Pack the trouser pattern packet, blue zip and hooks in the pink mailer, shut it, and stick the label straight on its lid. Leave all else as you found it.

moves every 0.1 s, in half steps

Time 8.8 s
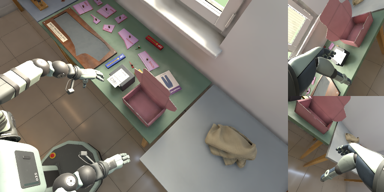C567 R478698254501600500590499543081t513490603i518589604m503590605r489590602e447618185 L444690347501600500410501457081t513510603i518411604m503411605r489410602e389610287

R498498499 L498498499
Lt500501500i500498500
Lt500507497i500492496m500495498r500498499
Lt500513493i500486492m500490494r500492496
Lt499517489i500481487m500483488r500488493
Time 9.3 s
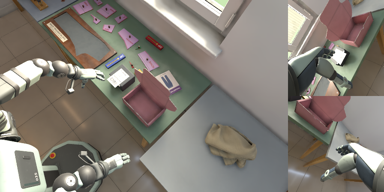C567 R478698254501600500590499543081t513490603i518589604m503590605r489590602e447618185 L444690347501600500410501457081t513520599i518403601m503403601r489405600e389610287

Lt500514489i500485490m500487491r500483488
Li500491492m500491493
Li500496495m500494495r500492493
Lt500502498m500496497
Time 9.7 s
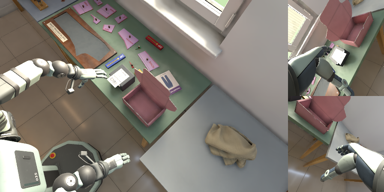C567 R478698254501600500590499543081t513490603i518589604m503590605r489590602e447618185 L444690347501600500410501457081t513530590i518390590m503391592r489390589e389610287

hold
R498496499 L498496499
R498486499e502488501 L498486499e501488502
R498474499e503474503 L498474499e503474503
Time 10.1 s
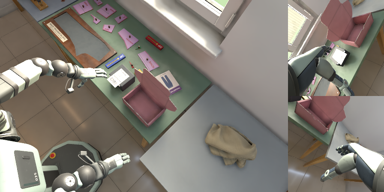C567 R478696254501600500590499543081t513490603i518589604m503590605r489590602e446617185 L444688347501600500410501457081t512531589i518390589m503389591r489389588e388609287

R498462499e503464503 L496464499e504464501
R496454499e500460500 L496454499e500460500
R498448499e497458497 L498446499e498458499
R498452499e498458499 L498452499e500460500
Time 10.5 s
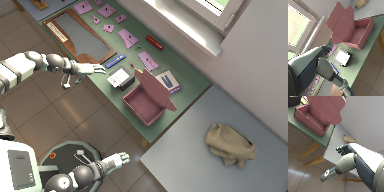C567 R478686254501600500590499544081t513490603i518589604m503590605r489590602e446608184 L444678347501600500410501457081t512531589i518390589m503389591r489389588e388600287

R498458499e502460501 L498458499e501460502
R498460499e503460503 L498460499e503460503
R498458499e504460501 L498458499e503460503
R498458499e502460501 L499458498e504460501
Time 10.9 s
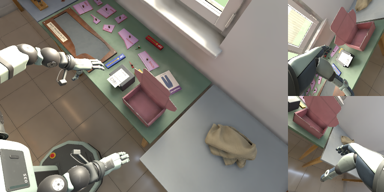C567 R478677254501600500590499544081t513490603i518589604m503590605r489590602e446599184 L444669347501600500410501457081t512531589i518390589m503389591r489389588e388591287

R498458499e501460502 L499458498e501460502
R498458499e501460502 L498458499e501460502
R498456499e502460501 L498456499e501460502
R498460499e502460501 L498460499e503460503
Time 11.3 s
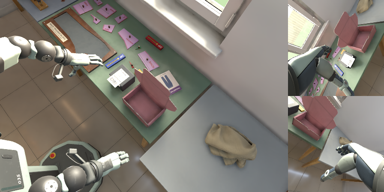C567 R478669254501600500590499543081t513490603i518589604m503590605r489590602e446589184 L444661347501600500410501457081t512531589i518390589m503389591r489389588e388582287

R498458499e502460501 L498458499e503460503
R498458499e501460502 L498458499e503460503
R498460499e501460502 L498460499e503460503
R496466499e505462504 L496466499e505462504
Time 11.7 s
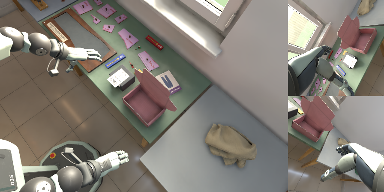C567 R478659254501600500590499543081t513490603i518589604m503590605r489590602e446580184 L444651347501600500410501457081t512531589i518390589m503389591r489389588e388573287

R496476499e509470505 L496476499e509468505
R498488499e507486504 L498488499
Re501498502
hold
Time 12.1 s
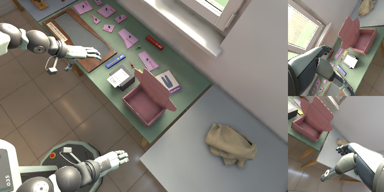C567 R478657254501600500590499543081t513490603i518589604m503590605r489590602e447576185 L444649347501600500410501457081t512531589i518390589m503389591r489389588e389569287

hold
hold
R497480497t500501500i500499500m500499500r500499500
R499464498t500504501i500496501m500496500r500496500
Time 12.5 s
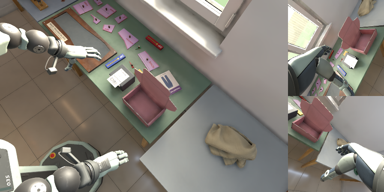C567 R478656254501600500590499543081t513490603i518588604m503589605r489590602e446576184 L444649347501600500410501457081t512531589i518390589m503389591r489389588e389569287

R498462499t500507501i500493501m500492500r500492500
R498470499t500509501i500491501m500490500r500490500
R498482499t500511500i500490500m500489500r500490500
Rt500511500i500490500m500489500r500490500
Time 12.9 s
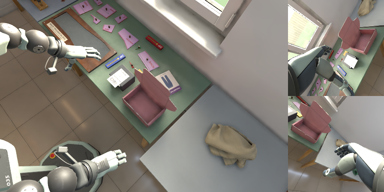C567 R478649254501600500590499544062t513502605i518576606m503577605r490577602e443574182 L444649347501600500410501457081t512531589i518390589m503389591r489389588e389569287

Ri500494500m500493500r500494500
Rt500511500i500494500m500496500r500494500
Rt500501500i500500499m500499500r500499500
Rt500502500i500498500m500497500r500497500
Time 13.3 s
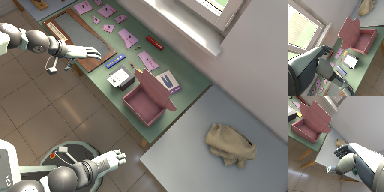C567 R478649254501600500590499544049t513510605i518571605m503571605r490571602e443574182 L444649347501600500410501457081t512531589i518390589m503389591r489389588e389569287

R496498499t500510499i500494500m500496500
Rt502525495i500485499m500492499
R496498499t500499500i500499500m500499500r500499500
Rt499490501
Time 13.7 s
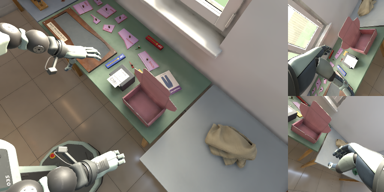C567 R478649254501600500590499543032t513521604i518563605m503566605r490569602e443574182 L444649347501600500410501457081t512531589i518390589m503389591r489389588e389569287

Rt499486502
hold
hold
B504502500
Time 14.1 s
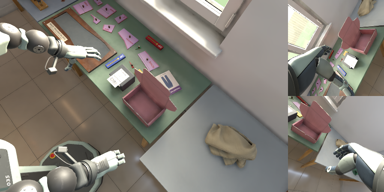C567 R478649254501600500590499543044t512511605i518568605m503568605r490569602e443574182 L444649347501600500410501457081t512531589i518390589m503389591r489389588e389569287

B510504501
B517507501
B523511501
B530514502
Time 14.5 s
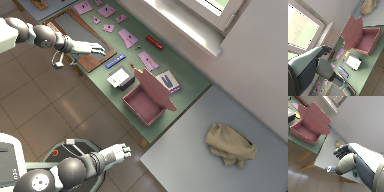C567 R484649261501600501590499544045t512511605i518568605m503568605r490569602e448574188 L450649354501600501410501456081t512531589i518390589m503389591r489389588e394569293

B535516503
B540517503
B544520502
B548522503
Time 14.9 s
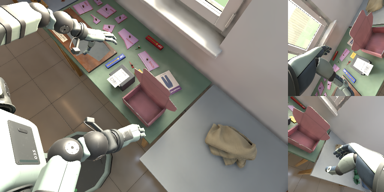C567 R495649275501600500590499544045t512511605i518568605m503568605r490569602e461574204 L460649368501600500410501456081t512531589i518390589m503389591r489389588e405569307

B551523503
B554524503
B555525503
B556525504
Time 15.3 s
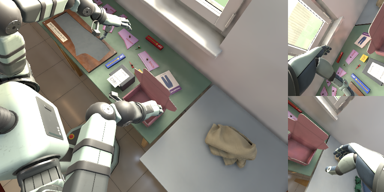C567 R513649299501600500589499545045t512511605i518568605m503568605r490569602e477574224 L477649392501600500411501455081t512531589i518390589m503389591r489389588e421569328

B557525504
B556525504
B554524503
B552523503
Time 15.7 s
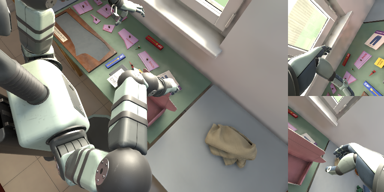C567 R527649319501600500589499546045t512511605i518568605m503568605r490569602e494574246 L490649411501600500411501454081t512531589i518390589m503389591r489389588e437569349

B549522503
B545520503
B541518503
B536516502
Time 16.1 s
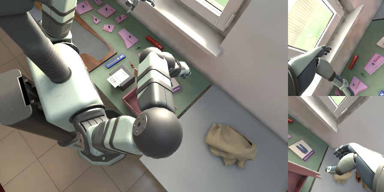C567 R542649339501600500588499547045t512511605i518568605m503568605r490569602e509574264 L504649431501600500412501453081t512531589i518390589m503389591r489389588e450568366

B530514502
B524511502
B518508501
B512506500
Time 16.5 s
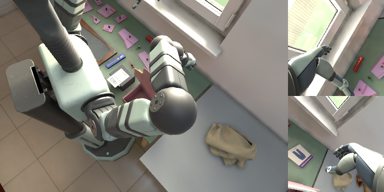C567 R549649348501600500588499548045t512511605i518568605m503568605r490569602e516574274 L510649440501600500412501453081t512531589i518390589m503389591r489389588e457568376

B506503500
hold
hold
hold
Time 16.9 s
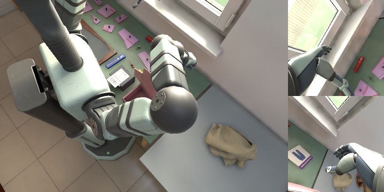C567 R549649348501600501588499548045t512511605i518568605m503568605r490569602e517574275 L510649440501600500412501453081t512531589i518390589m503389591r489389588e458568377

hold
hold
hold
hold
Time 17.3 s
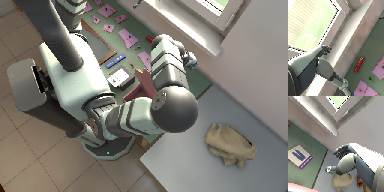C567 R549649349501600500588499548045t512511605i518568605m503568605r490569602e517574276 L511649440501600500412501453081t512531589i518390589m503389591r489389588e458569377

R497498497
hold
R499500498 L499500498
R516514488508484494500 L509516484
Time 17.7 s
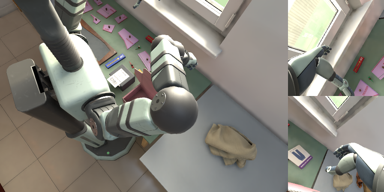C567 R549650348501600501587498549045t512511605i518568605m503568605r490569602e517574275 L511649440501600500412501452081t512531589i518390589m503389591r489389588e458569377

R537532473518462487500 L521538462499500502500e510506493
R549544460526450483500 L534558439e506502502
R555546456528446481500 L543568423499500502500e505502510
R551548461529446479500 L546574420499498502500e515508519
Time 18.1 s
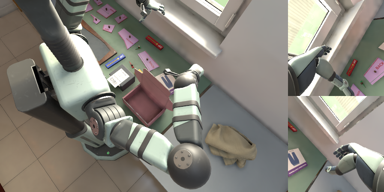C567 R561659341510597522562477575045t512511605i518568605m503568605r490569602e528593251 L519663426499600499412499452081t512531589i518390589m503389591r489389588e460569377

R545550467527446479500 L543578423499498502500e525516528
R539554474527446479500 L542580427499500502500e535524535
R533560479528446477500 L542580427499500502500e545534540
R525566484528448477500 L545578426498500501500e556544531
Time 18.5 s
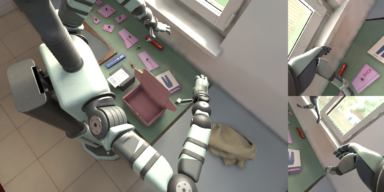C567 R570672336511588545524453585045t512511605i518568605m503568605r490569602e529620234 L530681410497600499412497452081t512531589i518390589m503389591r489389588e467574384

R518570489529448479500 L545578424498500501500e564554517
R508576494529446479500 L545578424499500502500e568564516
R501582498527446479500 L543578423499500502500e568574516
R493582504527448479500 L542576429499500502500e563580512
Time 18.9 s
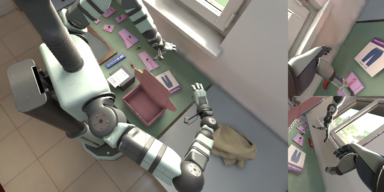C567 R572689335501576565483436575045t512511605i518568605m503568605r490569602e537629242 L540698393495600497412495452081t512531589i518390589m503389591r489389588e481587388

R489580509526452481500 L538572434499500502500e557586512
R487576509523454484500 L536566435499500502500e551590511
R488568507521458485500 L536564435e547596503
R489556503516470488500 L531558443499500502500e538590497
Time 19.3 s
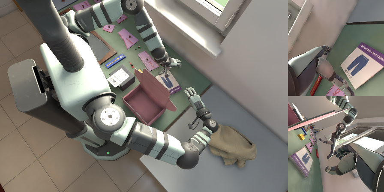C567 R570705338487565575453429553045t512511605i518568605m503568605r490569602e543652258 L549713378494600497413493452081t512531589i518390589m503389591r489389588e492607390

R492530498508486494500 L524546455e527574493
R494506498 L512528472e516552494
L501510488e507526496
L499500498e501504498
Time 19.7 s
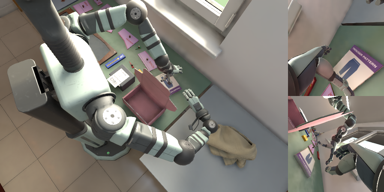C567 R570707337485563576450429549045t512511605i518568605m503568605r490569602e542659261 L552718373493600497413492452081t512531589i518390589m503389591r489389588e496617389

hold
hold
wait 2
R495496503 L495498503
hold
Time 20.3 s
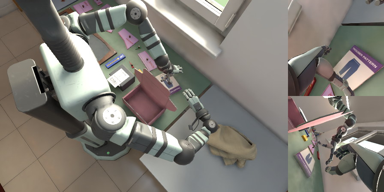C567 R570707337485564576450429550045t512511605i518568605m503568605r490569602e542659261 L552718373493600497413492452081t512531589i518390589m503389591r489389588e496617389

hold
hold
L494524498e505534512
L492552498e509558511
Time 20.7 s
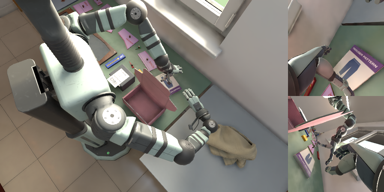C567 R570707337485564576450429550045t512511605i518568605m503568605r490569602e542659261 L552720373493600497413492452081t512531589i518390589m503389591r489389588e496620390

L492568500
L494570500e507564496
L494560500e502564507
L496542501
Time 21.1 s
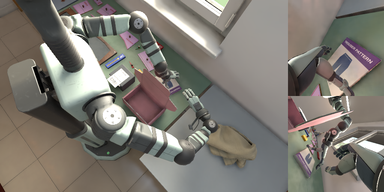C567 R570707337485564576450429550045t512511605i518568605m503568605r490569602e542659261 L551735373493600497413492452081t512531589i518390589m503389591r489389588e498633391

L498520501
hold
L496500499
hold
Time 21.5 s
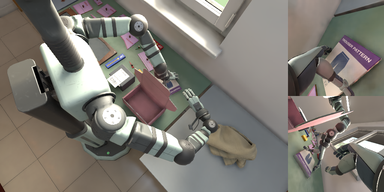C567 R570707337485564576450429550045t512511605i518568605m503568605r490569602e542659261 L551738373493600497413492452081t512531589i518390589m503389591r489389588e498636391

hold
L498498501
L498500501
L498504501
L498508501
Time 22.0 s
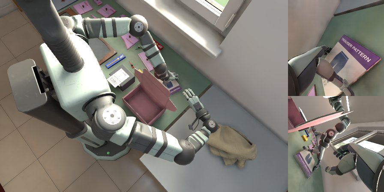C567 R570707337485564576450429550045t512511605i518568605m503568605r490569602e542659261 L551738373493600497413492452081t512531589i518390589m503389591r489389588e498636391

L498508501
L498496501
L498496501
hold
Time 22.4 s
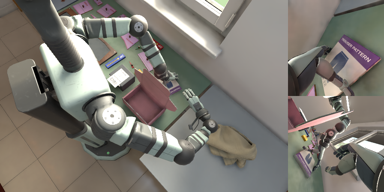C567 R570707337485564576450429550045t512511605i518568605m503568605r490569602e542659261 L551739373493600497413493452081t512531589i518390589m503389591r489389588e498636391

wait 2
Lm500501500
Lt502496504
Lt503492507
Lt503492507
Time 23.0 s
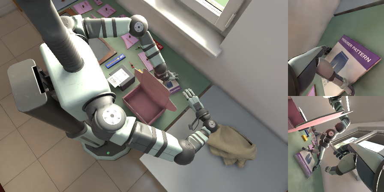C567 R570707337485564576450429550045t512511605i518568605m503568605r490569602e542659261 L551739373493600497413492452081t515527594i518390589m503389590r489389588e498636391

Lt502492506
Lt501489507
Lt501489506
Lt500488506
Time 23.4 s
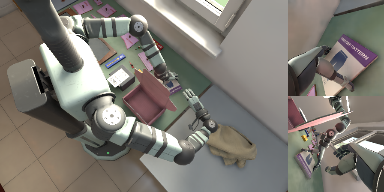C567 R570707337485564576450429550045t512511605i518568605m503568605r490569602e542659261 L551738373493600496413492452081t515521598i518390589m503390590r489389588e498636391

Lt497488505
Lt496487505
Lt494487504
L499502504t494487504
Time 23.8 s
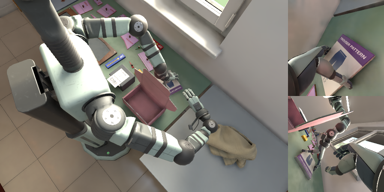C567 R570707337485564576450429550045t512511605i518568605m503568605r490569602e542659261 L551738373493600496413492452081t513516600i518389589m503389590r489389588e498636391

Lt497488504i500502501
L497502503501500498500t502490504i500502502m500501501
Lt503490504
Lt504490504
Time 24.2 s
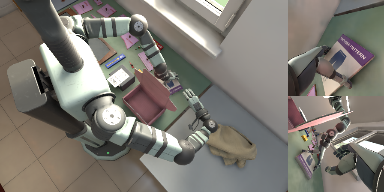C567 R570707337485564576450429550045t512511605i518568605m503568605r490569602e542659261 L551738373493600496413492451081t512515601i518389589m503389591r489389588e498636391

R495500503 L501504504501508498500t505490504
R494502505 L505504504501520498500
R495504509 L509502505501528498500
R495506509 L512504503501532498500t494489503
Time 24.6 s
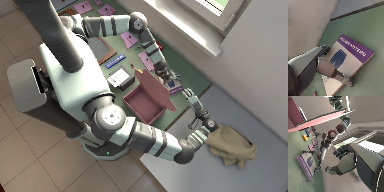C567 R569708339485564576450429549045t512511605i518568605m503568605r490569602e542659262 L553738373492600497407492465081t518515602i517389589m503389591r489389588e497635393

R495506509 L512504503501534498500t492490503
R493506510 L509502505501534498500t490490503i501503502
R492506512 L507504506501534498500t489490503m501501501
R492508512 L508504507501534498500t493490503m501502501
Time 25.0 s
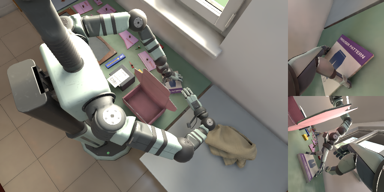C567 R569710341485564576450429550045t512511605i518568605m503568605r490569602e542660264 L555738374492600499401492489081t510514601i517389589m503389591r489389587e497633395

R492510512 L509502505501534498500t497490503i502503502
R494510515498500499500 L510502503501534498500
R492510514 L511502505501534498500
R491510516 L511502505501534498500
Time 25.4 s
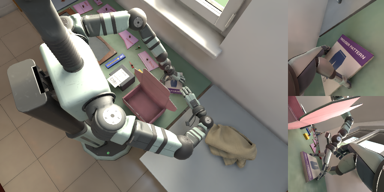C567 R568713343485564575450430550045t512511605i518568605m503568605r490569602e542662266 L558738375492600502401492513081t511514601i518389589m504389591r490389587e496633397

R491510516 L509502505501534498500
R492510514501500498500 L509502505499534498500
R492510512 L510504503498534499500
R492508512 L512504503500534500500
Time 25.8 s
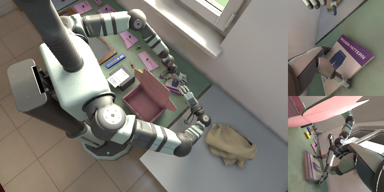C567 R567715346485564575449430550045t512511605i518568605m503568605r490569602e542664268 L561738375492600504407491536081t511514601i518389589m504389591r490389587e496635397

R492506512 L509502505499534496500
R495506511498500499500 L507500504496532493500
R495508511 L505496506491524487500
R493506510 L499492504487512480500
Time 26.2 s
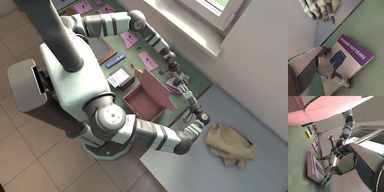C567 R566717349485565575449430550045t512511605i518568605m503568605r490569602e542665270 L563737376499600501416499554081t511514601i518389589m504389591r490389587e496638399

R493504510 L494490505483504472500
R493502508 L493488504481502472500
R494504507 L491488504481500472500
R494504505 L491488504479500471500
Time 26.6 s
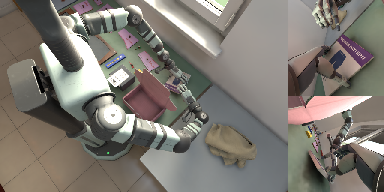C567 R565719350485565575449430550045t512511605i518568605m503568605r490569602e542666272 L563734376519597489418523553081t510514601i518389589m504389591r490389587e492639408

R494502505 L491488504479502471500
R496500505 L490488505481502472500
R497500503 L491490504486500477500
L495494503
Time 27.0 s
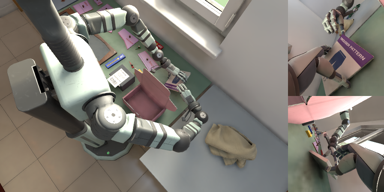C567 R565719351485565575449430550045t512511605i518568605m503568605r490569602e542667273 L562732377535591478424541550081t509513602i518389589m504389591r490388587e488645415

hold
L498498499499500498500
hold
hold
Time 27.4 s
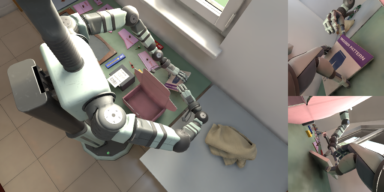C567 R565719351485565575449430550045t512511605i518568605m503568605r490569602e542667273 L562732377537590477424543549081t509513602i518389589m504389591r490388587e488645415

R495508517500502500500t500505500i500497500m500496500r500496500 L496500501500500500500
R492518533500504500500t500506500i500495500m500495500r500495500
R490522541502506501500t500506500i500495500m500495500r500495500
R493520540501506502500t500505500i500495500m500495500r500495500
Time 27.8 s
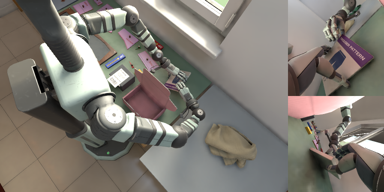C567 R564723358487564576451429551034t513517605i518563605m503563605r490564602e540670277 L562732377536590477424543549081t508513602i518389589m504389590r490388587e488645415

R494518534t500505500i500495500m500495500r500495500
R494514527500504500500t500504500i500495500m500495500r500495500
R496508515t500505500i500495500m500495500r500495500
Rt500505500i500495500m500495500r500495500
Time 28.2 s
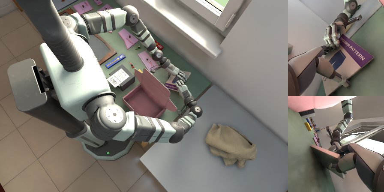C567 R564726362489564576453429552022t513522605i518557605m503557605r490558602e538674282 L562732377536590477424543549081t508513602i518389589m504388590r490388587e488645415

Rt500505500i500495500m500495500r500495500
Rt500505500i500495500m500495500r500495500
Rt500505500i500495500m500495500r500495500
Rt500506500i500494500m500495500r500495500
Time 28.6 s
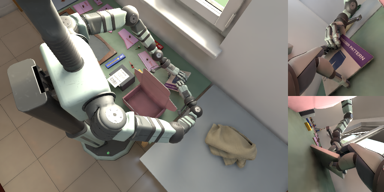C567 R564726362489564576453429552011t513527605i518551606m503551606r490551602e538674282 L562732377536590477424543549081t508513602i518389589m504388590r490388587e488645415

Rt500506500i500498500m500499500r500494500
Rt500506498i500497499m500498499r500494500
Rt501513495i500493497m500496498r500497499
Rt502520491i499488495m500493496r500495498
Rt502520491m500494497r501495498 Lt506492503
Rt502521492i499489496m500494498
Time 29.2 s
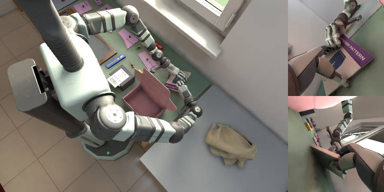C567 R564726363489564576452429552008t513529604i517549605m503550605r489549603e538674282 L562732377536590478424543549081t509513602i518388588m504388590r490388587e488645415

R498498499500500500500 Lt504494502i500502502m500502501
Lt500498501i500501501m500501501r500501500
L496496501t498500500i500501500m499500500r499500500
L490476505t498500500i500501500m500501500r500500501
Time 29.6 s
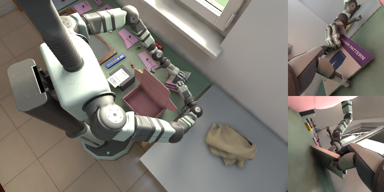C567 R564726362488563577452429552008t513529605i517549605m503550605r490549603e538674282 L562732377536590478424543550081t510513602i518388588m504388590r490388587e488645415

L482452511t499501499m500501500r500500501e488456526
L469430520t500502499
L453422526500500500500t502508496i500500501r500501500
L433428528503504505500t501512492i500501501
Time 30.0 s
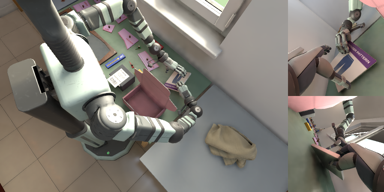C567 R564726362488563577452429552008t513529605i517549605m503550605r490548603e538675282 L556718381537590478424543549081t509516600i518389588m504389590r489388587e484631422

R496494499 L415448527507510510500t503515488
R498470499 L400478521514516517500m499501501
R498446499 L390504514519520520500t502506495
R499432496 L386516511520522523500
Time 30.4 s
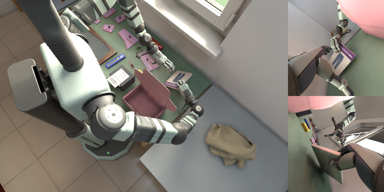C567 R564721363489563576453429552007t514530605i517550606m503549605r490547602e541669279 L534713385524596484426529561081t512531589i518390589m503389591r489389587e477615425

R501428488498502499500t500519492i500487495 L387520509520522523500
R508430465498506499500 L391520510519520522500
R517438440499512498500 L402518509517518522500
R524448424497516497500 L423514507514514517500
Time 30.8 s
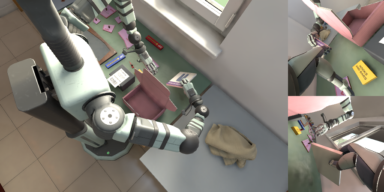C567 R567706355493565576455430555007t514531604i518551606m503549605r490547602e546652268 L511718388506600496433507574081t513531589i518390589m503390591r489389587e476607423

R527454414495518496500e486448421 L447508503509510511500
R528458410495518496500t498518492 L472504502505506506500
R530458411497518495500 L489502501
R530458413497518495500
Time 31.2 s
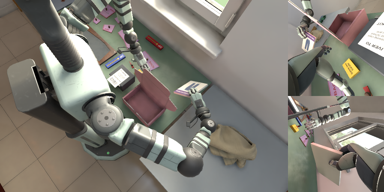C567 R574697336506567574461433563007t514531604i518550606m503549605r490547602e542641251 L503719388501600500437501577081t513531589i518390589m503390591r489389587e476606422

R530458413495520496500
R528458410495520496500
R528458410495518496500
R527458414497518497500
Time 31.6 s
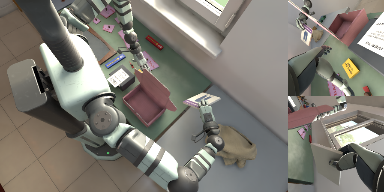C567 R581690318517569571469436570007t514531604i518550606m503549605r490547602e533634236 L503719388501600500437501577081t513531589i518390589m503390591r489389587e476606422

R527460422497518495500
R520470437497514497500
R513478456497508497500
R507486477t498517493m501494497
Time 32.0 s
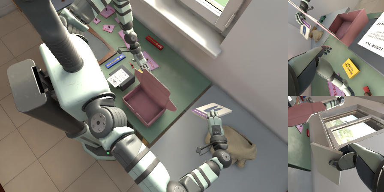C567 R587683303526570567476438574007t514531604i518550606m503549605r490547602e525632228 L503719388501600500437501577081t513531589i518390589m503390591r489389587e476606422

R500492494498502499500
hold
hold
hold
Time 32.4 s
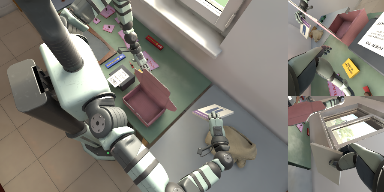C567 R588682301527570566477439575007t514530604i518550606m503549605r490547602e524632227 L503719388501600500437501577081t513531589i518390589m503390591r489389587e476606422

hold
hold
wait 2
R494496500 L498510499t500497503i499504503m500504503r500504503
Rt497517493i499486494r500496498 L499520498502500501500t500493506i499507506m500507506r500507506
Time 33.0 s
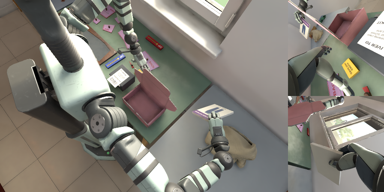C567 R587682301527570566476439575007t514530604i518550606m503549605r490547602e524632227 L503721388501600500437501577081t513530591i518392591m503392593r489391589e476607422

R496496501 L499528496501502502500t500490508i500510508m500510508r500510508
L499534496t500490507i500511508m500511508r500511508
L499536498i500511508m500511507r500511507
L499536498t500495503i500511507m500511506r500511507
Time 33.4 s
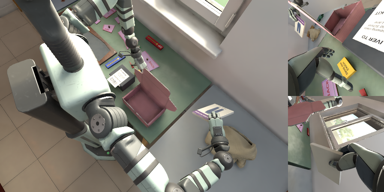C567 R588682301527570566477439575007t513530604i517550605m503549605r489546602e524632227 L504727387500600500437499578081t513520598i518403600m503403602r490403598e479613422

L498532499t500496503i500507504m500506503r500510504
L496528499t500495503i500507503m500506502r500505502
L496526499t500494503i500505502m500504501r500504501
L498524501t500492503i500503501r500502500
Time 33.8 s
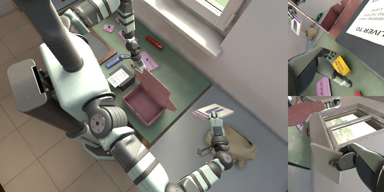C567 R587682301527570566476439575007t513530604i517550605m503549605r489546602e524632227 L504735387500600500437500578081t513513602i518413605m503412606r490412602e481620423

L498518501t500493502m500501500
L498514501t500498501
Lm500499500
Lt499500500m500501500
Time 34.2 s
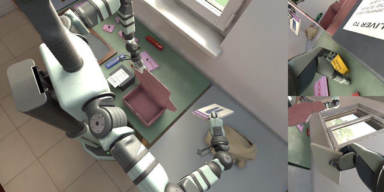C567 R587682301527570566476439575007t513530604i517550605m503549605r489546602e524632227 L504737387500600500437500578081t513509604i517415606m504413605r490413602e482623423

L498504501t500499500m500501500
hold
L498500501
L495482503
L496462501m499500501
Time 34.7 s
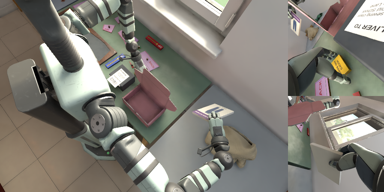C567 R588682301527570566476439575007t513530604i517550605m503549605r489546602e524632227 L504734387500600500437500578081t513508604i517415606m504414605r490413602e481622423

L498446501
L498444501
L498452499
L498466499
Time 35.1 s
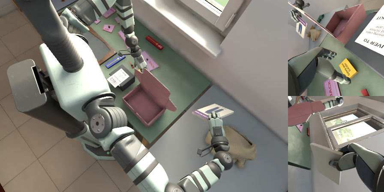C567 R587682301527570566476439575007t513530604i517550605m503549605r489546602e524632227 L504723387500600501437500578081t513508604i517415606m503413606r490413602e479611422

L498482501
L498494501
hold
Rt496517493m500495498
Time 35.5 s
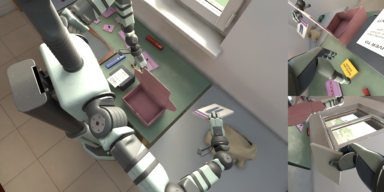C567 R588682301527570566476439575007t513530604i517550605m503549605r489546602e524632227 L504722387500600501437499578081t513508604i517415606m503413606r490413602e478608421

L498502499
L498520501
L498540501500502500500
L498550501
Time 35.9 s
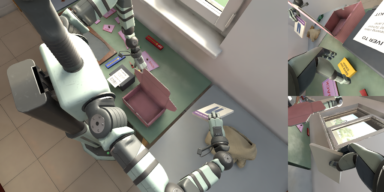C567 R587682301527570566476439575007t512530604i517549605m503549605r489547602e524632227 L504728387500600500438499578081t513508604i517415606m503413606r490413602e480613422

L498550501
L496542501m501500500
L496532501
L498518501
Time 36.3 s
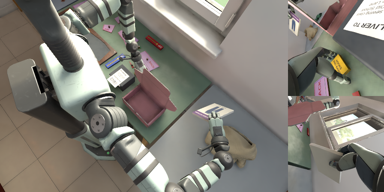C567 R588682301527570566476439575007t512530604i517549605m503549605r489547602e524632227 L504736387500600500438499578081t513508604i517415606m504413606r490413602e482622423

hold
hold
Rt498518494
Lt500495501i500499500m499501500r500502500
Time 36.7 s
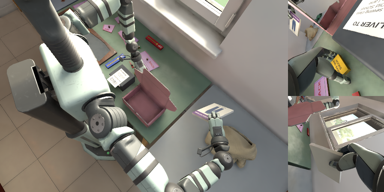C567 R587682301527570566476439575007t512529604i517549605m503549605r489547602e524632227 L504736387500600500438500578081t513508604i517415606m504414605r490413602e482623423

Lt500492501i500503500m499505500r500506500
Li500503500
Lt500495500i500503500m500505500r500506500
Rt499519493i500488496 Lt500496500i500504500m500506501r500506500
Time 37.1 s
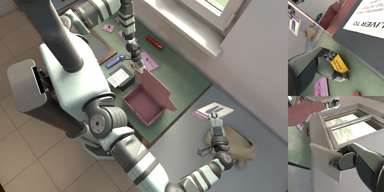C567 R588682301527570566476439575007t512529605i517549605m503549605r489547602e524632227 L504737387500600500438500579070t513500605i517418606m503416605r490420602e482623423

Lt500496500r500506500
Lt500495500i500503500m500506501r500506500
Li500503500m500505500r500505500
Lt500496500i500503500m500505500r500506500
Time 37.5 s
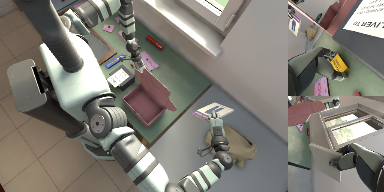C567 R587682301527570566476439575007t512529605i519549606m503549605r489547602e524632227 L504737387500600500438500579062t513496605i517423606m503418605r490426602e482623423

Lt499501500i500503500m500505500r500500501
Li500503500m500506501r500499500
Li500503500
Li500503500m500505500
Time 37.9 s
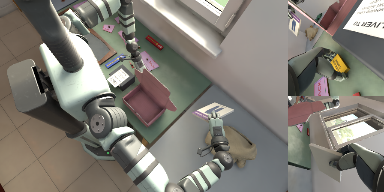C567 R587682301527570566476439575007t512529605i519549606m503549605r489547602e524632227 L504736387500600500438500578061t512497605i517426606m503421605r489426602e482623423

Li500499500
Lm500505500
Lm500505501
Lm500505501
Li500499500m500505500
Lm500505500
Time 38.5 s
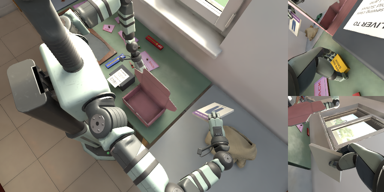C567 R587682301527570566476439575007t512529605i519549606m503549605r489547602e524632227 L504736387500600500438500578060t512497605i517424606m503425605r489426602e482623423

Li500499500m500505500
Li500499500m500505500
Li500498500
Lt500498500i500499500m500501500
Lt501493500i500503500m500501500r500501500
Rt500519493i498488495 Lt501489500i500506500m500503500r500502500
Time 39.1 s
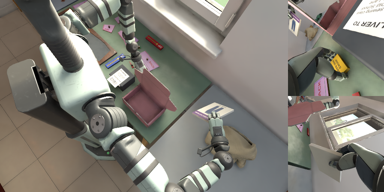C567 R587682301527570566476439575007t512529605i518549606m503549605r489547602e524632227 L504737387500600500438500578058t513495605i517424606m503426605r489426602e482623423

Lt500489500i500506500m500504500
L495496503t500489500i500506500m500506500r500502500
L495474503m500507500
L498446501r500502500
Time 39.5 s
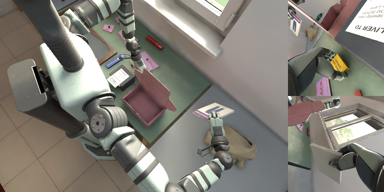C567 R588682301527570566476439575007t512529605i517549605m503548605r489547602e524632227 L504733387500600500438500578056t513494605i517426605m503427605r489427602e481621423

L495424509500498500500t499489499r500502500
L492414521
L490414543500494500500e447420511
L486418563500492500500
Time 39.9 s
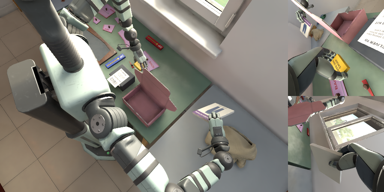C567 R588682301527570566476439575007t513529605i516549605m503548605r489547602e524632227 L502715394500600501435499576055t513495604i517426605m503427605r489427602e473603423

L484426568500492500500
L486434563500494500500
L488448547500494500500
L490464533
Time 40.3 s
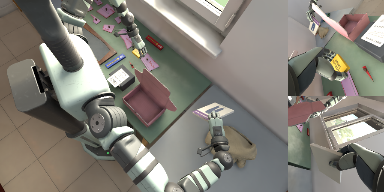C567 R587682301527570566476439575007t513529605i516549605m503548605r489547602e524632227 L500703405500600501432500573055t513495604i517426605m503427605r489427602e460591425

L493482517
hold
L498500501
hold
hold
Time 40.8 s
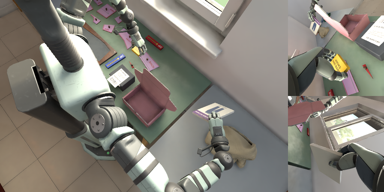C567 R588682301527570566476439575007t513529605i516549605m503548605r489547602e524632227 L500700407500600501432499573055t513495604i517426605m503427605r489427602e458589425

B494499500
B483498500
B471497500
B460496501
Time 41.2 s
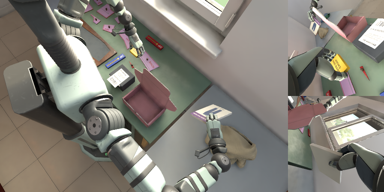C567 R585683299527571565477439576007t513529605i516549605m503548605r489547602e518632223 L497701405499600501432499573055t513495604i517426605m503427605r489427602e453589421

B451494501
Lt498488500 B444493501
B440493500
B437493500
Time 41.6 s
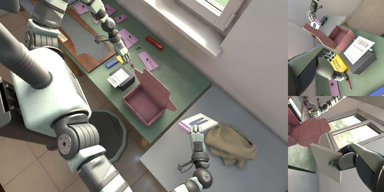C567 R562682283527570566476439575007t513529605i516549605m503548605r489547602e499632210 L474700390500600501432499573055t512495605i517426606m503427605r489427602e433589407

B437493501
B439493501
B443493501
B449494501
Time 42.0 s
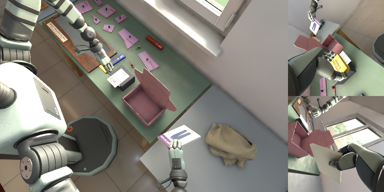C567 R542682270527570566476439575007t513529605i516549605m503548605r489547602e477632195 L454700376500600501431499573055t511495605i517426606m503427605r489427602e411589392

B457495500
B467496500
Lt501488499 B479498500
B491499500
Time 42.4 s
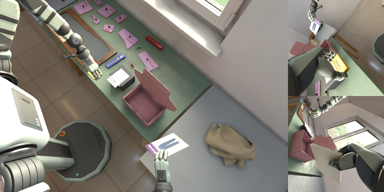C567 R527681259527570566476439575007t513529605i516549605m503548605r489547602e465632186 L439700365500600501431499573055t512495605i517426606m503427605r489427602e398590383

hold
hold
hold
hold
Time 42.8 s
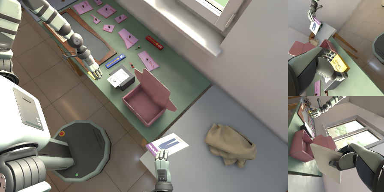C567 R528682260527571566476439575007t513529605i516549605m503548605r489547602e465632186 L440701366500600501431499573055t512495604i517426606m503427605r489427602e398589383

hold
hold
hold
hold
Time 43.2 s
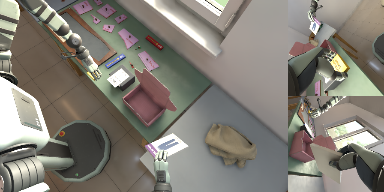C567 R527682259527570566476439575007t513529605i516549605m503548605r489547602e465632186 L439700365500600501431499573055t512495604i517426606m503427605r489427602e398589383

hold
R489498524497518497500e477510479 L517498513
R477502550493536494500e456528464 L537498523
R469504564490542493500e460536472 L551500534
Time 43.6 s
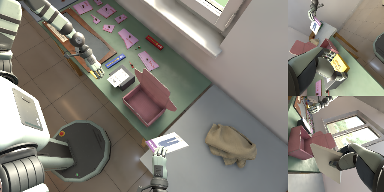C567 R526682265537571560485441579007t513529605i516549605m503548605r489547602e460635181 L443700368500600501431499573055t512495604i517426606m503427605r489427602e399590383

R472506567488544492500e484518489 L558500538498498499500
R475506570488546492500 L553500534
R475506570488546492500 L540500526
R475508572488546492500 L521500514
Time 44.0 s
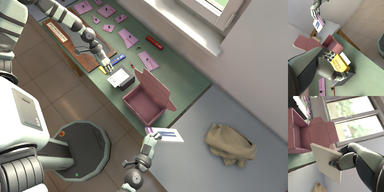C567 R522684277555573541507448585007t513529605i516549605m503548605r489547602e462632183 L454701374500600500431500572055t512495604i517426606m503427605r489427602e403595384

R473508578490548493500
R470510589490548493500
R467514599490546493500
R466516594491538495500
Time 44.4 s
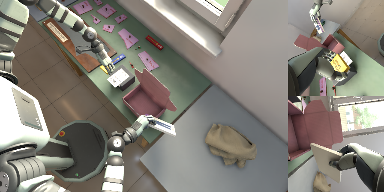C567 R516687297569572509537454581007t513529605i516549605m503548605r489547602e484624213 L456701375500600500431500572055t512495604i517426606m503427605r489427602e403596385

R470512583493528494500 Lt499488500m501506499
R477504572496524493500
R475506578495522494500
R471512592495524496500
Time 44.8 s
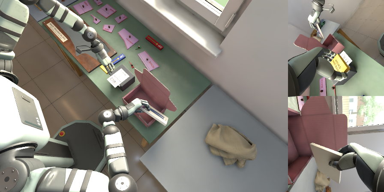C567 R510689315571570492551456574007t513529605i516549605m503548605r489547602e490639235 L455701376500600500431500572055t512495605i517426606m504427605r489427602e403596385

R467514605495522496500
R467512607495520496500
R473508586497516497500t498519492m501496498r500497499
R478504560499512498500
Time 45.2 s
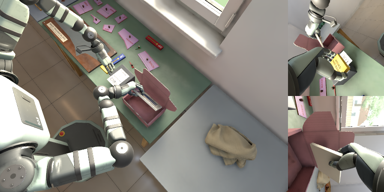C567 R505692334570568479560458568007t513529605i516549605m503548605r489547602e485653260 L456701376500600500431500572055t512495605i517426606m504427605r489427602e403596384

R487502532499506498500
hold
hold
hold
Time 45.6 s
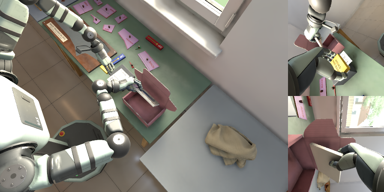C567 R502693340570567476563458566007t512530604i516549606m504549605r489547602e483655266 L455701376500600500431500572055t512495605i517426606m504427605r489427602e403596384

Rt499518493r501496498
hold
L499498498
R501498496 L499498496
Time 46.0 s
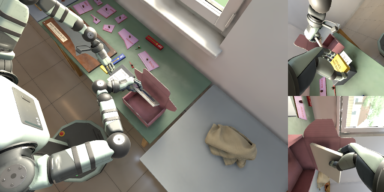C567 R502693340570567476562458566007t512529604i516549606m504549605r489547602e483655266 L455701376500600500431500572055t512495605i517426606m504427605r489427602e403596385

R503498497
L499498496
hold
hold
R504526495498502501500
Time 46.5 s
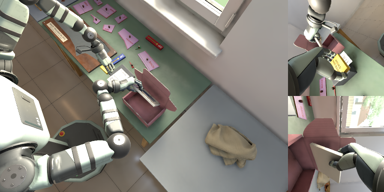C567 R503693340570567476562458566007t512529604i516549606m504549605r489547602e483655266 L456701376500600500431500572055t512495605i517426606m504427605r489427602e403596384

R507552496
R510568501498502501500
R511570505
R508562507
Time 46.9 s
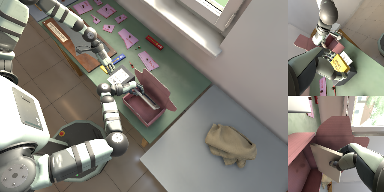C567 R505705340569567474564460566007t512529604i516549606m504549605r489547602e480661268 L456701375500600500431500572055t512495605i517426606m504427605r489427602e403596384

R505552504
R501542502
R502532501
R500518500
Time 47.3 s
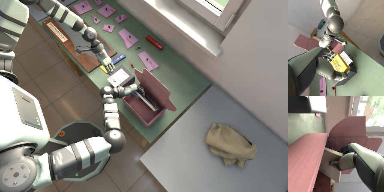C567 R507717342569567474564460566007t512529604i516549606m504549605r489547602e477664271 L456701376500600500431500572055t512495605i517426606m504427605r489427602e403596384

hold
hold
Lt501488499m499505499r501502500
R499498496502502501500t500514495i500490496m500497499r500497499
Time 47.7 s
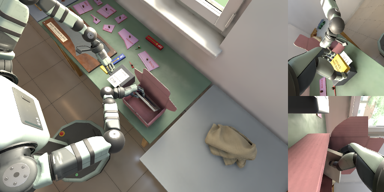C567 R507718342569567474564460566007t512529604i516549606m504549605r489547602e477665271 L456701376500600500431500572055t512495605i517426606m504427605r490427602e403596384

R500498494506504508500t500505499i500497499m500499500r500499500
R498500491510506515500t500499500i500501500m500501500r500501500
R497500489513508518500
R495498490513508520500i500501500m500501500r500501500
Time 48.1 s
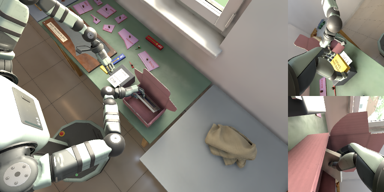C567 R506718341562574475569462561010t513527605i516551606m504550605r489547602e477668267 L456701376500600500431500572055t513495604i517426605m503427605r490427602e403596384

R496498491513508520500t499500500i500501500m500501500r500502500
R498500491513508518500t499498500i500503500m500504500r500503500
R499502489513508518500t500494499i500506499m500508499r500505499 Lt499488500m501506500r500502500
R499502489513508518500t500490499i500508500m500510500r500510499
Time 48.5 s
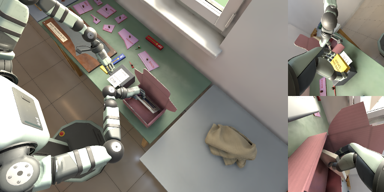C567 R505719339547586480579469552017t512524605i517554605m504554605r489551602e476674261 L456701376500600500431500572055t513495604i517426605m503427605r490428602e403596384

R499506489513508518500t500488499i501510500m500510500r500514500
R499508489513508520500t500490500i501511500m500510500r500514501
R500510487513508520500t500491500i501511500m500510500r500512500
R500512487513508518500t500491500i500511500m500511500r500511500
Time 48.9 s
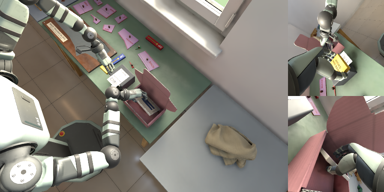C567 R505721337532594486586477545043t512511604i517567605m504567605r489567602e472681256 L456701375500600500431500572055t513495605i517426606m504427605r490428602e403596384

R500514487513508518500t500489500i500511500m500511500r500511500
R500516487513508518500t500488500i500511500m500511500r500511500e465540492
R500518487513508518500t500488500i500511500m500511500r501510500
R500520487513510518500i500507500r501507500
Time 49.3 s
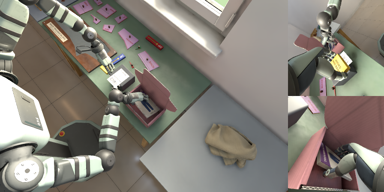C567 R505726335518598494592486537073t512496604i518582606m504581605r489581602e465689253 L456701375500600500431500572055t513495605i517426606m504427605r490428602e403596384

R500522487511510518500t501496500r500504500
R500522487511508518500
R498514491507504510500t500501500
hold
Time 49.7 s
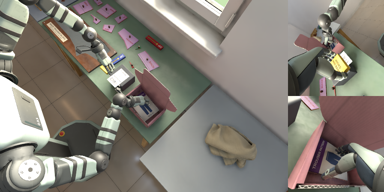C567 R504730333505600501595494531079t513493604i518585606m504585605r489585602e458695252 L456701375500600500431500572055t513495605i517426606m504427605r490428602e403596384

R498498499500500500500t500501500
hold
R501494498
R502468501
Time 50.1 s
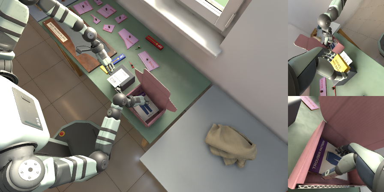C567 R504729333505600501595495531078t513494604i518585606m504585605r489585602e458695252 L456701376500600500431500572055t513495605i517426606m504427605r490428602e403596384

R504438501
R504416501
R507410496503502497500 L502498494
R517424463517512486500 L522502475
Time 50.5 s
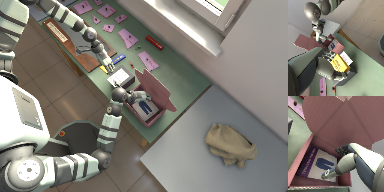C567 R506711333508600504595491529078t513494604i518585606m504585605r489585602e461692254 L456701375500600500431500572055t513495605i517426606m504427605r490428602e403596384

R528444427528520475500 L542506456
R528466419531520474500 L550506444
R521480429528518477500 L550504444
R516486438525516478500 L548506449
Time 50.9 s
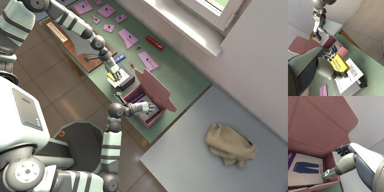C567 R513704318528593523594469511078t513494604i518585606m504585605r489585602e471683233 L468702363500600500431500572055t513495605i517426606m504427605r490428602e411598379

R520484431531516480500 L551508446
R527484416540514483500 L563510435t498488499
R525486416544510492500e504434416 L566508430
R517490434541502504500e470476410 L558506436
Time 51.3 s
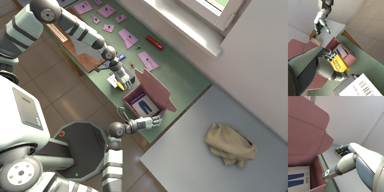C567 R519700302540580546591460491078t513494604i518585606m504585605r489585602e479663214 L481705350500600500431500572055t512495604i517426606m504427605r490427602e420603372

R511494455534494512500e458490415 L549506446
R509494463532490513500e465474427 L545506453
R511492462538484519500 L553508447
R516492459544478527500 L562510437
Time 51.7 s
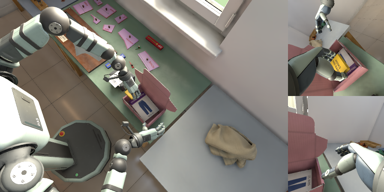C567 R522698295528570566595471491078t513494604i518585606m504585605r489585602e471657197 L492706340500600500431500572055t512495604i517426606m504427605r490427602e427608364

R515496454549474533500 L555508441
R515494456551474534500 L538504457t500488500
R514492458549474531500 L518500480
R513490462549474531500 L503500497501502498500
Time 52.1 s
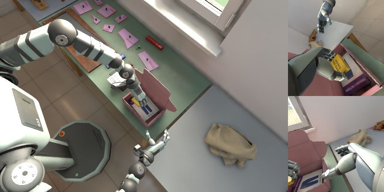C567 R525697286498544590600497504078t513494604i518585606m504585605r489585602e465649188 L501708330500600500431500572055t512495604i517427606m504427605r490427602e432614358

R513492462549474531500
R513494464548476529500
R507496477530484517500
R500498492510494507500
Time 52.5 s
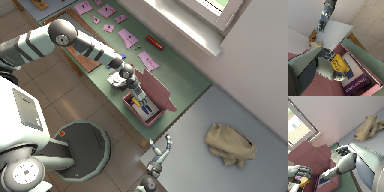C567 R528695278477512597597513522078t513494604i518585606m504585605r489585602e466652189 L501708330500600500432500573055t512495605i517427606m504427605r490427602e432615357

R496496501502498501500 Lt501488500m500506499r499502500
hold
hold
hold
hold
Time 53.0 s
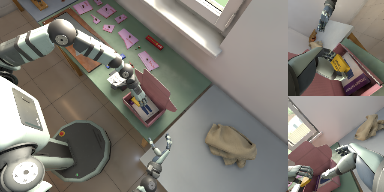C567 R527695278476511596597513522078t513494604i518585606m504585605r489585602e466652189 L501708330500600500432500573055t513495605i517426606m503428605r489428602e432614357

R497498503
R496498505 L497498503
hold
hold
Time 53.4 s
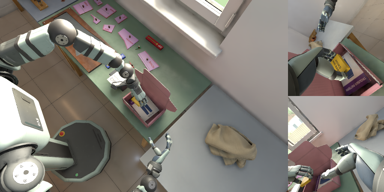C567 R527695279476511596597513522078t513494604i518585606m504585605r489585602e466653190 L501708330500600500432500573055t513495605i517426606m503428605r489428602e432614358

hold
L494524500
L491550502
L491566502
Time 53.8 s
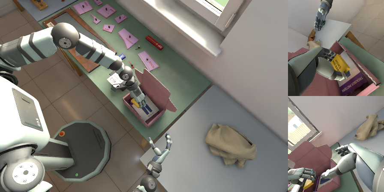C567 R527695279476511596597513522078t513494604i518585606m504585605r489585602e466653190 L500715330500600500432500573055t513495605i517426606m503428605r489428602e433618358

L493572502
L494572500
R496496501 L496562501
L498548501t499488499r501502500
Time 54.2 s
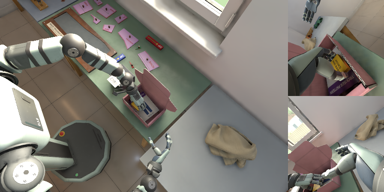C567 R527695279476511596597513522078t513494604i518585606m504585605r489585602e466653190 L500730331500600500431500573055t513495605i517426606m503428605r489428602e435631358

L498532499
L496514499
hold
hold
L498500501500500500500
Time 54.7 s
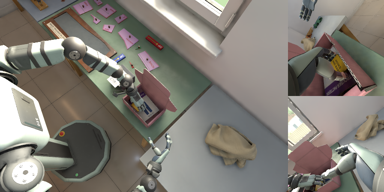C567 R527695279476511596597513522078t513494604i518585606m504585605r489585602e466653190 L500733330501600499431501573055t512495604i517427605m503428605r490428602e435635357

hold
hold
hold
L498498501
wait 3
Lm500505500
Lt499494500i500502500m500502500r500501500
Lt500501500i501500500m500501500r500499500
Li500499500m500499500
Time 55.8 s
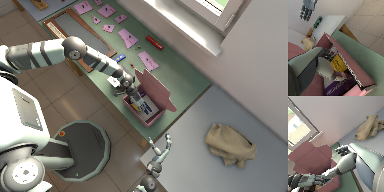C567 R527695279476511596597513522078t513494604i518585606m504585605r489585602e466652190 L500733331501600500431501573056t512496604i517427605m503428605r490428602e435635357

Lr500499500
Lt500501500i500498500m500498500r500499500
Li500498500m500498500r500498500
Lt500504500i500496500m500495500r500496500
Lt500503500i500498500m500495500r500496500
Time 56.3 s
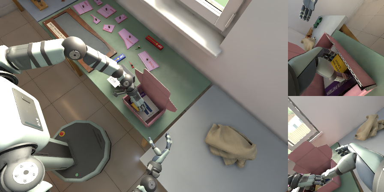C567 R527695279476511596597513522078t513494604i518585606m504585605r489585602e466652190 L500733331501600500431501573062t512499604i518423606m503425605r490425602e435635357

Lm500495500
hold
L496482499
L496454499501500502500m500501500
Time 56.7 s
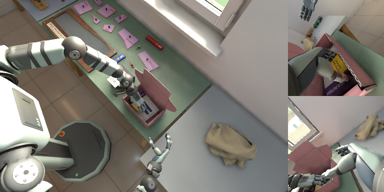C567 R527695279476511596597513522078t513494604i518585606m504585605r489585602e466652190 L500731330501600500431501573067t512501604i518423606m503420605r490423602e435634357

L496426501i500499500r500499500
L494410500t500499500
L470414510r500499500
L434430520
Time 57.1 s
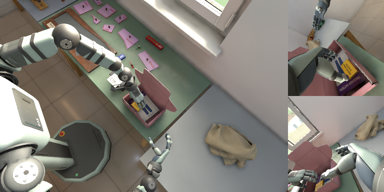C567 R527695279476511596597513522078t513494604i518585606m504585605r489585602e466652190 L498714331500600500431500573066t512500604i518422606m503421605r490422602e433617358

L413450541498502499500
L409468563
L418482582
L430490596
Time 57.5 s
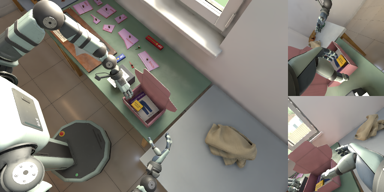C567 R527695279476511596597513522078t513494604i518585606m504585605r489585602e466653190 L481707341501600500432501573066t512500604i518422606m503421605r490422602e423603367

L441496603499502502500
L448498608
L450500608500502500500
L450500608
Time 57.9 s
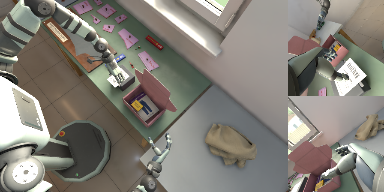C567 R527695279476511596597513522078t513494604i518585606m504585605r489585602e466653190 L469706364500600500433500574066t512500604i518422606m503421605r490422602e414602379

L452500609
L453502611
L461510612500502500500
L473518613
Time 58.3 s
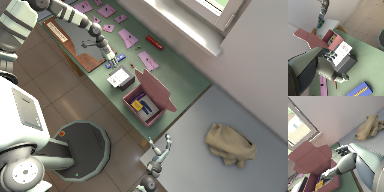C567 R527695279476511596597513522078t513494604i518585606m504585605r489585602e466653190 L458707391501600500433501575066t512500604i518422606m503421605r490422602e405607390

L494530605
L519542591
L528542569502502501500
L525532549
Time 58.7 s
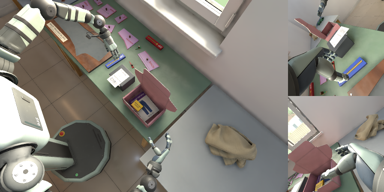C567 R527695279476512596597513522078t513494604i518585606m504585605r489585602e466653190 L460715411500600500434500575066t512500604i518422606m503421605r490422602e403626398

L517518528
hold
hold
hold
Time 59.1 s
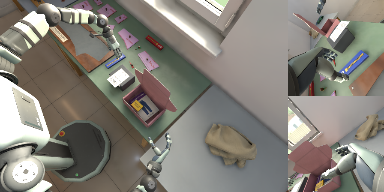C567 R527695279476511596597513522078t513494604i518585606m504585605r489585602e466652190 L463717415500600500434500575066t512500604i518422606m503421605r490422602e403633398

hold
hold
hold
L499498498
hold
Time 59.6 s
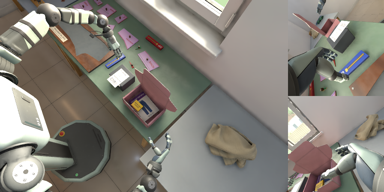C567 R527695279476511596597513522078t513494604i518585606m504585605r489585602e466653190 L463717414500600500434500575066t512500604i518422606m503421605r490422602e403633398

hold
L497502497t500499500m500501500
L496526491t500495500i500503500m500504500r500504500
L497552482500502500500t500494500i500504500m500505500r500505500
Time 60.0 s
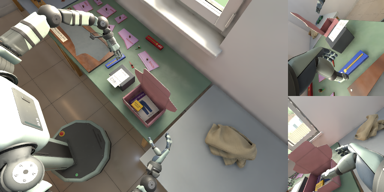C567 R527695279476511596597513522078t513494604i518585606m504585605r489585602e466653190 L463720414500600500434500575064t513499604i518422606m503423605r490422602e403635398

L499564483t500494500i500504500m500505500r500505500
L499562489t500496500i500504500m500505500r500504500
L497552495t500499500i500499500m500501500
L497540497t500494500i500502500m500501500
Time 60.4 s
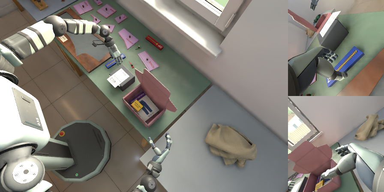C567 R527695279476512596597513522078t513494604i518585606m504585605r489585602e466653190 L463734411500600500435500576053t513493604i518426606m503428605r490428602e404647396

L496520499t500499500i500501500m500501500
L496504499t500498500i500501500m500501500
Lt500502500i500502500
Lt500501500
Lt500498500i500501500m500501500r500502500
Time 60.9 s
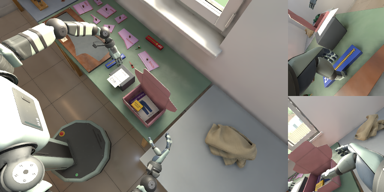C567 R527695279476511596597513522078t513494604i518585606m504585605r489585602e466653190 L463736411500600500435500576050t513491604i518429606m503429605r490428602e404650396

Lt500495500i500503500m500505500r500505500
Lt500495500i500504500r500505500
Lt500495500i500505500m500505500r500505500
Lt500496500i500505500m500505500r500505500
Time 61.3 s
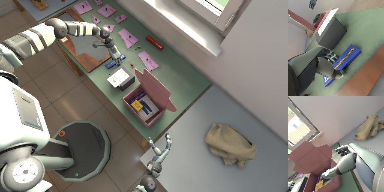C567 R527695279476511596597513522078t513494604i518585606m504585605r489585602e466653190 L463736411500600500435500576040t513486604i518433606m504434605r490434602e404650396

Lt500496500i500505500m500505500r500505500
Lt500497500i500506500m500505500r500505500
Lt500496500i500506500m500505500r500505500
Li500506500m500505500r500505500
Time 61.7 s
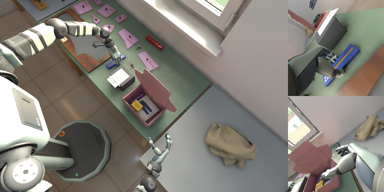C567 R527695279476511596597513522078t513494604i518585606m504585605r489585602e466653190 L463736411500600500435500576031t513484605i517440606m504440605r490440602e404650396

Lt500498500i500502500m500499500r500505500
Lt500493499i500503499m500500499r500501500
Lt500488497i500504498m500501499r500501500
L497494497t501487497i500505498m500502499r500502499
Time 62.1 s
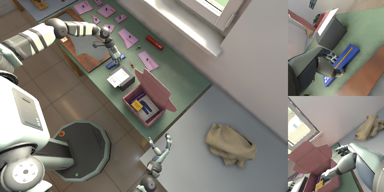C567 R527695279476511596597513522078t513494604i518585606m504585605r489585602e466653190 L463736411500600500435500576030t513482604i518440605m503440605r490441603e404650396

L499472498i500507499m500503500
L498446499t500489498
L498426499i500508499m500504499
L497416497t499489498
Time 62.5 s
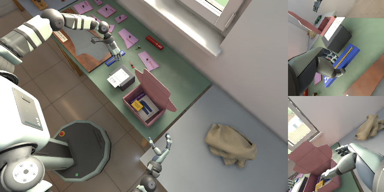C567 R527695279476511596597513522078t513494604i518585606m504585605r489585602e466653190 L463724411500600500435500576029t514482604i518440606m503441605r489442602e405639397

L497412497
L498416499
L498434499
L498454499
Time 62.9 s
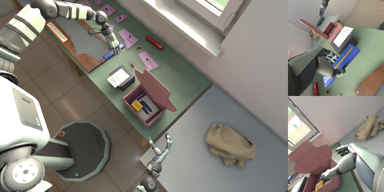C567 R527695279476511596597513522078t513494604i518585606m504585605r489585602e466653190 L463708411500600500435500576029t513483604i518441606m503441605r489442602e403623397

L498476499
hold
hold
hold
L496498499
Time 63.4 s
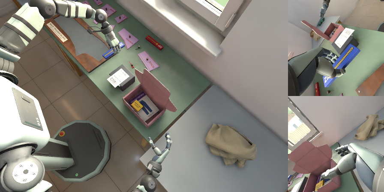C567 R527695279476511596597513522078t513494604i518585606m504585605r489585602e466653190 L463706411500600500435500576029t513483604i518441606m503441605r489442602e403621397

B500497502
B500487510
B500474521
B501461530
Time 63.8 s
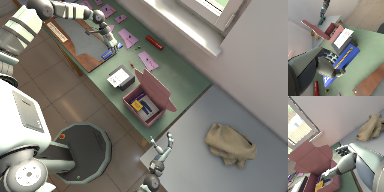C567 R529694280473512596596513525078t513494604i518585606m504585605r489585602e471653188 L461706410500600500433500574029t513483604i518441606m503441605r489442602e402621393

B501452536
B502446541
B502444543
B502446542
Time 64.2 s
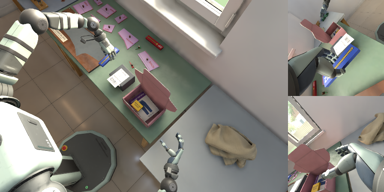C567 R541695278462511592592513537078t513494604i518585606m504585605r489585602e494653181 L457706399500600500424500565029t513483604i518441606m503441605r489442602e400621376

B502452538
B501461531
B500473521
B500487511
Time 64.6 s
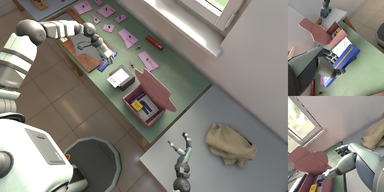C567 R550695279453511587588513546078t513494604i518585606m504585605r489585602e512653177 L455706391500600501418499557029t513483604i518441606m503441605r489442602e400621363

hold
hold
hold
hold
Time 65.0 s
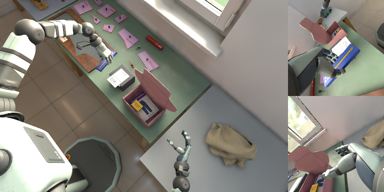C567 R549694280453512587588513546078t513494604i518585606m504585605r489585602e513652178 L454706392500600500418500557029t513483604i518441606m503441605r489442602e399621362

hold
hold
hold
hold
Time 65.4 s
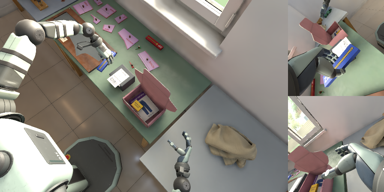C567 R550695279453511587588513546078t513494604i518585606m504585605r489585602e513653177 L454706391500600500418500557029t513483604i518441606m503441605r489442602e400621362

R492498500 L500500494500498500500
R474498490 L514498467501484498500
R452500480 L529496438499468496500
R430500469 L540496412500456494500
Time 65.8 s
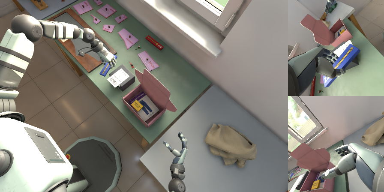C567 R542695277453512587588513546078t513494604i518585606m504585605r489585602e511651175 L459706382502600500410502543029t513483604i518441606m503441605r489442602e402614360

R413498464 L546498399502448494500
R404498464 L551498398502446494500
R406500466 L556500402502446492500
R413500468 L566502409502446492500
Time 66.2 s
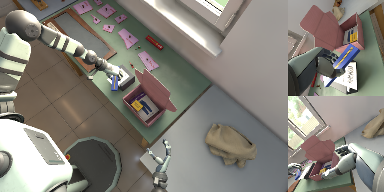C567 R523695269453512587588513546078t513494604i518585606m504585605r489585602e507645167 L471706361506600503400506503029t513483604i518441606m503441605r489442602e410601350

R423500471 L576502418500448494500
R440500478 L586504427500448494500
R458500486 L592506433502448492500e582512432
R478500491 L597506441502450492500
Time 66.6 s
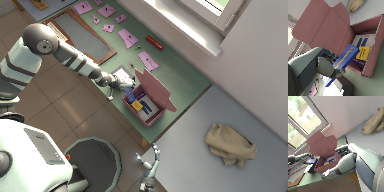C567 R511695265453512587588513546078t513494604i518585606m504585605r489585602e504642164 L491707345510599506407511466029t513483604i518441606m503441605r489442602e426600337

L599504448502452494500
L598504451502454494500t498488498m500502500e569554435
L591504454500458494500e555570456
L568504466500466494500e540568470
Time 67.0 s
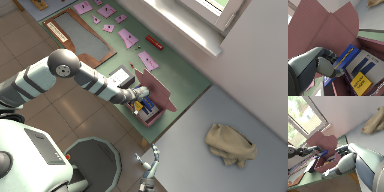C567 R511696264452512587588513546078t513494604i518585606m504585605r489585602e504641164 L513709334511599509423515438030t512483605i518441605m503441605r489441602e441611324

L544502477501476496500e531556474
L520500489501486498500e515532486
R496498501
L498498501t501488498i499506499m500503499r501502500
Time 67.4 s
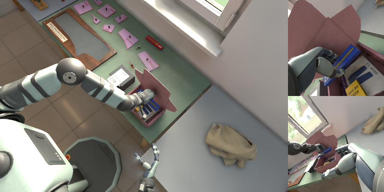C567 R511695265452512587588513546078t513494604i518585606m504585605r489585602e504641164 L517709332512599510429515432030t512483605i518441605m503441605r489441602e445618321

hold
L498504501
L496530501e504534509
L496560501e502568523
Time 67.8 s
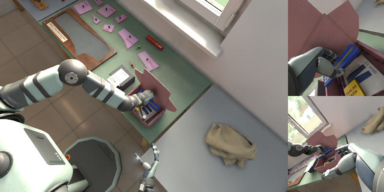C567 R511695265452512587588513546078t513494604i518585606m504585605r489585602e504642164 L517714332512599510429516432029t512483605i517440606m503441605r490441603e445621322

L495578503e506582516
L494580505e504574501
L496564499e502562499
L497544497e498552501
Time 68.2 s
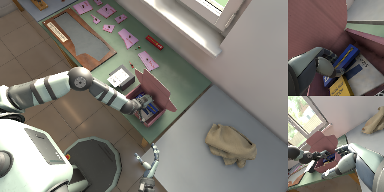C567 R511696265452512587588513546078t513494604i518585606m504585605r489585602e504642164 L517728333511599510429515432029t512483605i517440606m503441605r490441603e445637324

L496522499
hold
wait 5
L496498501
hold
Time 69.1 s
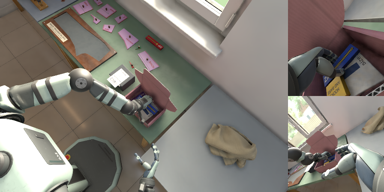C567 R511695265452512587588513546078t513494604i518585606m504585605r489585602e504641164 L516731333512599510429516432029t512483605i517440606m503441605r490441603e445640324

L498498501
hold
hold
Lt500494499i500503499m500502499r500501500
Lt500499500i500501500m500501500r500501500
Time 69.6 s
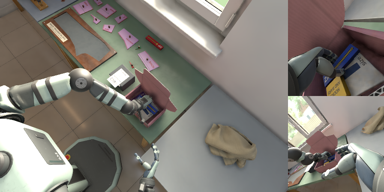C567 R511695265452512587588513546078t513494604i518585606m504585605r489585602e504641164 L517731333512599510429516432030t512483605i517440606m503441605r490441603e445640325

Lt500501500i500499500m500499500r500499500
hold
Lt500501500i500499500m500498500r500498500
Li500499500r500498500
Lt500504500i500496500m500496500r500496500
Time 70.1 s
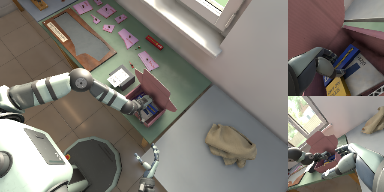C567 R511695265452512587588513546078t513494604i518585606m504585605r489585602e504641164 L517731333512599510429516432033t512485605i517439606m503439605r490440603e445640324

Lt500504500
hold
Lt500503500
R490500514 L494482498
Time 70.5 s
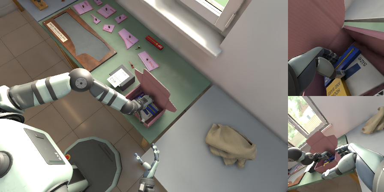C567 R511695265452512587588513546078t513494604i518585606m504585605r489585602e504641164 L517731333512599510429516432040t512488605i517435606m503435605r490436603e445640324

R476502539 L493454496
R464502565 L491428495t500498500r500498500
R454504585e520562539 L487414494
R449506597500500500500e520576552 L483408495501512498500t500497500
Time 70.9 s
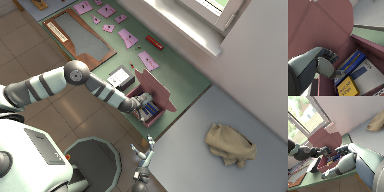C567 R504696278452511587588513546078t513494604i518585606m504585605r489585602e508650170 L515718331512599511429516432041t512488605i517435606m503435605r490435603e444629327

R446508599e519580564 L478406498500530494500i501500500r500500499
R449504597500500500500e515576571 L472408502498546491500
R450504592e508570573 L467414505499556489500
R457504575e504556566 L465418506500560487500
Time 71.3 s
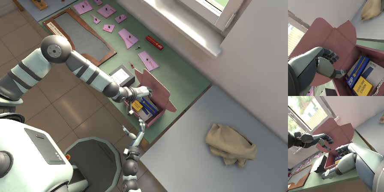C567 R495698296452511587587513547078t513494604i518585606m504585605r489585602e510667185 L511700331519598507415520452039t512487605i518435606m503435605r490435602e430610339

R469502556e500540550 L465420504500562487500
R482502532 L469422506500562487500
R493500510 L474422509498562485500
L481428515498562485500
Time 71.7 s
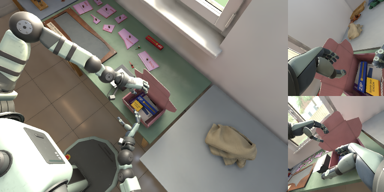C567 R489699307452511587588513546078t513494604i518585606m504585605r489585602e510673192 L504681332530595494405530500039t512487605i518435606m503435605r490435602e410601351

L488434521500562487500e452512530
L504446530500562487500
L524462545498560487500
L537478552499554489500
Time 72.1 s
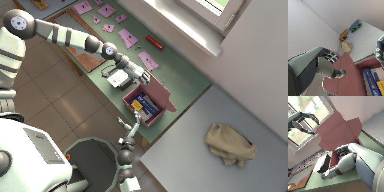C567 R489699307452511587588513546078t513494604i518585606m504585605r489585602e510673192 L504670337533593482415538537039t512487605i518435606m503435605r490435602e405606355

L542492550501546490500
L532500534500532494500
L511500514
R494498498 L498496501
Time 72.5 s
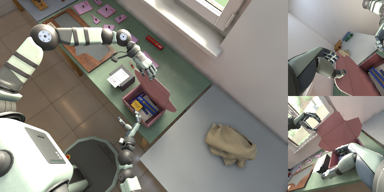C567 R490699307452511587588513546078t513494604i518585606m504585605r489585602e510673192 L512668347531591472432542560039t512487605i518435606m503435605r490435602e416619355

hold
hold
hold
L500502500
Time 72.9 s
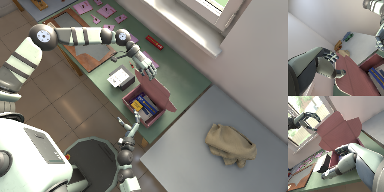C567 R489699307452511587588513546078t513494604i518585606m504585605r489585602e510673192 L512668347532591472432542560039t512487605i518435606m503435605r490435602e415618355

R500500500
R501500498 L499500498
hold
hold
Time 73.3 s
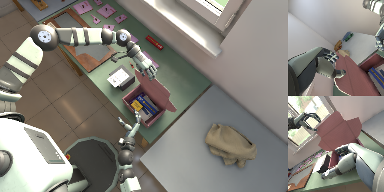C567 R490699307452511587588513547078t513494604i518585606m504585605r489585602e510673192 L512668346532591472432542560039t512487605i518435606m503435605r490435602e416619354

hold
Lt504498500i500497500m500499500
Lt524487498i501482498m500489502r499496501
Lt541468488i502465491m500467500r498483501
Lt540452474i504454480m500450490r497464495
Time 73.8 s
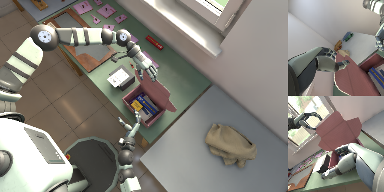C567 R490699307452511587588513546078t513494604i518585606m504585605r489585602e510673192 L512668346532591472432542560044t546467600i519408601m503412607r489423603e416619354

Lt517445464i503464479m501452480r497454483
Lt494455468i502484488m501470481r497464481
Lt486473480i501495494
Lt491489492i501496496m500495495r499493493
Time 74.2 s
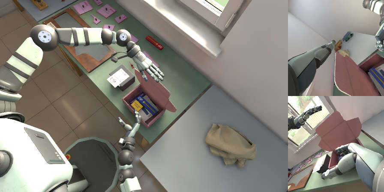C567 R490699307452511587588513546078t513494604i518585606m504585605r489585602e510673192 L512668346532591472432542560025t550415563i522383584m504372587r485380585e416619354

Lt495496498r500497497
Rt504502501i500502499 Lt497499500i500498498
Rt528519501i501509496m500507500r500503499 Li500500499
Rt546543490i503525487m500520496r499510497 Lt499500500
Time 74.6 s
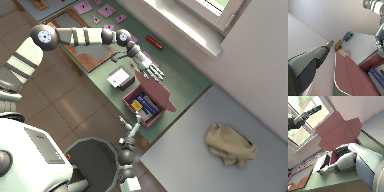C567 R490699307452511587588513546077t522498606i518587604m504587605r489586602e510673192 L512668346532591472432542560025t547413563i522380583m504371586r485378582e416619354

Rt543564473i504531480m500533488r497526489 Li500501500
Rt513571461m500531485r497527486
Rt490553468i502511490m500518489r498519488 Li500501500
Rm500509492r499509493 Li500497496
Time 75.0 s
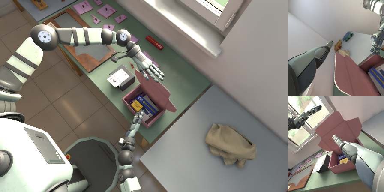C567 R490699307452511587588513546028t557580566i522618584m504623591r486615588e510673192 L512668346532591472432542560023t546413563i522384587m504371586r485378582e416619354

Rt489510495i501502497m500506495r499506494
Rt492504498i501502497r499505495
R498500499t495503499i501503496m500502498 L502510501
R500504500i500503496 L512532503
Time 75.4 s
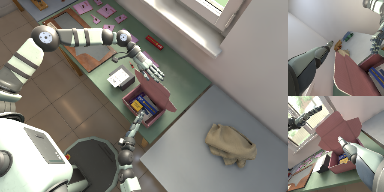C567 R490699307452511587588513546024t547587563i523619584m504628587r485621582e510673192 L513670347532591472432542560024t546413563i522382585m504371586r485378582e416620354

R502508501 L517548505
R504510501t500500499 L516552503
R504510501t501500499 L505544497
R502508501t500500499 L494530492
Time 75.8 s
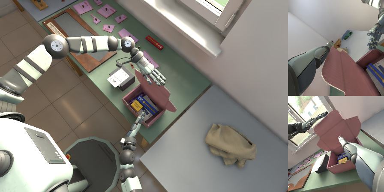C567 R491701307452511587588513546024t546587562i522619583m504629586r485621582e510674192 L516680347531591472432542560024t546413563i522382585m504371586r485378582e421628353

R500508500 L484518489
R502510501 L480510484m500501501
R502510501 L478508481m500501501
R504510501 L478508481
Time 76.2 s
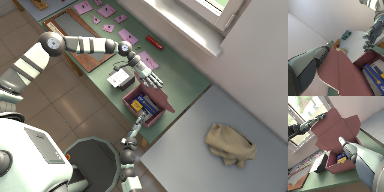C567 R492704308452511587588513547024t546587562i522619583m504629586r485621582e510674193 L512683344532591472432542559024t546413563i522382585m503370585r485378582e419627354

R504510501 L478506483
R502508501 L478506481
R502508499 L480508482m501501501
R502510499 L484510485499502498500i500501500
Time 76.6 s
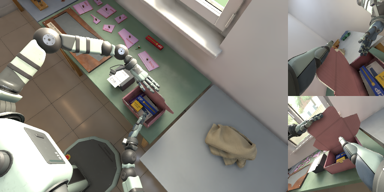C567 R493706308452511587588513546024t546587562i522619583m504629586r485621582e510675193 L509685340532590472432543559024t546413563i522382585m503370584r485378582e416624356

R502510501 L487512488i500498497m501502502
R502508501 L489514488497500497500
R502508501 L489518488497498497500
R500508500 L487526486495498494500m501501501
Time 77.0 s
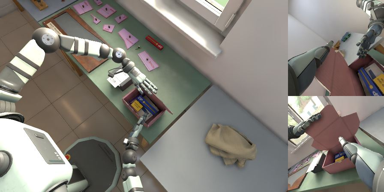C567 R494708308452511587588513546024t546587562i522619583m504629586r485621582e509675194 L507687338535589470433546558024t546413563i522382585m504372586r485378582e414625357

R500508500 L487534486495498494500
R501508502 L487544486495496496500
R503508503 L491556489496494493500m500499499
R503508503 L496562493503492484500
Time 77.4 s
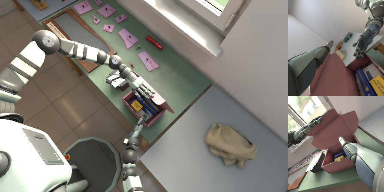C567 R494710308452511587588513546024t546587562i522619583m504629586r485621582e509676195 L505695335543585470435552556024t546413563i522382585m504371585r485378582e412629358

R500506500 L499554496511492476500
R497504497 L501544498516494473500i500497495e494544505
R497502497 L505536504519496472500i500496494m500501501
R498504499 L512530510523498471500i499495494
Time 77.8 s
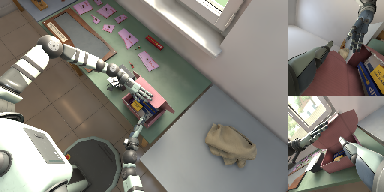C567 R494711308452511587588513546024t546587562i522620583m504629586r485621582e509677195 L507703336560578483444556561024t546413563i524382585m504371585r485378582e411637359

R500506500 L516530515525500472500i499496493m499501502r500502502
R500504500 L518530516525500472500i498496494
R498502499i500501498 L518528518524498474500i498497495r500502501
R498502499 L518528518522498475500i500500499m500503503r500501500
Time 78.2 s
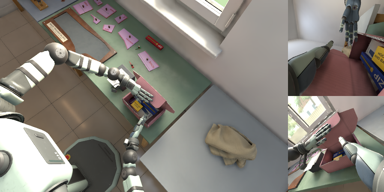C567 R494712308452511587588513546024t546587562i522619583m504629586r485621582e509677195 L511707339573568495454555570026t546413563i522380582m503370585r485377580e414645357

R498504499i500502497 L518528518521500477500m500504504
R498504499 L517526520521500479500i501501500m501503503r501501501
L514520517515498486500i500501500m501501501
L506510508508498494500i500497496
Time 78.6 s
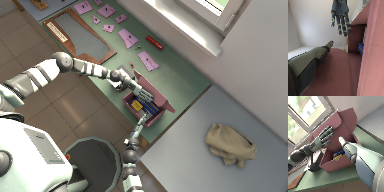C567 R494713308452511587588513546024t546587562i522619583m504629586r486621582e508677195 L515712343583556504462551577024t546413563i522383586m502371585r484376578e416655353

R498500499 Lm502501501
Li501496495m502502502r501502503
Rr499501499 Lr501502503
Lr501503504
Li500501500r501503505
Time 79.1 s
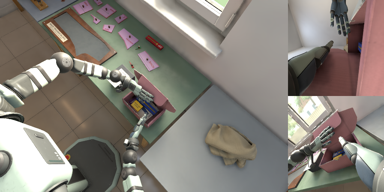C567 R494713308452511587588513546024t546587562i522619583m504629586r486622581e508677195 L515712343583555504462551577024t546413563i522382585m504371585r485376579e416655353

Li500498497r501504505
Lm501502502r502505506
Rr498499501 Lr502504504
Lm501502502r502504505
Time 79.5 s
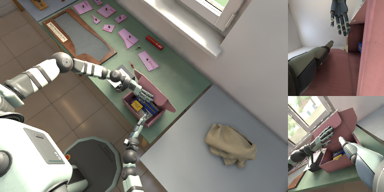C567 R494713308452512587588513546024t546587562i522619583m504629586r485622582e508677195 L515712343583555504462551577023t546413563i522382585m504372586r484378581e416655353

Lr502505505
L496502499499500502500m500501501
L482492484496500507500r502504504
L465482469490498514500m499499499r502504504
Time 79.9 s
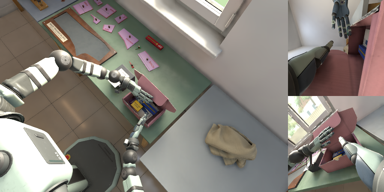C567 R494713308452512587588513546024t546587562i522620583m504629586r485622582e508677195 L512711341581558503460552576023t546413563i522382585m504373587r485379583e415653354

R496500499 L454472457481492515500m499498499r502504504
R496496499i501501498 L446468449473486515500
R496474499 L442456448464480515500r502503503e454458528
R501450496i500502497 L437444450457474512500m500500499
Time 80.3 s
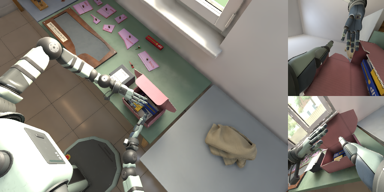C567 R494709308452511587588513546024t546587562i522619584m504629586r484622582e509677195 L501703330574567498446562557024t546413563i522382585m504371586r487383586e408641360

R514442481499504502500r501500500 L435430464448474508500m500499498r499497497
R531446465498510501500 L437424481441474503500r498496496
R557460454495516503500e503454453 L445432496439476503500i500501500m500499498r498496496
R582474455494520505500e503454455 L454446507439476501500i500498497
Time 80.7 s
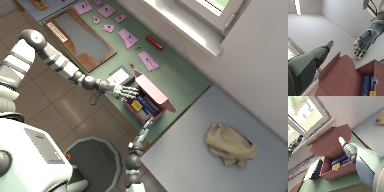C567 R502700302458513590591515540024t546587562i522619583m504629586r485622582e511668186 L489690327574566485437575519023t546413563i522382585m504372588r485379583e392637365

R595484480495520503500e508466481 L464462517439476501500
R603488511495518503500e514480508 L470476525439476503500
R600490529495514503500e516488523 L474484532441474503500
R588490534496512501500 L477492535441474502500
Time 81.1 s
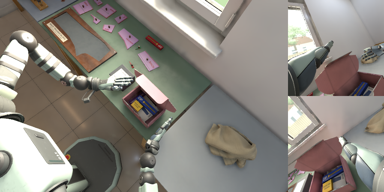C567 R527697303471516595595519526024t546587562i522619583m504629586r485622582e514662186 L482683332578555470437570466023t546413563i522382585m504373589r485379582e381640366

R566492525498510501500 L479496536439474501500
R543494517498506501500 L482500534439476501500
R521496508498504499500 L485504537441476502500
L491508539441474502500
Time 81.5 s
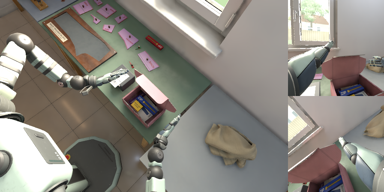C567 R535696307475517595596520521024t546587562i522619583m504629586r485622582e516661190 L479683339583542464445549432023t546413563i522382585m504373589r485379582e376643366

L497514539439474503500
L505520539439474503500
L518530539441474503500
L531540538441474502500e528518498
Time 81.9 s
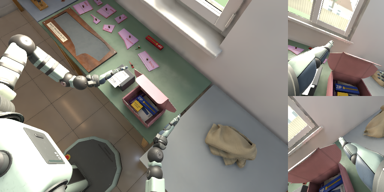C567 R535696307476517596596520521024t546587562i522619583m504629586r485622582e516661190 L482688350591525465463506407023t546413563i522382585m504373589r485379582e377645366

L539546537448478501500i500501500e537522496
R501498498 L539544530456482502500i501498497
Ri501501498 L524524517475488501500
L505506504491496502500
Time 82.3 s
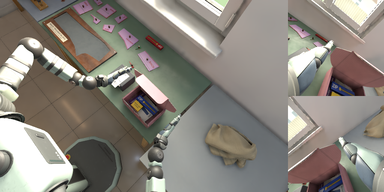C567 R535696307476517596596520521024t546587562i522619583m504629586r485622582e516661190 L489696355594516471474480405023t546413563i522382585m504373589r485379582e383648365

Ri501502497 Li500497496
hold
L498500499
hold
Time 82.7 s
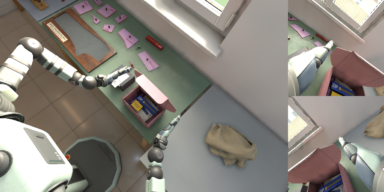C567 R535696306476517596596520521024t546587562i523619583m504629586r485622582e516661190 L488696355594517470474480406023t546413563i522382585m504373588r485379582e383648365

R507500512 L510498507
R519500535 L532494520
R520498545 L541494518
R506498543 L535496500
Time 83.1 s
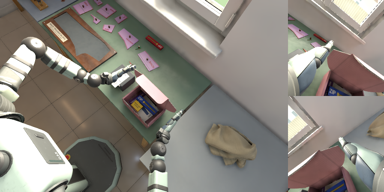C567 R539696314476517596596520521024t546587562i523619583m504629586r485622582e517663196 L495695358594517470474480406023t546413563i522382585m504373588r485379582e387647365

R490496533 L525496486
R480496517i500502497 L512496481500498500500
R477498506 L502498478i500501500
R479502502 L498502479i500498497
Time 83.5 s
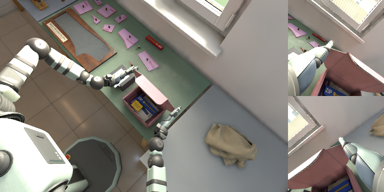C567 R536696317476517596596520521025t546587562i523620582m504629586r485622582e517664200 L498695355594517471475480405023t546413563i522381584m504373588r485379582e391648364

R477502502500498500500i500501499 L496504478i501498497
R473502498i499497503e494512498 L495502476i501498497
R470504495i499497503 L492502471
R467502492i500498501 L489502466i500502502m500499498
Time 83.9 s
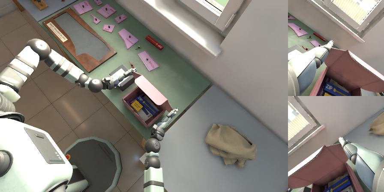C567 R532697316477517596596519520025t546587562i523621581m504629586r485623580e516666198 L496695352595517473476480405026t546413563i523378580m504371586r485379582e391649364

R462502493 L490502462i500503502m500499498
R460502495i499499501r500498503 L493502458i500503502
R457502498i499501499 L498502458i499503501
R458502502r500497504 L500502458i499499497m499498497
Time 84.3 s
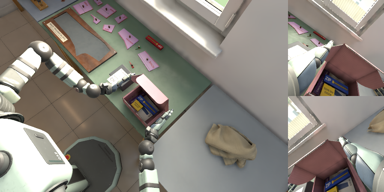C567 R524697314476518596596519520025t546587562i522621580m504629585r486624579e516667197 L494696344594517472475480405024t546413563i523381583m504372587r485379582e393651363

R458502509i499500500r499497503 L502502459m499499497
R457500512i500499502 L505500460i500499498m499499498
R457500512r499497503 L507500460i500501502m499499497e520520489
R461500513r499497504 L509500463m499499497
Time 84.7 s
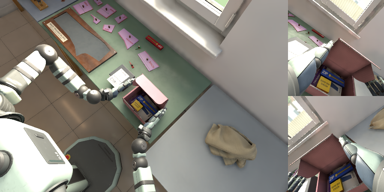C567 R516697317476517595596519521025t546587562i522621581m504629586r485622581e515670199 L496696336594517471475480405025t546413563i522380581m503371586r485379582e397654362

R470498510 L506500473m500499497
Li500499500m500500496
Rr500498502 Li500501501m500499496
Ri501498502 L497498497i500501502
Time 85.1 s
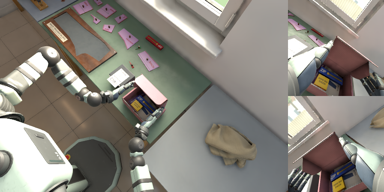C567 R514697317476517595596520521026t546587562i522621580m503629585r485621583e514671201 L497696334594517471475480405026t546413563i522378580m503371583r485378582e400656360

Li500501501m500501501
Rr500498502 Li500502502m500500502
Lm500501503
Rr500498501 Li500502502m500502503
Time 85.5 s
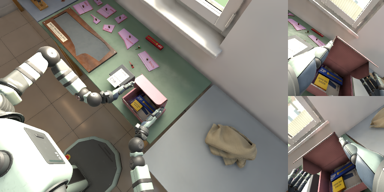C567 R514697317475517595596520521025t546587562i522621581m503629585r485621583e514671201 L497696333594517471475480405025t546413563i522380582m503371585r485378582e399656360

Rr500499501 Li501500500m500500501
Ri501498502
hold
R512498489 L488498513i500500499
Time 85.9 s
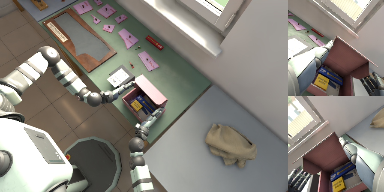C567 R514697317475517595596520521025t546587562i523620581m503629585r485621583e514671201 L497696333594517471475480405025t546413563i523380582m503371585r485378582e399656360

R528496475i501498503r501499501 L476496533i500500499
R541496466i500498503r501500500e501480467 L468496545501500498500i500500498m500500499
R547496468502502499500i499501499 L468498551i500499497
R555502483503508497500r500501499 L484502556503494497500i500498496m501500500
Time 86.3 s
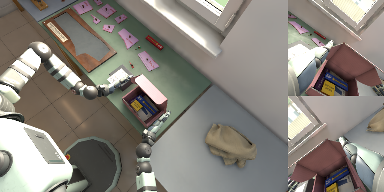C567 R524697311477516596596519520024t546587562i523619583m503629586r486621583e515667194 L491695344595516472475481405024t546413563i522381584m503371585r485378582e391652363

R563508504506512493500 L505506562506488493500
R565512519509516492500 L521512564507484492500m500500501
R564512523509518492500 L529512565507482490500
R555510520508516494500 L526510553507484492500
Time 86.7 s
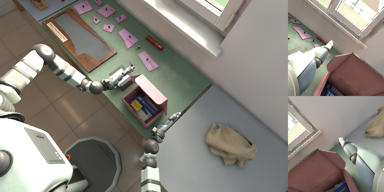C567 R539699315488512599599513510025t546587562i522620582m503629586r486621582e515670200 L496698358598511484485487402025t546413563i522381583m504371586r485378582e393655362

R541506516508512494500 L517508540506488493500m500499498
R522502509506508495500 L508504523504492495500
hold
Lm500499498
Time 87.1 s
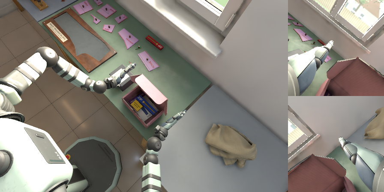C567 R543700317493509599599510506025t546587562i522620582m503629586r486621582e514673204 L498699363599508489489489401024t546413563i522381583m504372587r485378582e396657361

R498498499 Lm500499498
Lm500499498
hold
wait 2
L497496497
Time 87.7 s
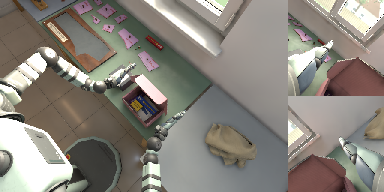C567 R543700317493509599599510506025t546587562i522620582m503629586r486621582e514673204 L498699363599509489490489401023t546413563i522381583m504373589r485378582e396657361

hold
L498498499
hold
R500498508 L508498502500502500500
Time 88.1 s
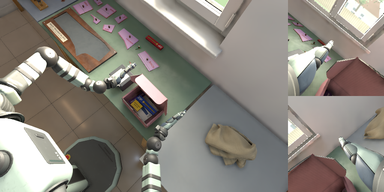C567 R543700317493509599599510506025t546587562i522620582m503629586r486621582e514673204 L498699363599509488489489401024t546413563i522381583m504373589r485378582e396657361

R504494530500496500500 L532498505500508500500
R501492548500492500500 L551496504500512500500
R490494549498494499500e498510537 L551498496499512502500i500499498
R474494538500496500500 L541498481500508500500i500498498
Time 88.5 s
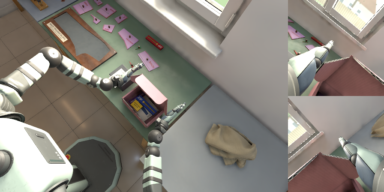C567 R543699326490509599599510510025t546587562i522620582m503629586r486621582e514674211 L507699363598509481482489402024t546413563i522381583m504373589r485378582e401656360

R462496524500498500500 L527496466500504500500i500498497
R459496519t500500501 L517498457e520514487
R463498520t499501501 L516498459
R469500522t499500501 L516500465i500499498
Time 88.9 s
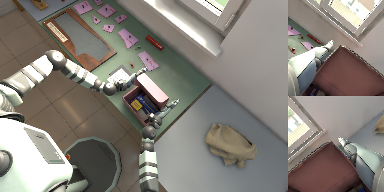C567 R534699332488509599599511511025t546587563i522620582m503629586r486621582e513676215 L513698355597509479480489403023t546413562i522381583m504373589r485378582e406658357

R475500520t500500501 L517500472i500498497
R480498517t501500500 L514498479
Rt500500499 L508498488
Rt501500500
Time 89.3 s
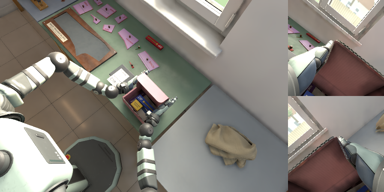C567 R532699334489509599599511510024t547588562i522620582m503629586r486621582e512677218 L515698352598509480481489403023t546412561i522381583m504373589r485378582e409659356

Rt501499500 Lt500500501
Rt500500501
R490502499 L496500491t500501501
R478504489 L485504481t500501502
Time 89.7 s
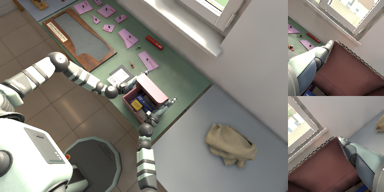C567 R532699334489509599599511510024t547588562i522620582m503629586r486621582e512677218 L515698351598509480481489403022t547412561i522381583m504373588r485378582e409659356

R466506480501500498500t501499501 L475506470502500499500
R462506474503500497500 L470508466503500497500
R462508474504498495500t500499501e486520485 L469510464506502495500t499501502
R463512477506498493500t499499502 L470512466506502493500t500501502
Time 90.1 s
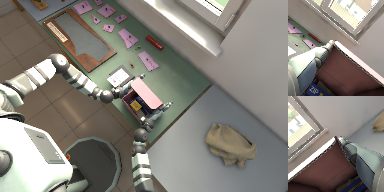C567 R526701328489507599599508510025t548587562i522620582m503629586r486621582e510680214 L509700346598507480481491402023t548413562i522381583m504373588r485378582e408661355

R465516477507500492500 L472516467507500492500t499501502
R465520477507500490500 L474520469509500492500t498501503
R469522478504498487500 L473524471514502496500
R475524480495494482500t498499502 L475526478520506504500
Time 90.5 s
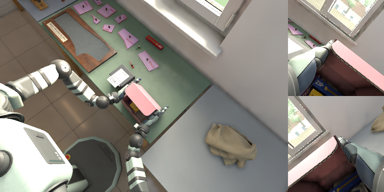C567 R519705322488504599599499512025t548587562i522620582m503629586r486621582e507684211 L502704340598504480480500402024t548413562i522381583m504373588r485378582e409667352

R483526480486492475500 L478526483526508510500
R487528482483492472500 L479528488530510513500t498501503
R489528480483492472500t497500502 L481530488530510513500e491506502
R487530480484490475500t498500502 L480530490527510514500t498501503e482512503
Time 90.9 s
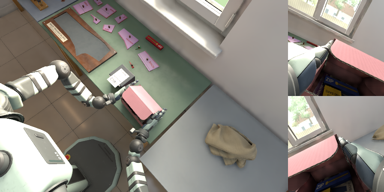C567 R518711318485518597596481519025t545587563i522620582m503629586r486621582e508682208 L497711339595517476473518405023t546412562i522381583m504373588r485378582e408668352

R485532481486490477500 L479532488525510514500e479514502
R485534481487492482500t499500501 L479534486520510510500e484516497
R484534483489492486500 L482534484514508508500e485520496
R486534485490494491500t500500501 L486532485512506508500t501502502e483522493
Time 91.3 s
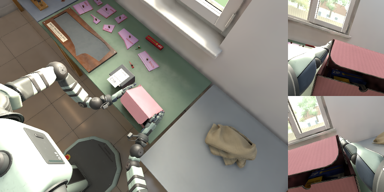C567 R515718313482527595592471526024t545588562i522620582m503629586r486621582e508682206 L493718337593527474466528410023t544412563i522380583m504373588r485378582e403672352

R486528490493496494500 L489526488508504507500i501499498
R491516495t502499502 L494516492505502504500t503502502i501498497
hold
Lt504502501i500498497
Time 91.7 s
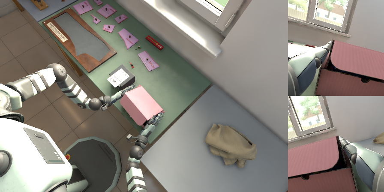C567 R514721312482529594592470527024t546588562i522620582m503629586r486621582e507683206 L491720336592529474465530411023t544412563i523381583m504373588r485378582e402674351

Lt504503502
L502500494t504503501
R499498498499498498500t501498502 L499496498501502502500t506503501
R509486492499496498500t502498502 L493484508501504502500m500498497
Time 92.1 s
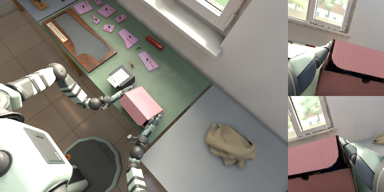C567 R515721312481530594591470528025t546587563i522620582m503629586r486621582e507682205 L491720336592529473464529411024t546413563i522381584m504373588r485378582e402674351

R518476487498494499500 L488474521502506501500
R529470479t501500500 L483470530502504501500
R532468476498498501500 L479468536499502502500t499499499
R535464473497498503500t499501499 L476466539498502506500t498498499m500498497
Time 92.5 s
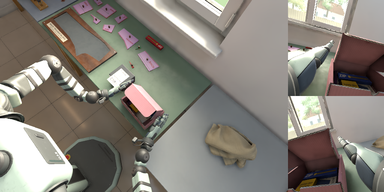C567 R521714307479531593591471531025t547587563i522620582m503629586r486621582e511676200 L488714343590531470461529412025t549414563i522381584m504373588r485378582e398666357

R534452477493496502500t499501499e518454459 L477454537498502506500
R520430487491492502500 L481430522499500504500
R508426502485482500500 L482410503502502509500t501500500
R501454519475466499500t501500500 L475400486505504518500t499500500
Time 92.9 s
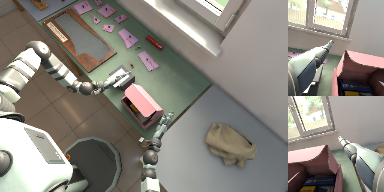C567 R525702306472537589589475539025t547587563i522620582m503629586r486621582e516663192 L484700347589535469459527413023t548413563i522381584m504373589r485378582e390651364

R497486530466458501500 L466402475509506528500t499500500
R498504537466458501500 L468414468511510534500e442378506
R495510538468460501500 L473426463512512537500
R494512542470462502500t499501500 L487442459512512539500e506352473
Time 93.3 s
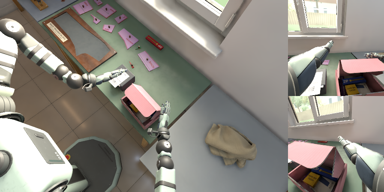C567 R524702313448555565572488568025t548587563i522620582m503629586r486621582e521653200 L478682340576557468448522417023t547413563i522381583m504373589r485378582e378625366

R493512544471464500500 L500460458515512542500e560328445
R495512546469462499500 L511472462518510547500e589330416
R494514550465458500500 L524480459518510551500e605356391
R491514552463454499500 L533486458520510554500
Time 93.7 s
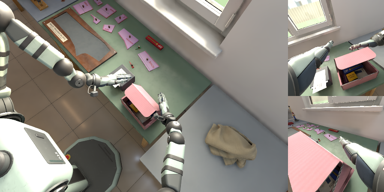C567 R522706324431567527545511589025t547587562i522620582m503629586r486621582e524648222 L481676330545585471434510426024t547413563i522381583m504373589r485378582e395591350

R491510543466456501500 L538492461518508551500
R492508533468462501500 L539494466517508549500
R495502524477472500500 L554496472515510548500
L574496482517512549500
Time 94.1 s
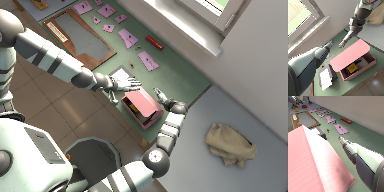C567 R521707330428569496522529593025t547587562i522620582m503629586r486621582e515642251 L491676324509598481428492431024t547413563i522381583m504373589r485378582e414581328

L578498489514512544500e590534435
R500498494 L567500492511508534500e574542453
L540498497505504518500
L512498501502502507500i500499498
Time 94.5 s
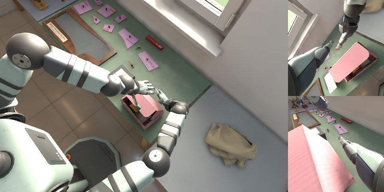C567 R522707329427569496522529593025t547587562i522620582m503629586r486621582e515641252 L503676323487598487428481433024t547413563i522381583m504373589r485378582e430587316

Li500498498
L495498503501500498500i500498497
hold
hold
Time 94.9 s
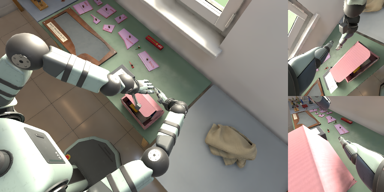C567 R521707329428569496522529593025t547587562i522620582m503629586r486621582e515641252 L502676324486598488428482434024t547413563i522380583m504373589r485378582e430587316

Li500499498
R497500497 Li500498497
R495498496
hold
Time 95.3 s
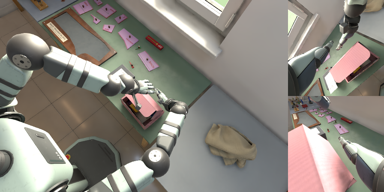C567 R521707329428569496522529593025t547587562i522620582m503629586r486621582e515641252 L503676324486598488428482434024t547413563i522381584m504373588r485378582e430587316

hold
Li501500500m500501500
Lt503502501i500502502
Lt517518511i499509508m500506505r501509508
Lt517542526i498518514m501513508r502544519
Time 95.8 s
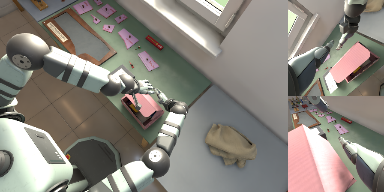C567 R521707329428569496522529593025t547587562i522620582m503629586r486621582e515641252 L503676324486598488428482434023t553417565i522386589m504378593r485381584e430587316

Lt496565537i498521514m501523511r505578501
Lt459576531i499518510m501525509r506573467
Lt455558516m501520504r504541456
Lt466534502
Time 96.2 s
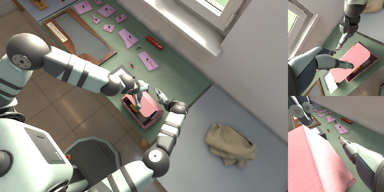C567 R521707329428569496522529593025t547587562i522620582m503629586r486621582e515641252 L503676324486598488428482434076t531496606i520409604m505406605r491466566e430587316

Lt486515497
Lt491502499r500500497
R497506497 L499512502500502500500t495495500i500504501m500504500
R495516494498502499500 L504530507t497492501i500507501m500508500
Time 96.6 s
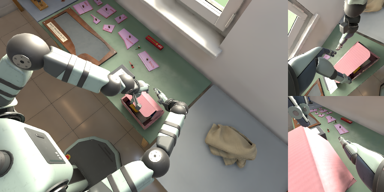C567 R521707329428569496522528593025t547587562i522620582m504629586r486621582e515642252 L503676324486598488427482434081t515508604i520411604m505410605r491466556e431588316

R494524492 L509544511498504501500t499493500i500509500m500510500
R494528492500502500500 L512546510498504501500t499495500i500509500m500511500
R494526492 L508542509t499495500i500505500m500506500
R492524491500502500500 L503538505500502500500t500498500i500501500m500501500
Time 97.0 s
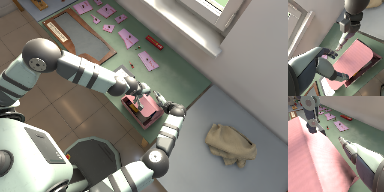C567 R521714328428569496523529593025t547587562i522620582m503629586r486621582e515645251 L506687326485598487426480436063t512499604i520423605m505423605r491466556e435595318

R490522491500504500500 L501532502t500493500i500503500m500502500r500500499
R488518490 L499530502t500498500i500502500r501500500
R488514490 L496528501503500497500t500496500i500502500r501500500
R488508490 L491528495507500490500t500501500r500500501
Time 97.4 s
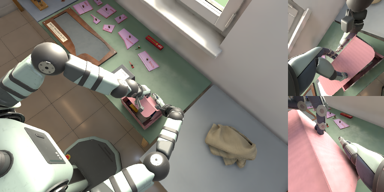C567 R520718326427569498525529592025t547587562i522620582m503629586r486621582e516647249 L506693327485598487426480436058t512495604i520425605m505425605r492466555e437599319

R488502492 L484530489513500483500t500501500e505512504
R488500492 L479530486519500478500e507516506
R490500493 L479530486522500475500e511522505
R490500493 L481530488522500475500e515530504
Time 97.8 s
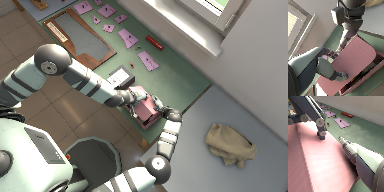C567 R518719324428569498525529592025t547587562i522620582m503629586r486621582e517647246 L504700324501600501424501435060t513497604i520425605m505425605r492466556e439601319

R490500493 L484532491519500476500e517540505
R490500493 L491532495516500480500e519548508
L499530502t500498500e514550517
R494498498 L510526509500500500500e504544530
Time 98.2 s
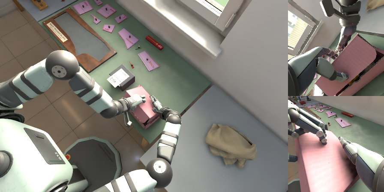C567 R516719323428569498525529592025t547587562i522621581m503629586r486621582e518647244 L502705323514598512425518436060t513498604i520425605m505425605r492467555e442610321

L511528512e503542526
L502530507501500496500t500495501
L492526498
Ri501499502 L484522489499500502500t500494501
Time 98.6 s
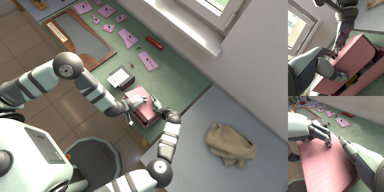C567 R516719323428569498525529592025t547587562i522621580m503629586r486621582e518647244 L504711325515598512425519436061t513499604i520425605m505425605r492466556e443616324

Rr499500500 L484518489490500514500t500496500i500502500
L486512492481500524500t500494500i500505500m500506500r500500499
Ri500497503 L489506495476500526500t500492500i500506500r500500497
Ri500496504 L490506493475500528500t500491500i500506500m500508500
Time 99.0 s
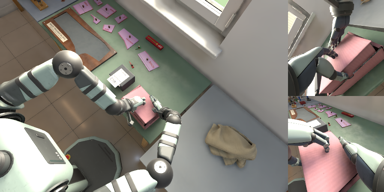C567 R516719323427569498525529592025t547587562i523621581m503629586r485621582e518647244 L502714323504600504424506435061t513497605i520424605m505421605r492466555e441616326

Ri500498502 L490506493481500522500t500490500i500506500r500500497
Ri500500499 L493506496490500512500t500490500i500507501m500509500
Lt500495500r500500498
Lt500499500i500500501m500501500r500500498
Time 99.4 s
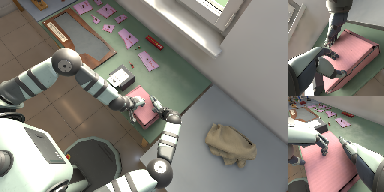C567 R516719323427569498525529592025t547587562i523620582m503629586r485621582e518647244 L501715322493600494424491435045t513488605i520430606m505430605r492466552e441616328

Ri499499501 Lt500503500i500498500
Ri499500500 Lt500504500m500497501r500499499
Ri500499501 Lt500505500m500499501r500500505
R496498501i500499501 L496500499t500506500i500496500m500497501
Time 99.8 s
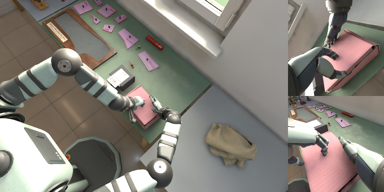C567 R516719323428569498525529592025t547587562i522620581m503629586r485621582e518647244 L501715322493600494424490435050t513491605i520429606m505428605r492466551e441616328

Lm500497500
R496498501 Li500497500m500496500
Lm500496500
L498498499500500500500
Ri500500501 L498500499m500497501
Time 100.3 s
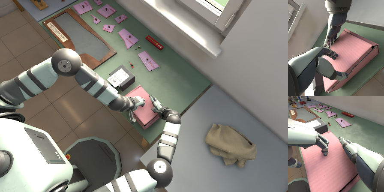C567 R516719323428569498525529592024t547587562i522620581m503629586r485621582e518647244 L501715322492600494424490435057t513495605i520425606m505426605r492466555e441616328

hold
L496500501
R498498499i501500500 Li500501500m500498500
hold
hold
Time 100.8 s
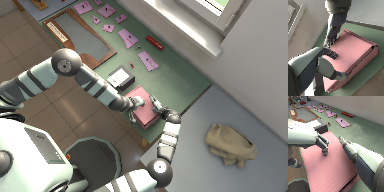C567 R516719323427569498525529592025t547587562i523620582m503629586r485621582e518647244 L501715322493600494424491435058t513496605i520425606m505425605r492466555e441616327

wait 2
Ri499500500
L496500501498500501500
hold
Lm500500501
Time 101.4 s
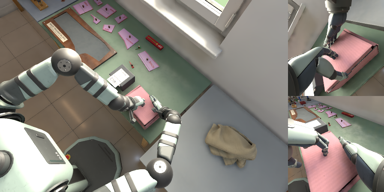C567 R516719323428569498525529592025t547587562i522620582m503629586r485621582e518647244 L501715322492599493424490435058t513496605i520425606m505424605r492466555e441616328

L498502501t500503500i500497500m500497501
L498506501t500504500i500496500m499496501
L496510499499500502500m499494500
L496512499
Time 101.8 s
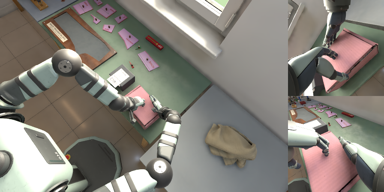C567 R516719323428569498525529592025t547587562i522620582m503629586r485621582e518647244 L501715322492599493424489435063t513499605i520422606m505424605r492466555e441616328

L496512501497500503500m500494500
L496512501
L496512501
L496512501499500502500
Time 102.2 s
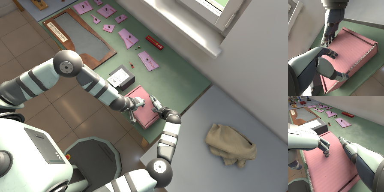C567 R516719323428569498525529592025t547587562i522620582m503629586r485621582e518647244 L501717322491599492424488436065t513499605i520422606m505422605r492466555e441618328

L498498501499500502500
hold
hold
L496500499m501500500
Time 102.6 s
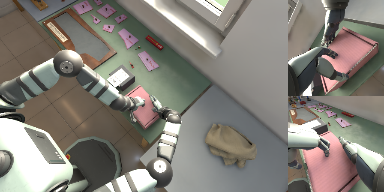C567 R516719323427569498525529592025t547587562i522620581m503629586r485621582e518647244 L501717322490599492425488436066t513499605i520421606m505420605r492466555e441618328

hold
Lm500501500
R500492500 L496490499t500499500i500502500m500503500
R509478498 L498466499t500495500i500505500m500507500
R516462494 L495444503t500492500i500508500m500509500
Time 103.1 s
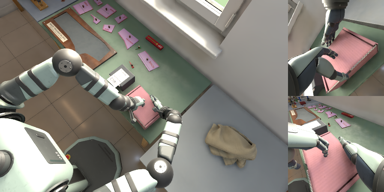C567 R517717323428569498525529592025t547587562i522620581m503629586r485621582e519646244 L501714322490599492425487436062t513498605i520424606m505423605r492466555e440615328

R519448485 L485432510501504496500t500490500i500510500m500510500
R519438472501498496500 L468436524505510489500t500490500i500511500m500511500
R514432458506494487500 L442456548510516480500t500490500i500511500m500511500
R510442453511486476500 L419474564512522472500t500490500i500505500m500507500
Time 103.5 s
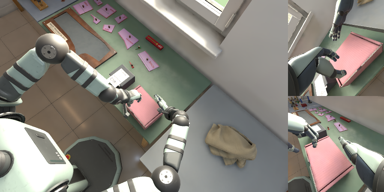C567 R522705317431572498524526594025t547587562i522620581m503629586r485621582e522637236 L494702328498600497420496441037t513486605i520437606m505436605r492466555e431604334

R505472460518478466500 L409484569513526468500t500497500i500505500m500505500
R505500468523476459500 L411490568513526468500t500497500i500504500m500504500e380506598
R506514466520478460500 L420492560513524470500t500498499i500503499m500502499e369526593
R506514464519478462500 L428492554512522474500t500499500i500501500m500501500e360542580
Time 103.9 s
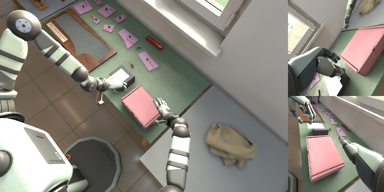C567 R525703310454589500513507599025t547587562i522620581m503629586r485621582e525631224 L476699342521598505412521458026t513481605i520442605m505442605r492466555e405603354

R507514460521478462500 L432490553512522474500t500498500i500501500
R509516457521478462500e501510448 L430490555512522472500t500494499i500503500m500502500r500500499
R508516459523476459500 L435490552512520474500t500499500i500500499m500501500r500500501
R504514464524474455500 L450490542511516478500i500499500r500500501
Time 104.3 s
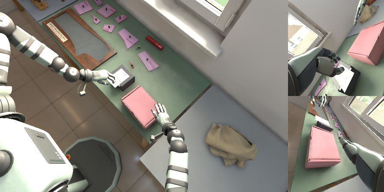C567 R527707302477597508497491600025t547587562i522620581m503629586r485621582e525632211 L463698353537592509412538471021t513477604i520444605m505443605r492466555e372616364

R504510472519478464500 L469492526508510486500m500499500
R504506485509488482500 L486498511
Lr500500499
L500498500
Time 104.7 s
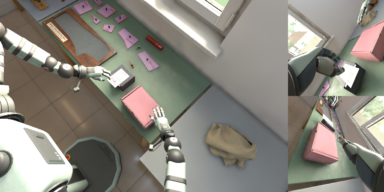C567 R529709298497598517482482597025t547587562i522620581m503629586r485621582e525633206 L458696358545589511414546478024t513479605i520442605m505442605r492466556e364620364

L498498499501500498500
R496498499
hold
L497506495502500494500
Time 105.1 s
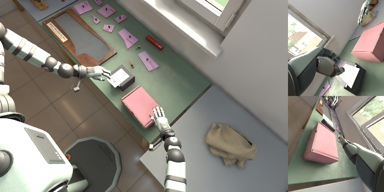C567 R529709298497598517482483597025t547587562i522620581m503629586r485621582e525633206 L458696358546588511414547479024t513479605i520442605m505442605r492466555e363620364

L495522494504502480500
L488532497507500471500
L484534497508498467500
L484534497508500465500
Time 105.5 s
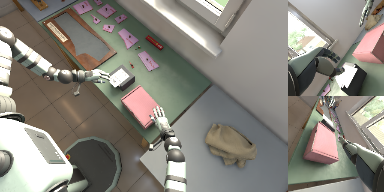C567 R529709298497598517482483597025t547587562i522620581m503629586r485621582e525633206 L457702357561578514424563481024t513479605i520442605m505442605r492466555e364635365

L487536496511500464500
L489536495510500465500e526596489
L489538495508500465500e519602478
L492542500508498465500e515602471
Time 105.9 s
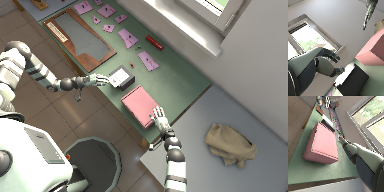C567 R529709298497598517482482597025t547587562i522620581m503629586r485621582e525632206 L455709357579558519444581487024t513479605i520442605m505442605r492466555e369655363

L503546505507500469500e507604460
L513544514505500476500e502588459
L522536525e505558468
L528524527e509532482
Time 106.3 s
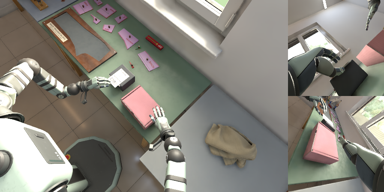C567 R529709298497598517482483597025t547587562i522620581m503629586r485621582e525632206 L458718361588543521459590490024t513479605i520442605m505442605r492466555e370673355

L526512524e507518490
L518506518e504512493
hold
L500500500
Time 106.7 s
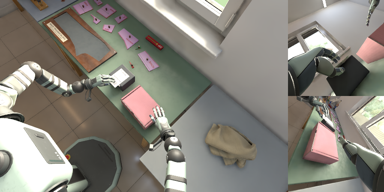C567 R529709298497598517482483597025t547587562i522620581m503629586r485621582e525632206 L462720365588543521458590490024t513479605i520442605m505442605r492466555e371676354

hold
hold
L499496498t500496500i500503500m500503500
L499494498t500494500i500505500m500504500e494502498
L498494499i500505500m500505500e490502497
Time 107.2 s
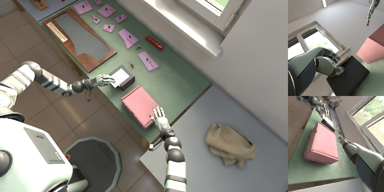C567 R529709298497598517482483597025t547587562i522620581m503629586r485621582e525632206 L462720365588543521458590489021t513477605i520444605m505444605r492466555e370676354

L498494499t500495500i500505500m500505500e492500500
Lt500495500i500505500m500505500
Lt500495500i500506500m500505500
Lt500495500i500506500m500505500
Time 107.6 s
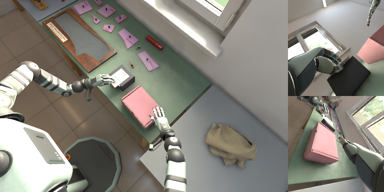C567 R529709298497598517482483597025t547587562i522620581m503629586r485621582e525632206 L462719365588543521458590489008t513471605i520450606m505450605r492466555e369676354

Lt500495500i500506500m500505500
Lt500495500i500505500m500505500
Li500502499m500503500
Lt500494498i499504498m500501499
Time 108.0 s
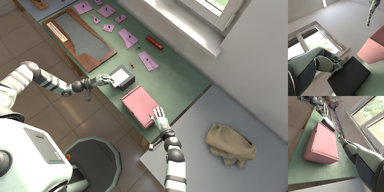C567 R529709298497598517482483597025t547587562i522620581m503629586r485621582e525632206 L462719365588543521458590490000t513467606i521455606m505456606r492466555e369676354

Lt500493497i498504498r500500498
L500498500
R498502501 L500488500i499502499r500500497
R497506503 L500476500e486488506
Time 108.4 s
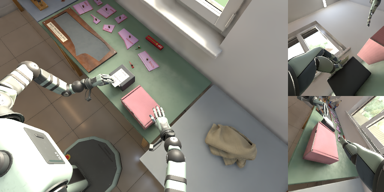C567 R529709298497598517482482597025t547587562i522620581m503629586r485621582e525633206 L462718365588543521458590489000t512467605i519457606m505456604r492466553e368675354

L498468499i500501499r500500498e477484506
L495460496e478478510
R498498499 L490452493e478470512
L488444490i500499500m499502499r500499499e473466513
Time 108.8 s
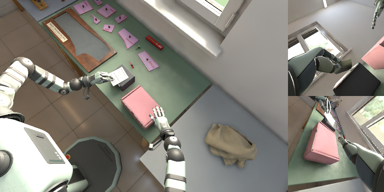C567 R529710299497598517482483597025t547587562i522620581m503629586r485621582e525633207 L462710364588543521458590489000t512466604i519458605m506455605r492466551e363670356

L486438485
L487436482
L508432473497500497500
L535432465495500496500
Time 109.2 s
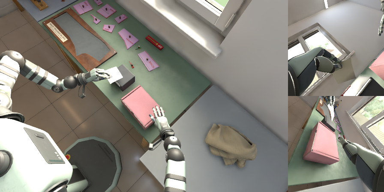C567 R529710299497598517482483597025t547587562i522620581m503629586r485621582e525633207 L461696360588543521459590488000t512466604i519458605m505455605r492465550e357662358

L562442451493500496500
L578452439492500493500
L587468432490500493500e580540496
L590486428489500495500
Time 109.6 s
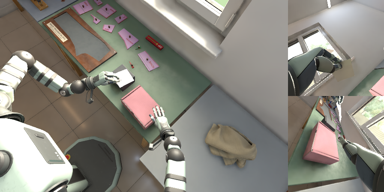C567 R529710299497598517482483597025t547587562i522620581m503629586r485621582e525633207 L474686350589541519462591484000t512466604i519458605m505455605r492465550e370666360

L587510430489500495500
L584526433489500495500t502495498m500503498r500500499
L579538438491500495500
L569544443491500495500e573554444
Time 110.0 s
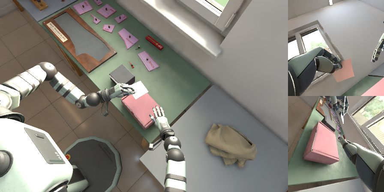C567 R529710299497598517482483597025t547587562i522620581m503629586r485621582e525633207 L494689335591539515465591476000t512466604i519458605m505455604r492465550e391677352

L550536456493500496500e552542451
L532524470495500496500e535526465
L515510486e520512483
Le506504495
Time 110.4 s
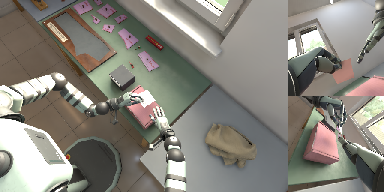C567 R529710299497598517482482597025t547587562i522620581m503629586r485621582e525633207 L505697327592537513468590472000t512467604i519458605m505456604r492465549e399684344

hold
hold
hold
hold
hold
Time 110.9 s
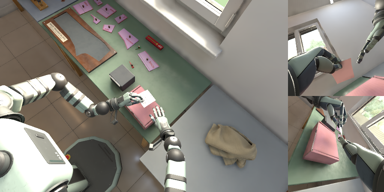C567 R529710299497598517482482597025t547587562i522620581m503629586r485621582e525633207 L505697327592537513468590472000t512466604i519458605m505456604r492465549e399684344

hold
hold
L494520500492498493500
L489542501483494487500
L483548495483496487500
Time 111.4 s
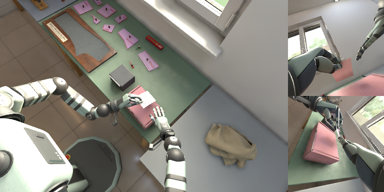C567 R529710299497598517482482597025t547587562i522620581m503629586r485621582e525633207 L504701327593533513473590465000t512466604i519458605m505456604r492465549e399688340

L481546488490498491500
L479546486e488532461
L479544486e482532463
L483540487e487524467
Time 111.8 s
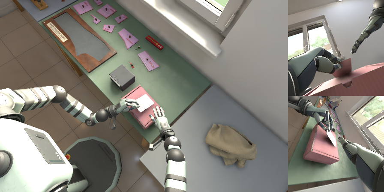C567 R529710299497598517482482597025t547587562i522620581m503629586r485621582e525633207 L500712324595530512477589461000t512466604i519458606m505456604r492465549e397695332

L488534490e495518474
L493520496e500508485
hold
hold
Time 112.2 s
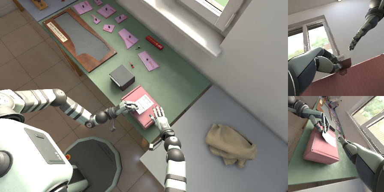C567 R529710299497598517482482597025t547587562i522620581m503629586r485621582e525633207 L499716323595530512477589461000t512466604i519458606m505456604r492465549e396697328

hold
R481512524
R465528548
R457536562500502500500e502530563 L498500501498500499500
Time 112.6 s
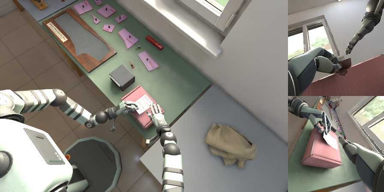C567 R524714306497598517482483597025t547587562i522620581m503629586r485621582e525635212 L499716323595530512477589461000t512466604i519457606m505456604r492465549e396697328

R457540562e499536562
R466548546
R478552527
R488546511
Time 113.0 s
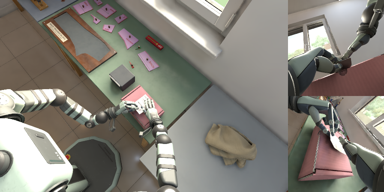C567 R518725314497599517483483597025t547587562i522620581m503629586r485621582e524642224 L499716323595530512477589461000t512466604i519457606m505456604r492465549e396697328

R495534503
R496526499
R497522497
R497510497r501499501
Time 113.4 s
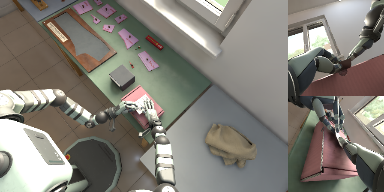C567 R518729315497598519483480597027t547587562i522621580m504631582r485623580e524646225 L499716323595530512477589461000t512466604i519457606m505455604r492465549e396697328

R495498496r501498502
R488488492i501499501r501498503
R481484486i501499501m500496505r501498503
R482494484
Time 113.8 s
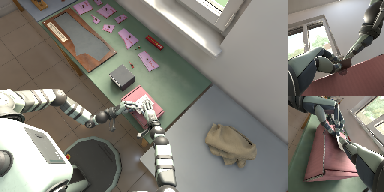C567 R516727313497598518483482597025t547587562i523620581m503628586r486621583e524644224 L499716323595530512477589461000t512466604i519457606m505455604r492465549e396697328

R485510487m500499502r500499500
R488520492m501500500r500500499
R492526493498500499500m501499501 L498498499
R493522494m501496504r500499501
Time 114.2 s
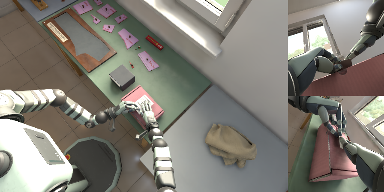C567 R515729312497598520484480597025t545589561i523621581m503631583r485622580e524645223 L499717323594530512477589461000t511468604i519458606m505457603r492465549e396697328

R493518494i500499501m501495505r500499501 Lt502494499i501500499m500501500
Rt503498502m502495505
Rt504497502i499499501m502497503 Lt502493498i500500499m500499501
Rm502494505r500499502 Lt502494498i500499500m500499500
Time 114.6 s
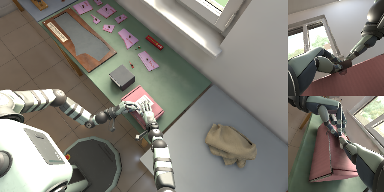C567 R515729312497598521484479596025t545588562i523621581m503631584r485623580e524646222 L499716323595530512477589461000t511469605i519459605m505457604r492465549e396697328

Rt504497502i499499502m502496503 L498494499t501498499i500499500
Rt503498502i500499502 L498490499t500499500
Rt504497502m502497502r500498503 L496486499t501499500i501497501
Ri500499501m502496503r500497504 L494486498t502498499m500499500
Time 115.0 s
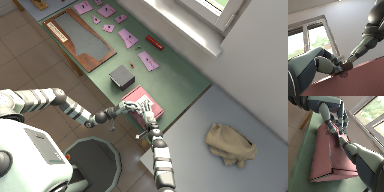C567 R515729312497598521484479596026t545588562i522622580m503631581r485624580e524646222 L499715323595530512477589461004t508475606i519461604m505456604r492465549e396697329

Rm502495505 L491490495i501495502m500498500
Rt505497502 L490494493t503496498i500494501m500496500
Rt506497502i499498502m501495506r499496504 L488494492t505497498i500490501m500493501r500500502e488504497
Rt506497502m500495507 L488494492t506499498i500486500m500489501r500501504e487506496
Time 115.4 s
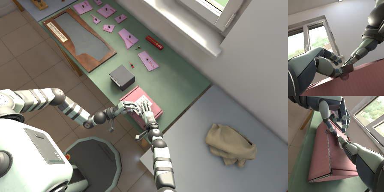C567 R514729312496598521483479596027t549586563i523621580m507630582r487623580e524646222 L497714322595530512477589461017t508481605i519453606m505450604r492465551e395697329

Rt502498502i499497503m498495507r497496504 L486496490t507498498m500491501r500501504e488504499
R498498499500500500500t500499502r497496505 L500500500t508496498r500500503e504498501
Ri498497503m497494507 L503500503t509495498r500500502
Rt499500500i499499501m497494507r498497503 Lt507496499
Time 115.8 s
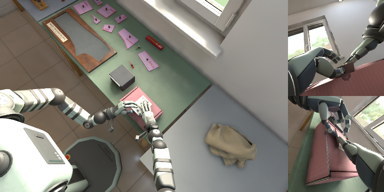C567 R514729312496597523482477596025t549585564i522619583m506628586r485621583e524646221 L498714322595530512477589461024t513480603i519443606m505443605r492466554e394697329

Ri500501499m496495506 Lt505496499r500500501
Rt498501499m496495506
Rt498502499m496496505r499499501 Lt504496500
R501508498m496497504
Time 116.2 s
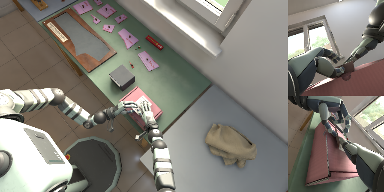C567 R514728312496597523482477596025t547587563i522620582m505628587r484620583e524646222 L497714322595530512477589461023t514478603i519443606m505443605r492466555e394697329

R501510498i500501499
R501512498m496495505r500500501 Lt503498501
R501512498m496493507r501500500 Lt502498501
R501512498t501500500m496493507 Lt502499501
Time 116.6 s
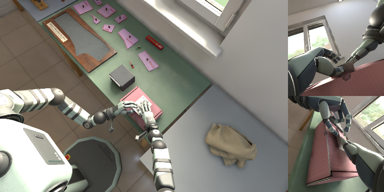C567 R514729312496597524482476595025t546588563i522621581m504629586r484621583e524647222 L497714322595530512477589461022t514477605i519443606m505443605r492466555e394697329

Rm496495505 Lt501499500
Lt501500500
Rt500500499m496496504 Lt501501500
Rt501499500m496496504r501500499 Lt500501500
R501512498 L498500499t500502500
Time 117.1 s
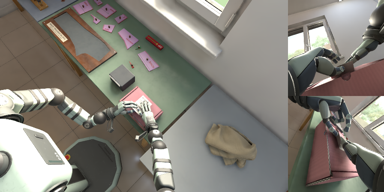C567 R514729312496597524482476595025t546588562i522621581m504629585r485621583e524647222 L497714321595530512477589461022t514477605i519443606m505443605r492466555e394697329

R501514498t501500500r501500499 L495498496
Rt501500500m496495505r501500499 L493498494t499501500
R499514498r501500499 L490498493
R499514498m496494506r500500499 L488498492500500500500e489506495
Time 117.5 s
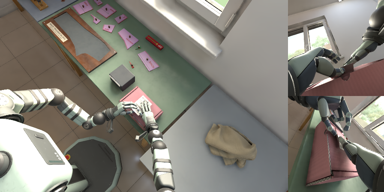C567 R514729313496597524482475595026t547587562i522621581m504630584r485622582e524647222 L497714321595530512477589461025t512481605i519443606m505443605r492466555e394697329

R499514496r500499500 L488496492e485506494
R499514496i500499501r500499499 L486494490t502497499e488504497
Rr500500497 L484494489500500500500t503496499e490504497
R501516496 L484496489t505495499e490504497
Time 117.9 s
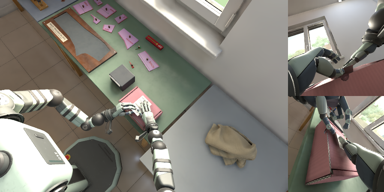C567 R514730313496597525482475595026t547587562i523621580m504631583r486623580e524647222 L495713319595530513477589461025t511480605i519443606m505443605r492466555e391698328

Ri500499502r499501496 L489498495t502497500e494504498
Rr499499499 Lt500499500
R501516498m496491510r499499501
R501516498i500498502m496490511r500498504 Lt499500500
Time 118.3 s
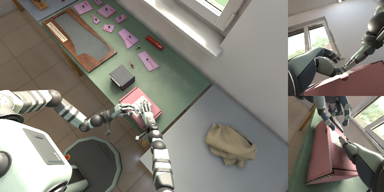C567 R514730313496597525482475595028t547587562i523623579m504632581r485623577e524648222 L494713318594530513477589461022t513478604i519443606m505443605r492466555e390699328

Rm496489512r500499504
Rr500498505
R501518496i500496504m496490511
Ri500496505m496489511 L501502504
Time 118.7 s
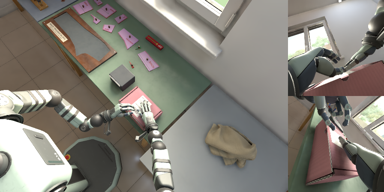C567 R514730313496597525482474595027t547587562i523622579m504632582r485624579e524648222 L494713318594530513477589461022t513478604i519443606m505443605r492466555e390699328

Rm496489512r500498503
Rm496488512 L501500502
Ri500496505m496488512
Rm497487513r500497504
Ri500495505 L491500504
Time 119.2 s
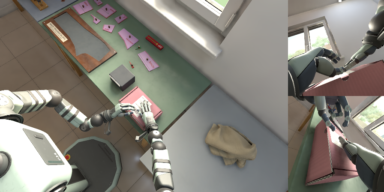C567 R514730313496596526482474595027t547587562i523622580m504631583r485624580e524648222 L494713318594530513477589461022t513478604i519443606m505443605r492466555e391699328

Rm497487513r500496504 L472502509494500505500e466500509
Rm496487514 L457504512491500510500e447498516
Rm496486514r500497503 L452502515490500512500e447492524
Rm496487513r500496504 L456506516491500510500
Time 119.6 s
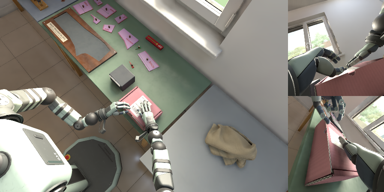C567 R514730313496596526482473595026t547587562i523620581m504630584r485623581e524648222 L486714320592536511472585456022t513478604i519443606m505443605r492466555e382698331

L468520516492500506500
R500520494r500496504 L485530514494500505500
R500518494 L502534515
R498514491i499497504r500496504 L509528511
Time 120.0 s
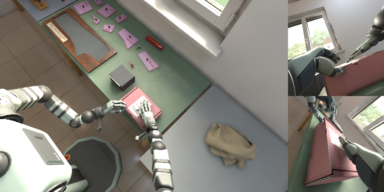C567 R514730313496596526482473595025t547587562i523620582m504630585r485622581e524648222 L482720323591540510468582453022t513478604i519443606m505443605r492466555e378697333

R493512488r501495505 L507514506
R487510482i500497503
R480512475
R474512469m500488511r501496504
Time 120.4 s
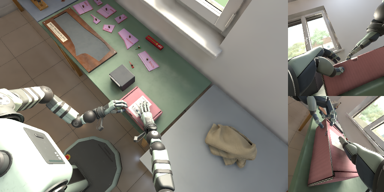C567 R512729311497597525483475595024t547587562i521619583m499629586r485620583e524647220 L483722324591540510468582453022t513478604i519443606m505443605r492466555e379698332

R470514466i501499501m500488511
R470514468m502487511r502496504
R468512468m504488510
R468512468i501500500m506488510 L498500499
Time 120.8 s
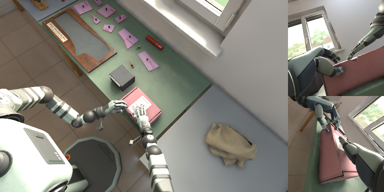C567 R507729306497597524484476596023t547587562i522618583m496627587r485619584e524646216 L483721324591540510468582453022t513478604i519443606m505443605r492466555e379698332

R470512468r502497503
R469512470i500502498m507488510r501498503
R469512470m507488511
R467512470m508488511r501499502e498508485
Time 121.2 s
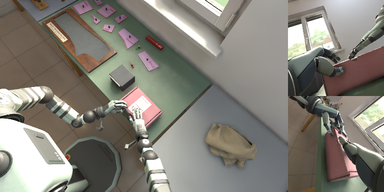C567 R501729301497597524484476596023t547587562i522620582m498626587r485620584e524646213 L483722324591540510468582453022t513478604i519443606m505443605r492466555e379698332

R469510470m509488511r501500500
R474510476r501499501
R484510485m508488510
Rm508489510r501500500
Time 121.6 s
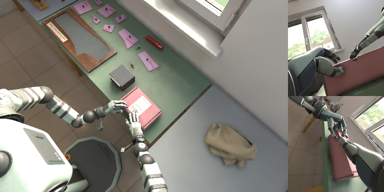C567 R497729298497597524484476596024t547587562i522620582m502626588r486620584e524647209 L483722324591540510468582453022t513478604i519443606m505443605r492466555e379698332

Rr500500499
Rm507489509r500501499
Rm507491508r499501499
Rr499501499
L498498499
Rm506491508
Rm506491508
hold
Rm506492508
R493506496 L496498499t500502500i501499499m501499500
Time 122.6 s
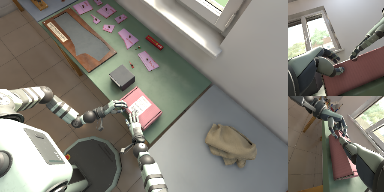C567 R497730297497597523484477596025t547587562i522620582m505628586r485621582e524647209 L483721324591540510468582453022t513478604i519443606m505443605r492466555e379698332

R493488496 L479492494t500505500i501495499m501495500
R495466496m505492508 L457486490t500508500i500492500m500492500
R511448491494498498500m503493506 L440466493t500510500i500490500m500490500
R531436480m497502498 L430446498t500511500i500489500m500490500e434476527
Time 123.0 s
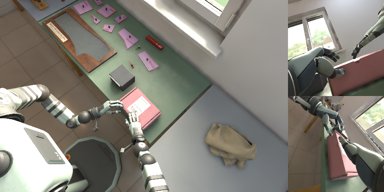C567 R498723296497598521483479596021t547587562i522620582m510620594r485621582e525642207 L475718323591541510468582453037t513485604i520436605m505435605r492466555e373696335

R551440463494500500500m495506495 L430434505t500511500i500489500m500489500e422470523
R567448449494500500500m495507493 L435432508t500512500i500489500m500489500e430464525
R575450445494500500500m497505495 L450444508t500512500i500489500m500489500
R575452445492500500500m498500499 L465460506t500512500i500492501m500489501
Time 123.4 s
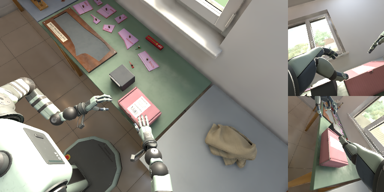C567 R511711286496598517483483597024t547587562i522620582m505627589r485621582e522634194 L461704324591541509468582453066t512500605i520421605m505421605r492466555e358689340

R571456448492500500500m499500500 L482476505t500511499i500490499m500489500
R564460452494500498500m500501498 L493492502
R551466463496500499500 Li500496499
R534476475
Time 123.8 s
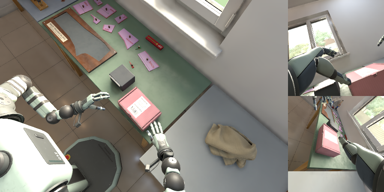C567 R526702276497599513483487598024t547587562i522620582m504628587r485621582e519630184 L459701325591540510468582453081t512510603i520411604m505411605r492466555e356686341

R517486486498500499500m500501499
hold
R498498499
hold
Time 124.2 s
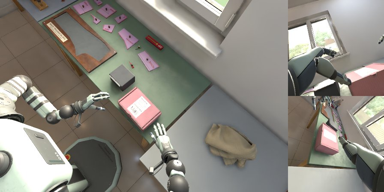C567 R528701274497599512483488598025t547587562i522620582m504629586r485621582e518629183 L459701325591540509468582453081t512511603i520411604m505411605r492466555e356687341

hold
hold
hold
hold
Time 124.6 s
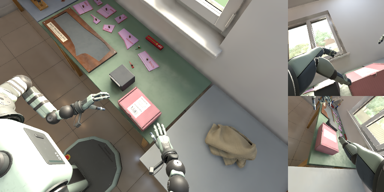C567 R528701274497599512483488598025t547587562i522620582m504629586r485621582e518629183 L459701325591540509468582453081t512511603i520411604m505411605r492466555e356687341

hold
hold
hold
hold
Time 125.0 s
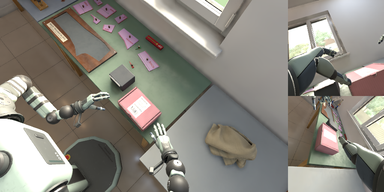C567 R528701274497599512483488598025t547587562i522620582m504629586r485621582e518629183 L459701325591540509468582453081t512511603i520411604m505411605r492466555e356687341

done
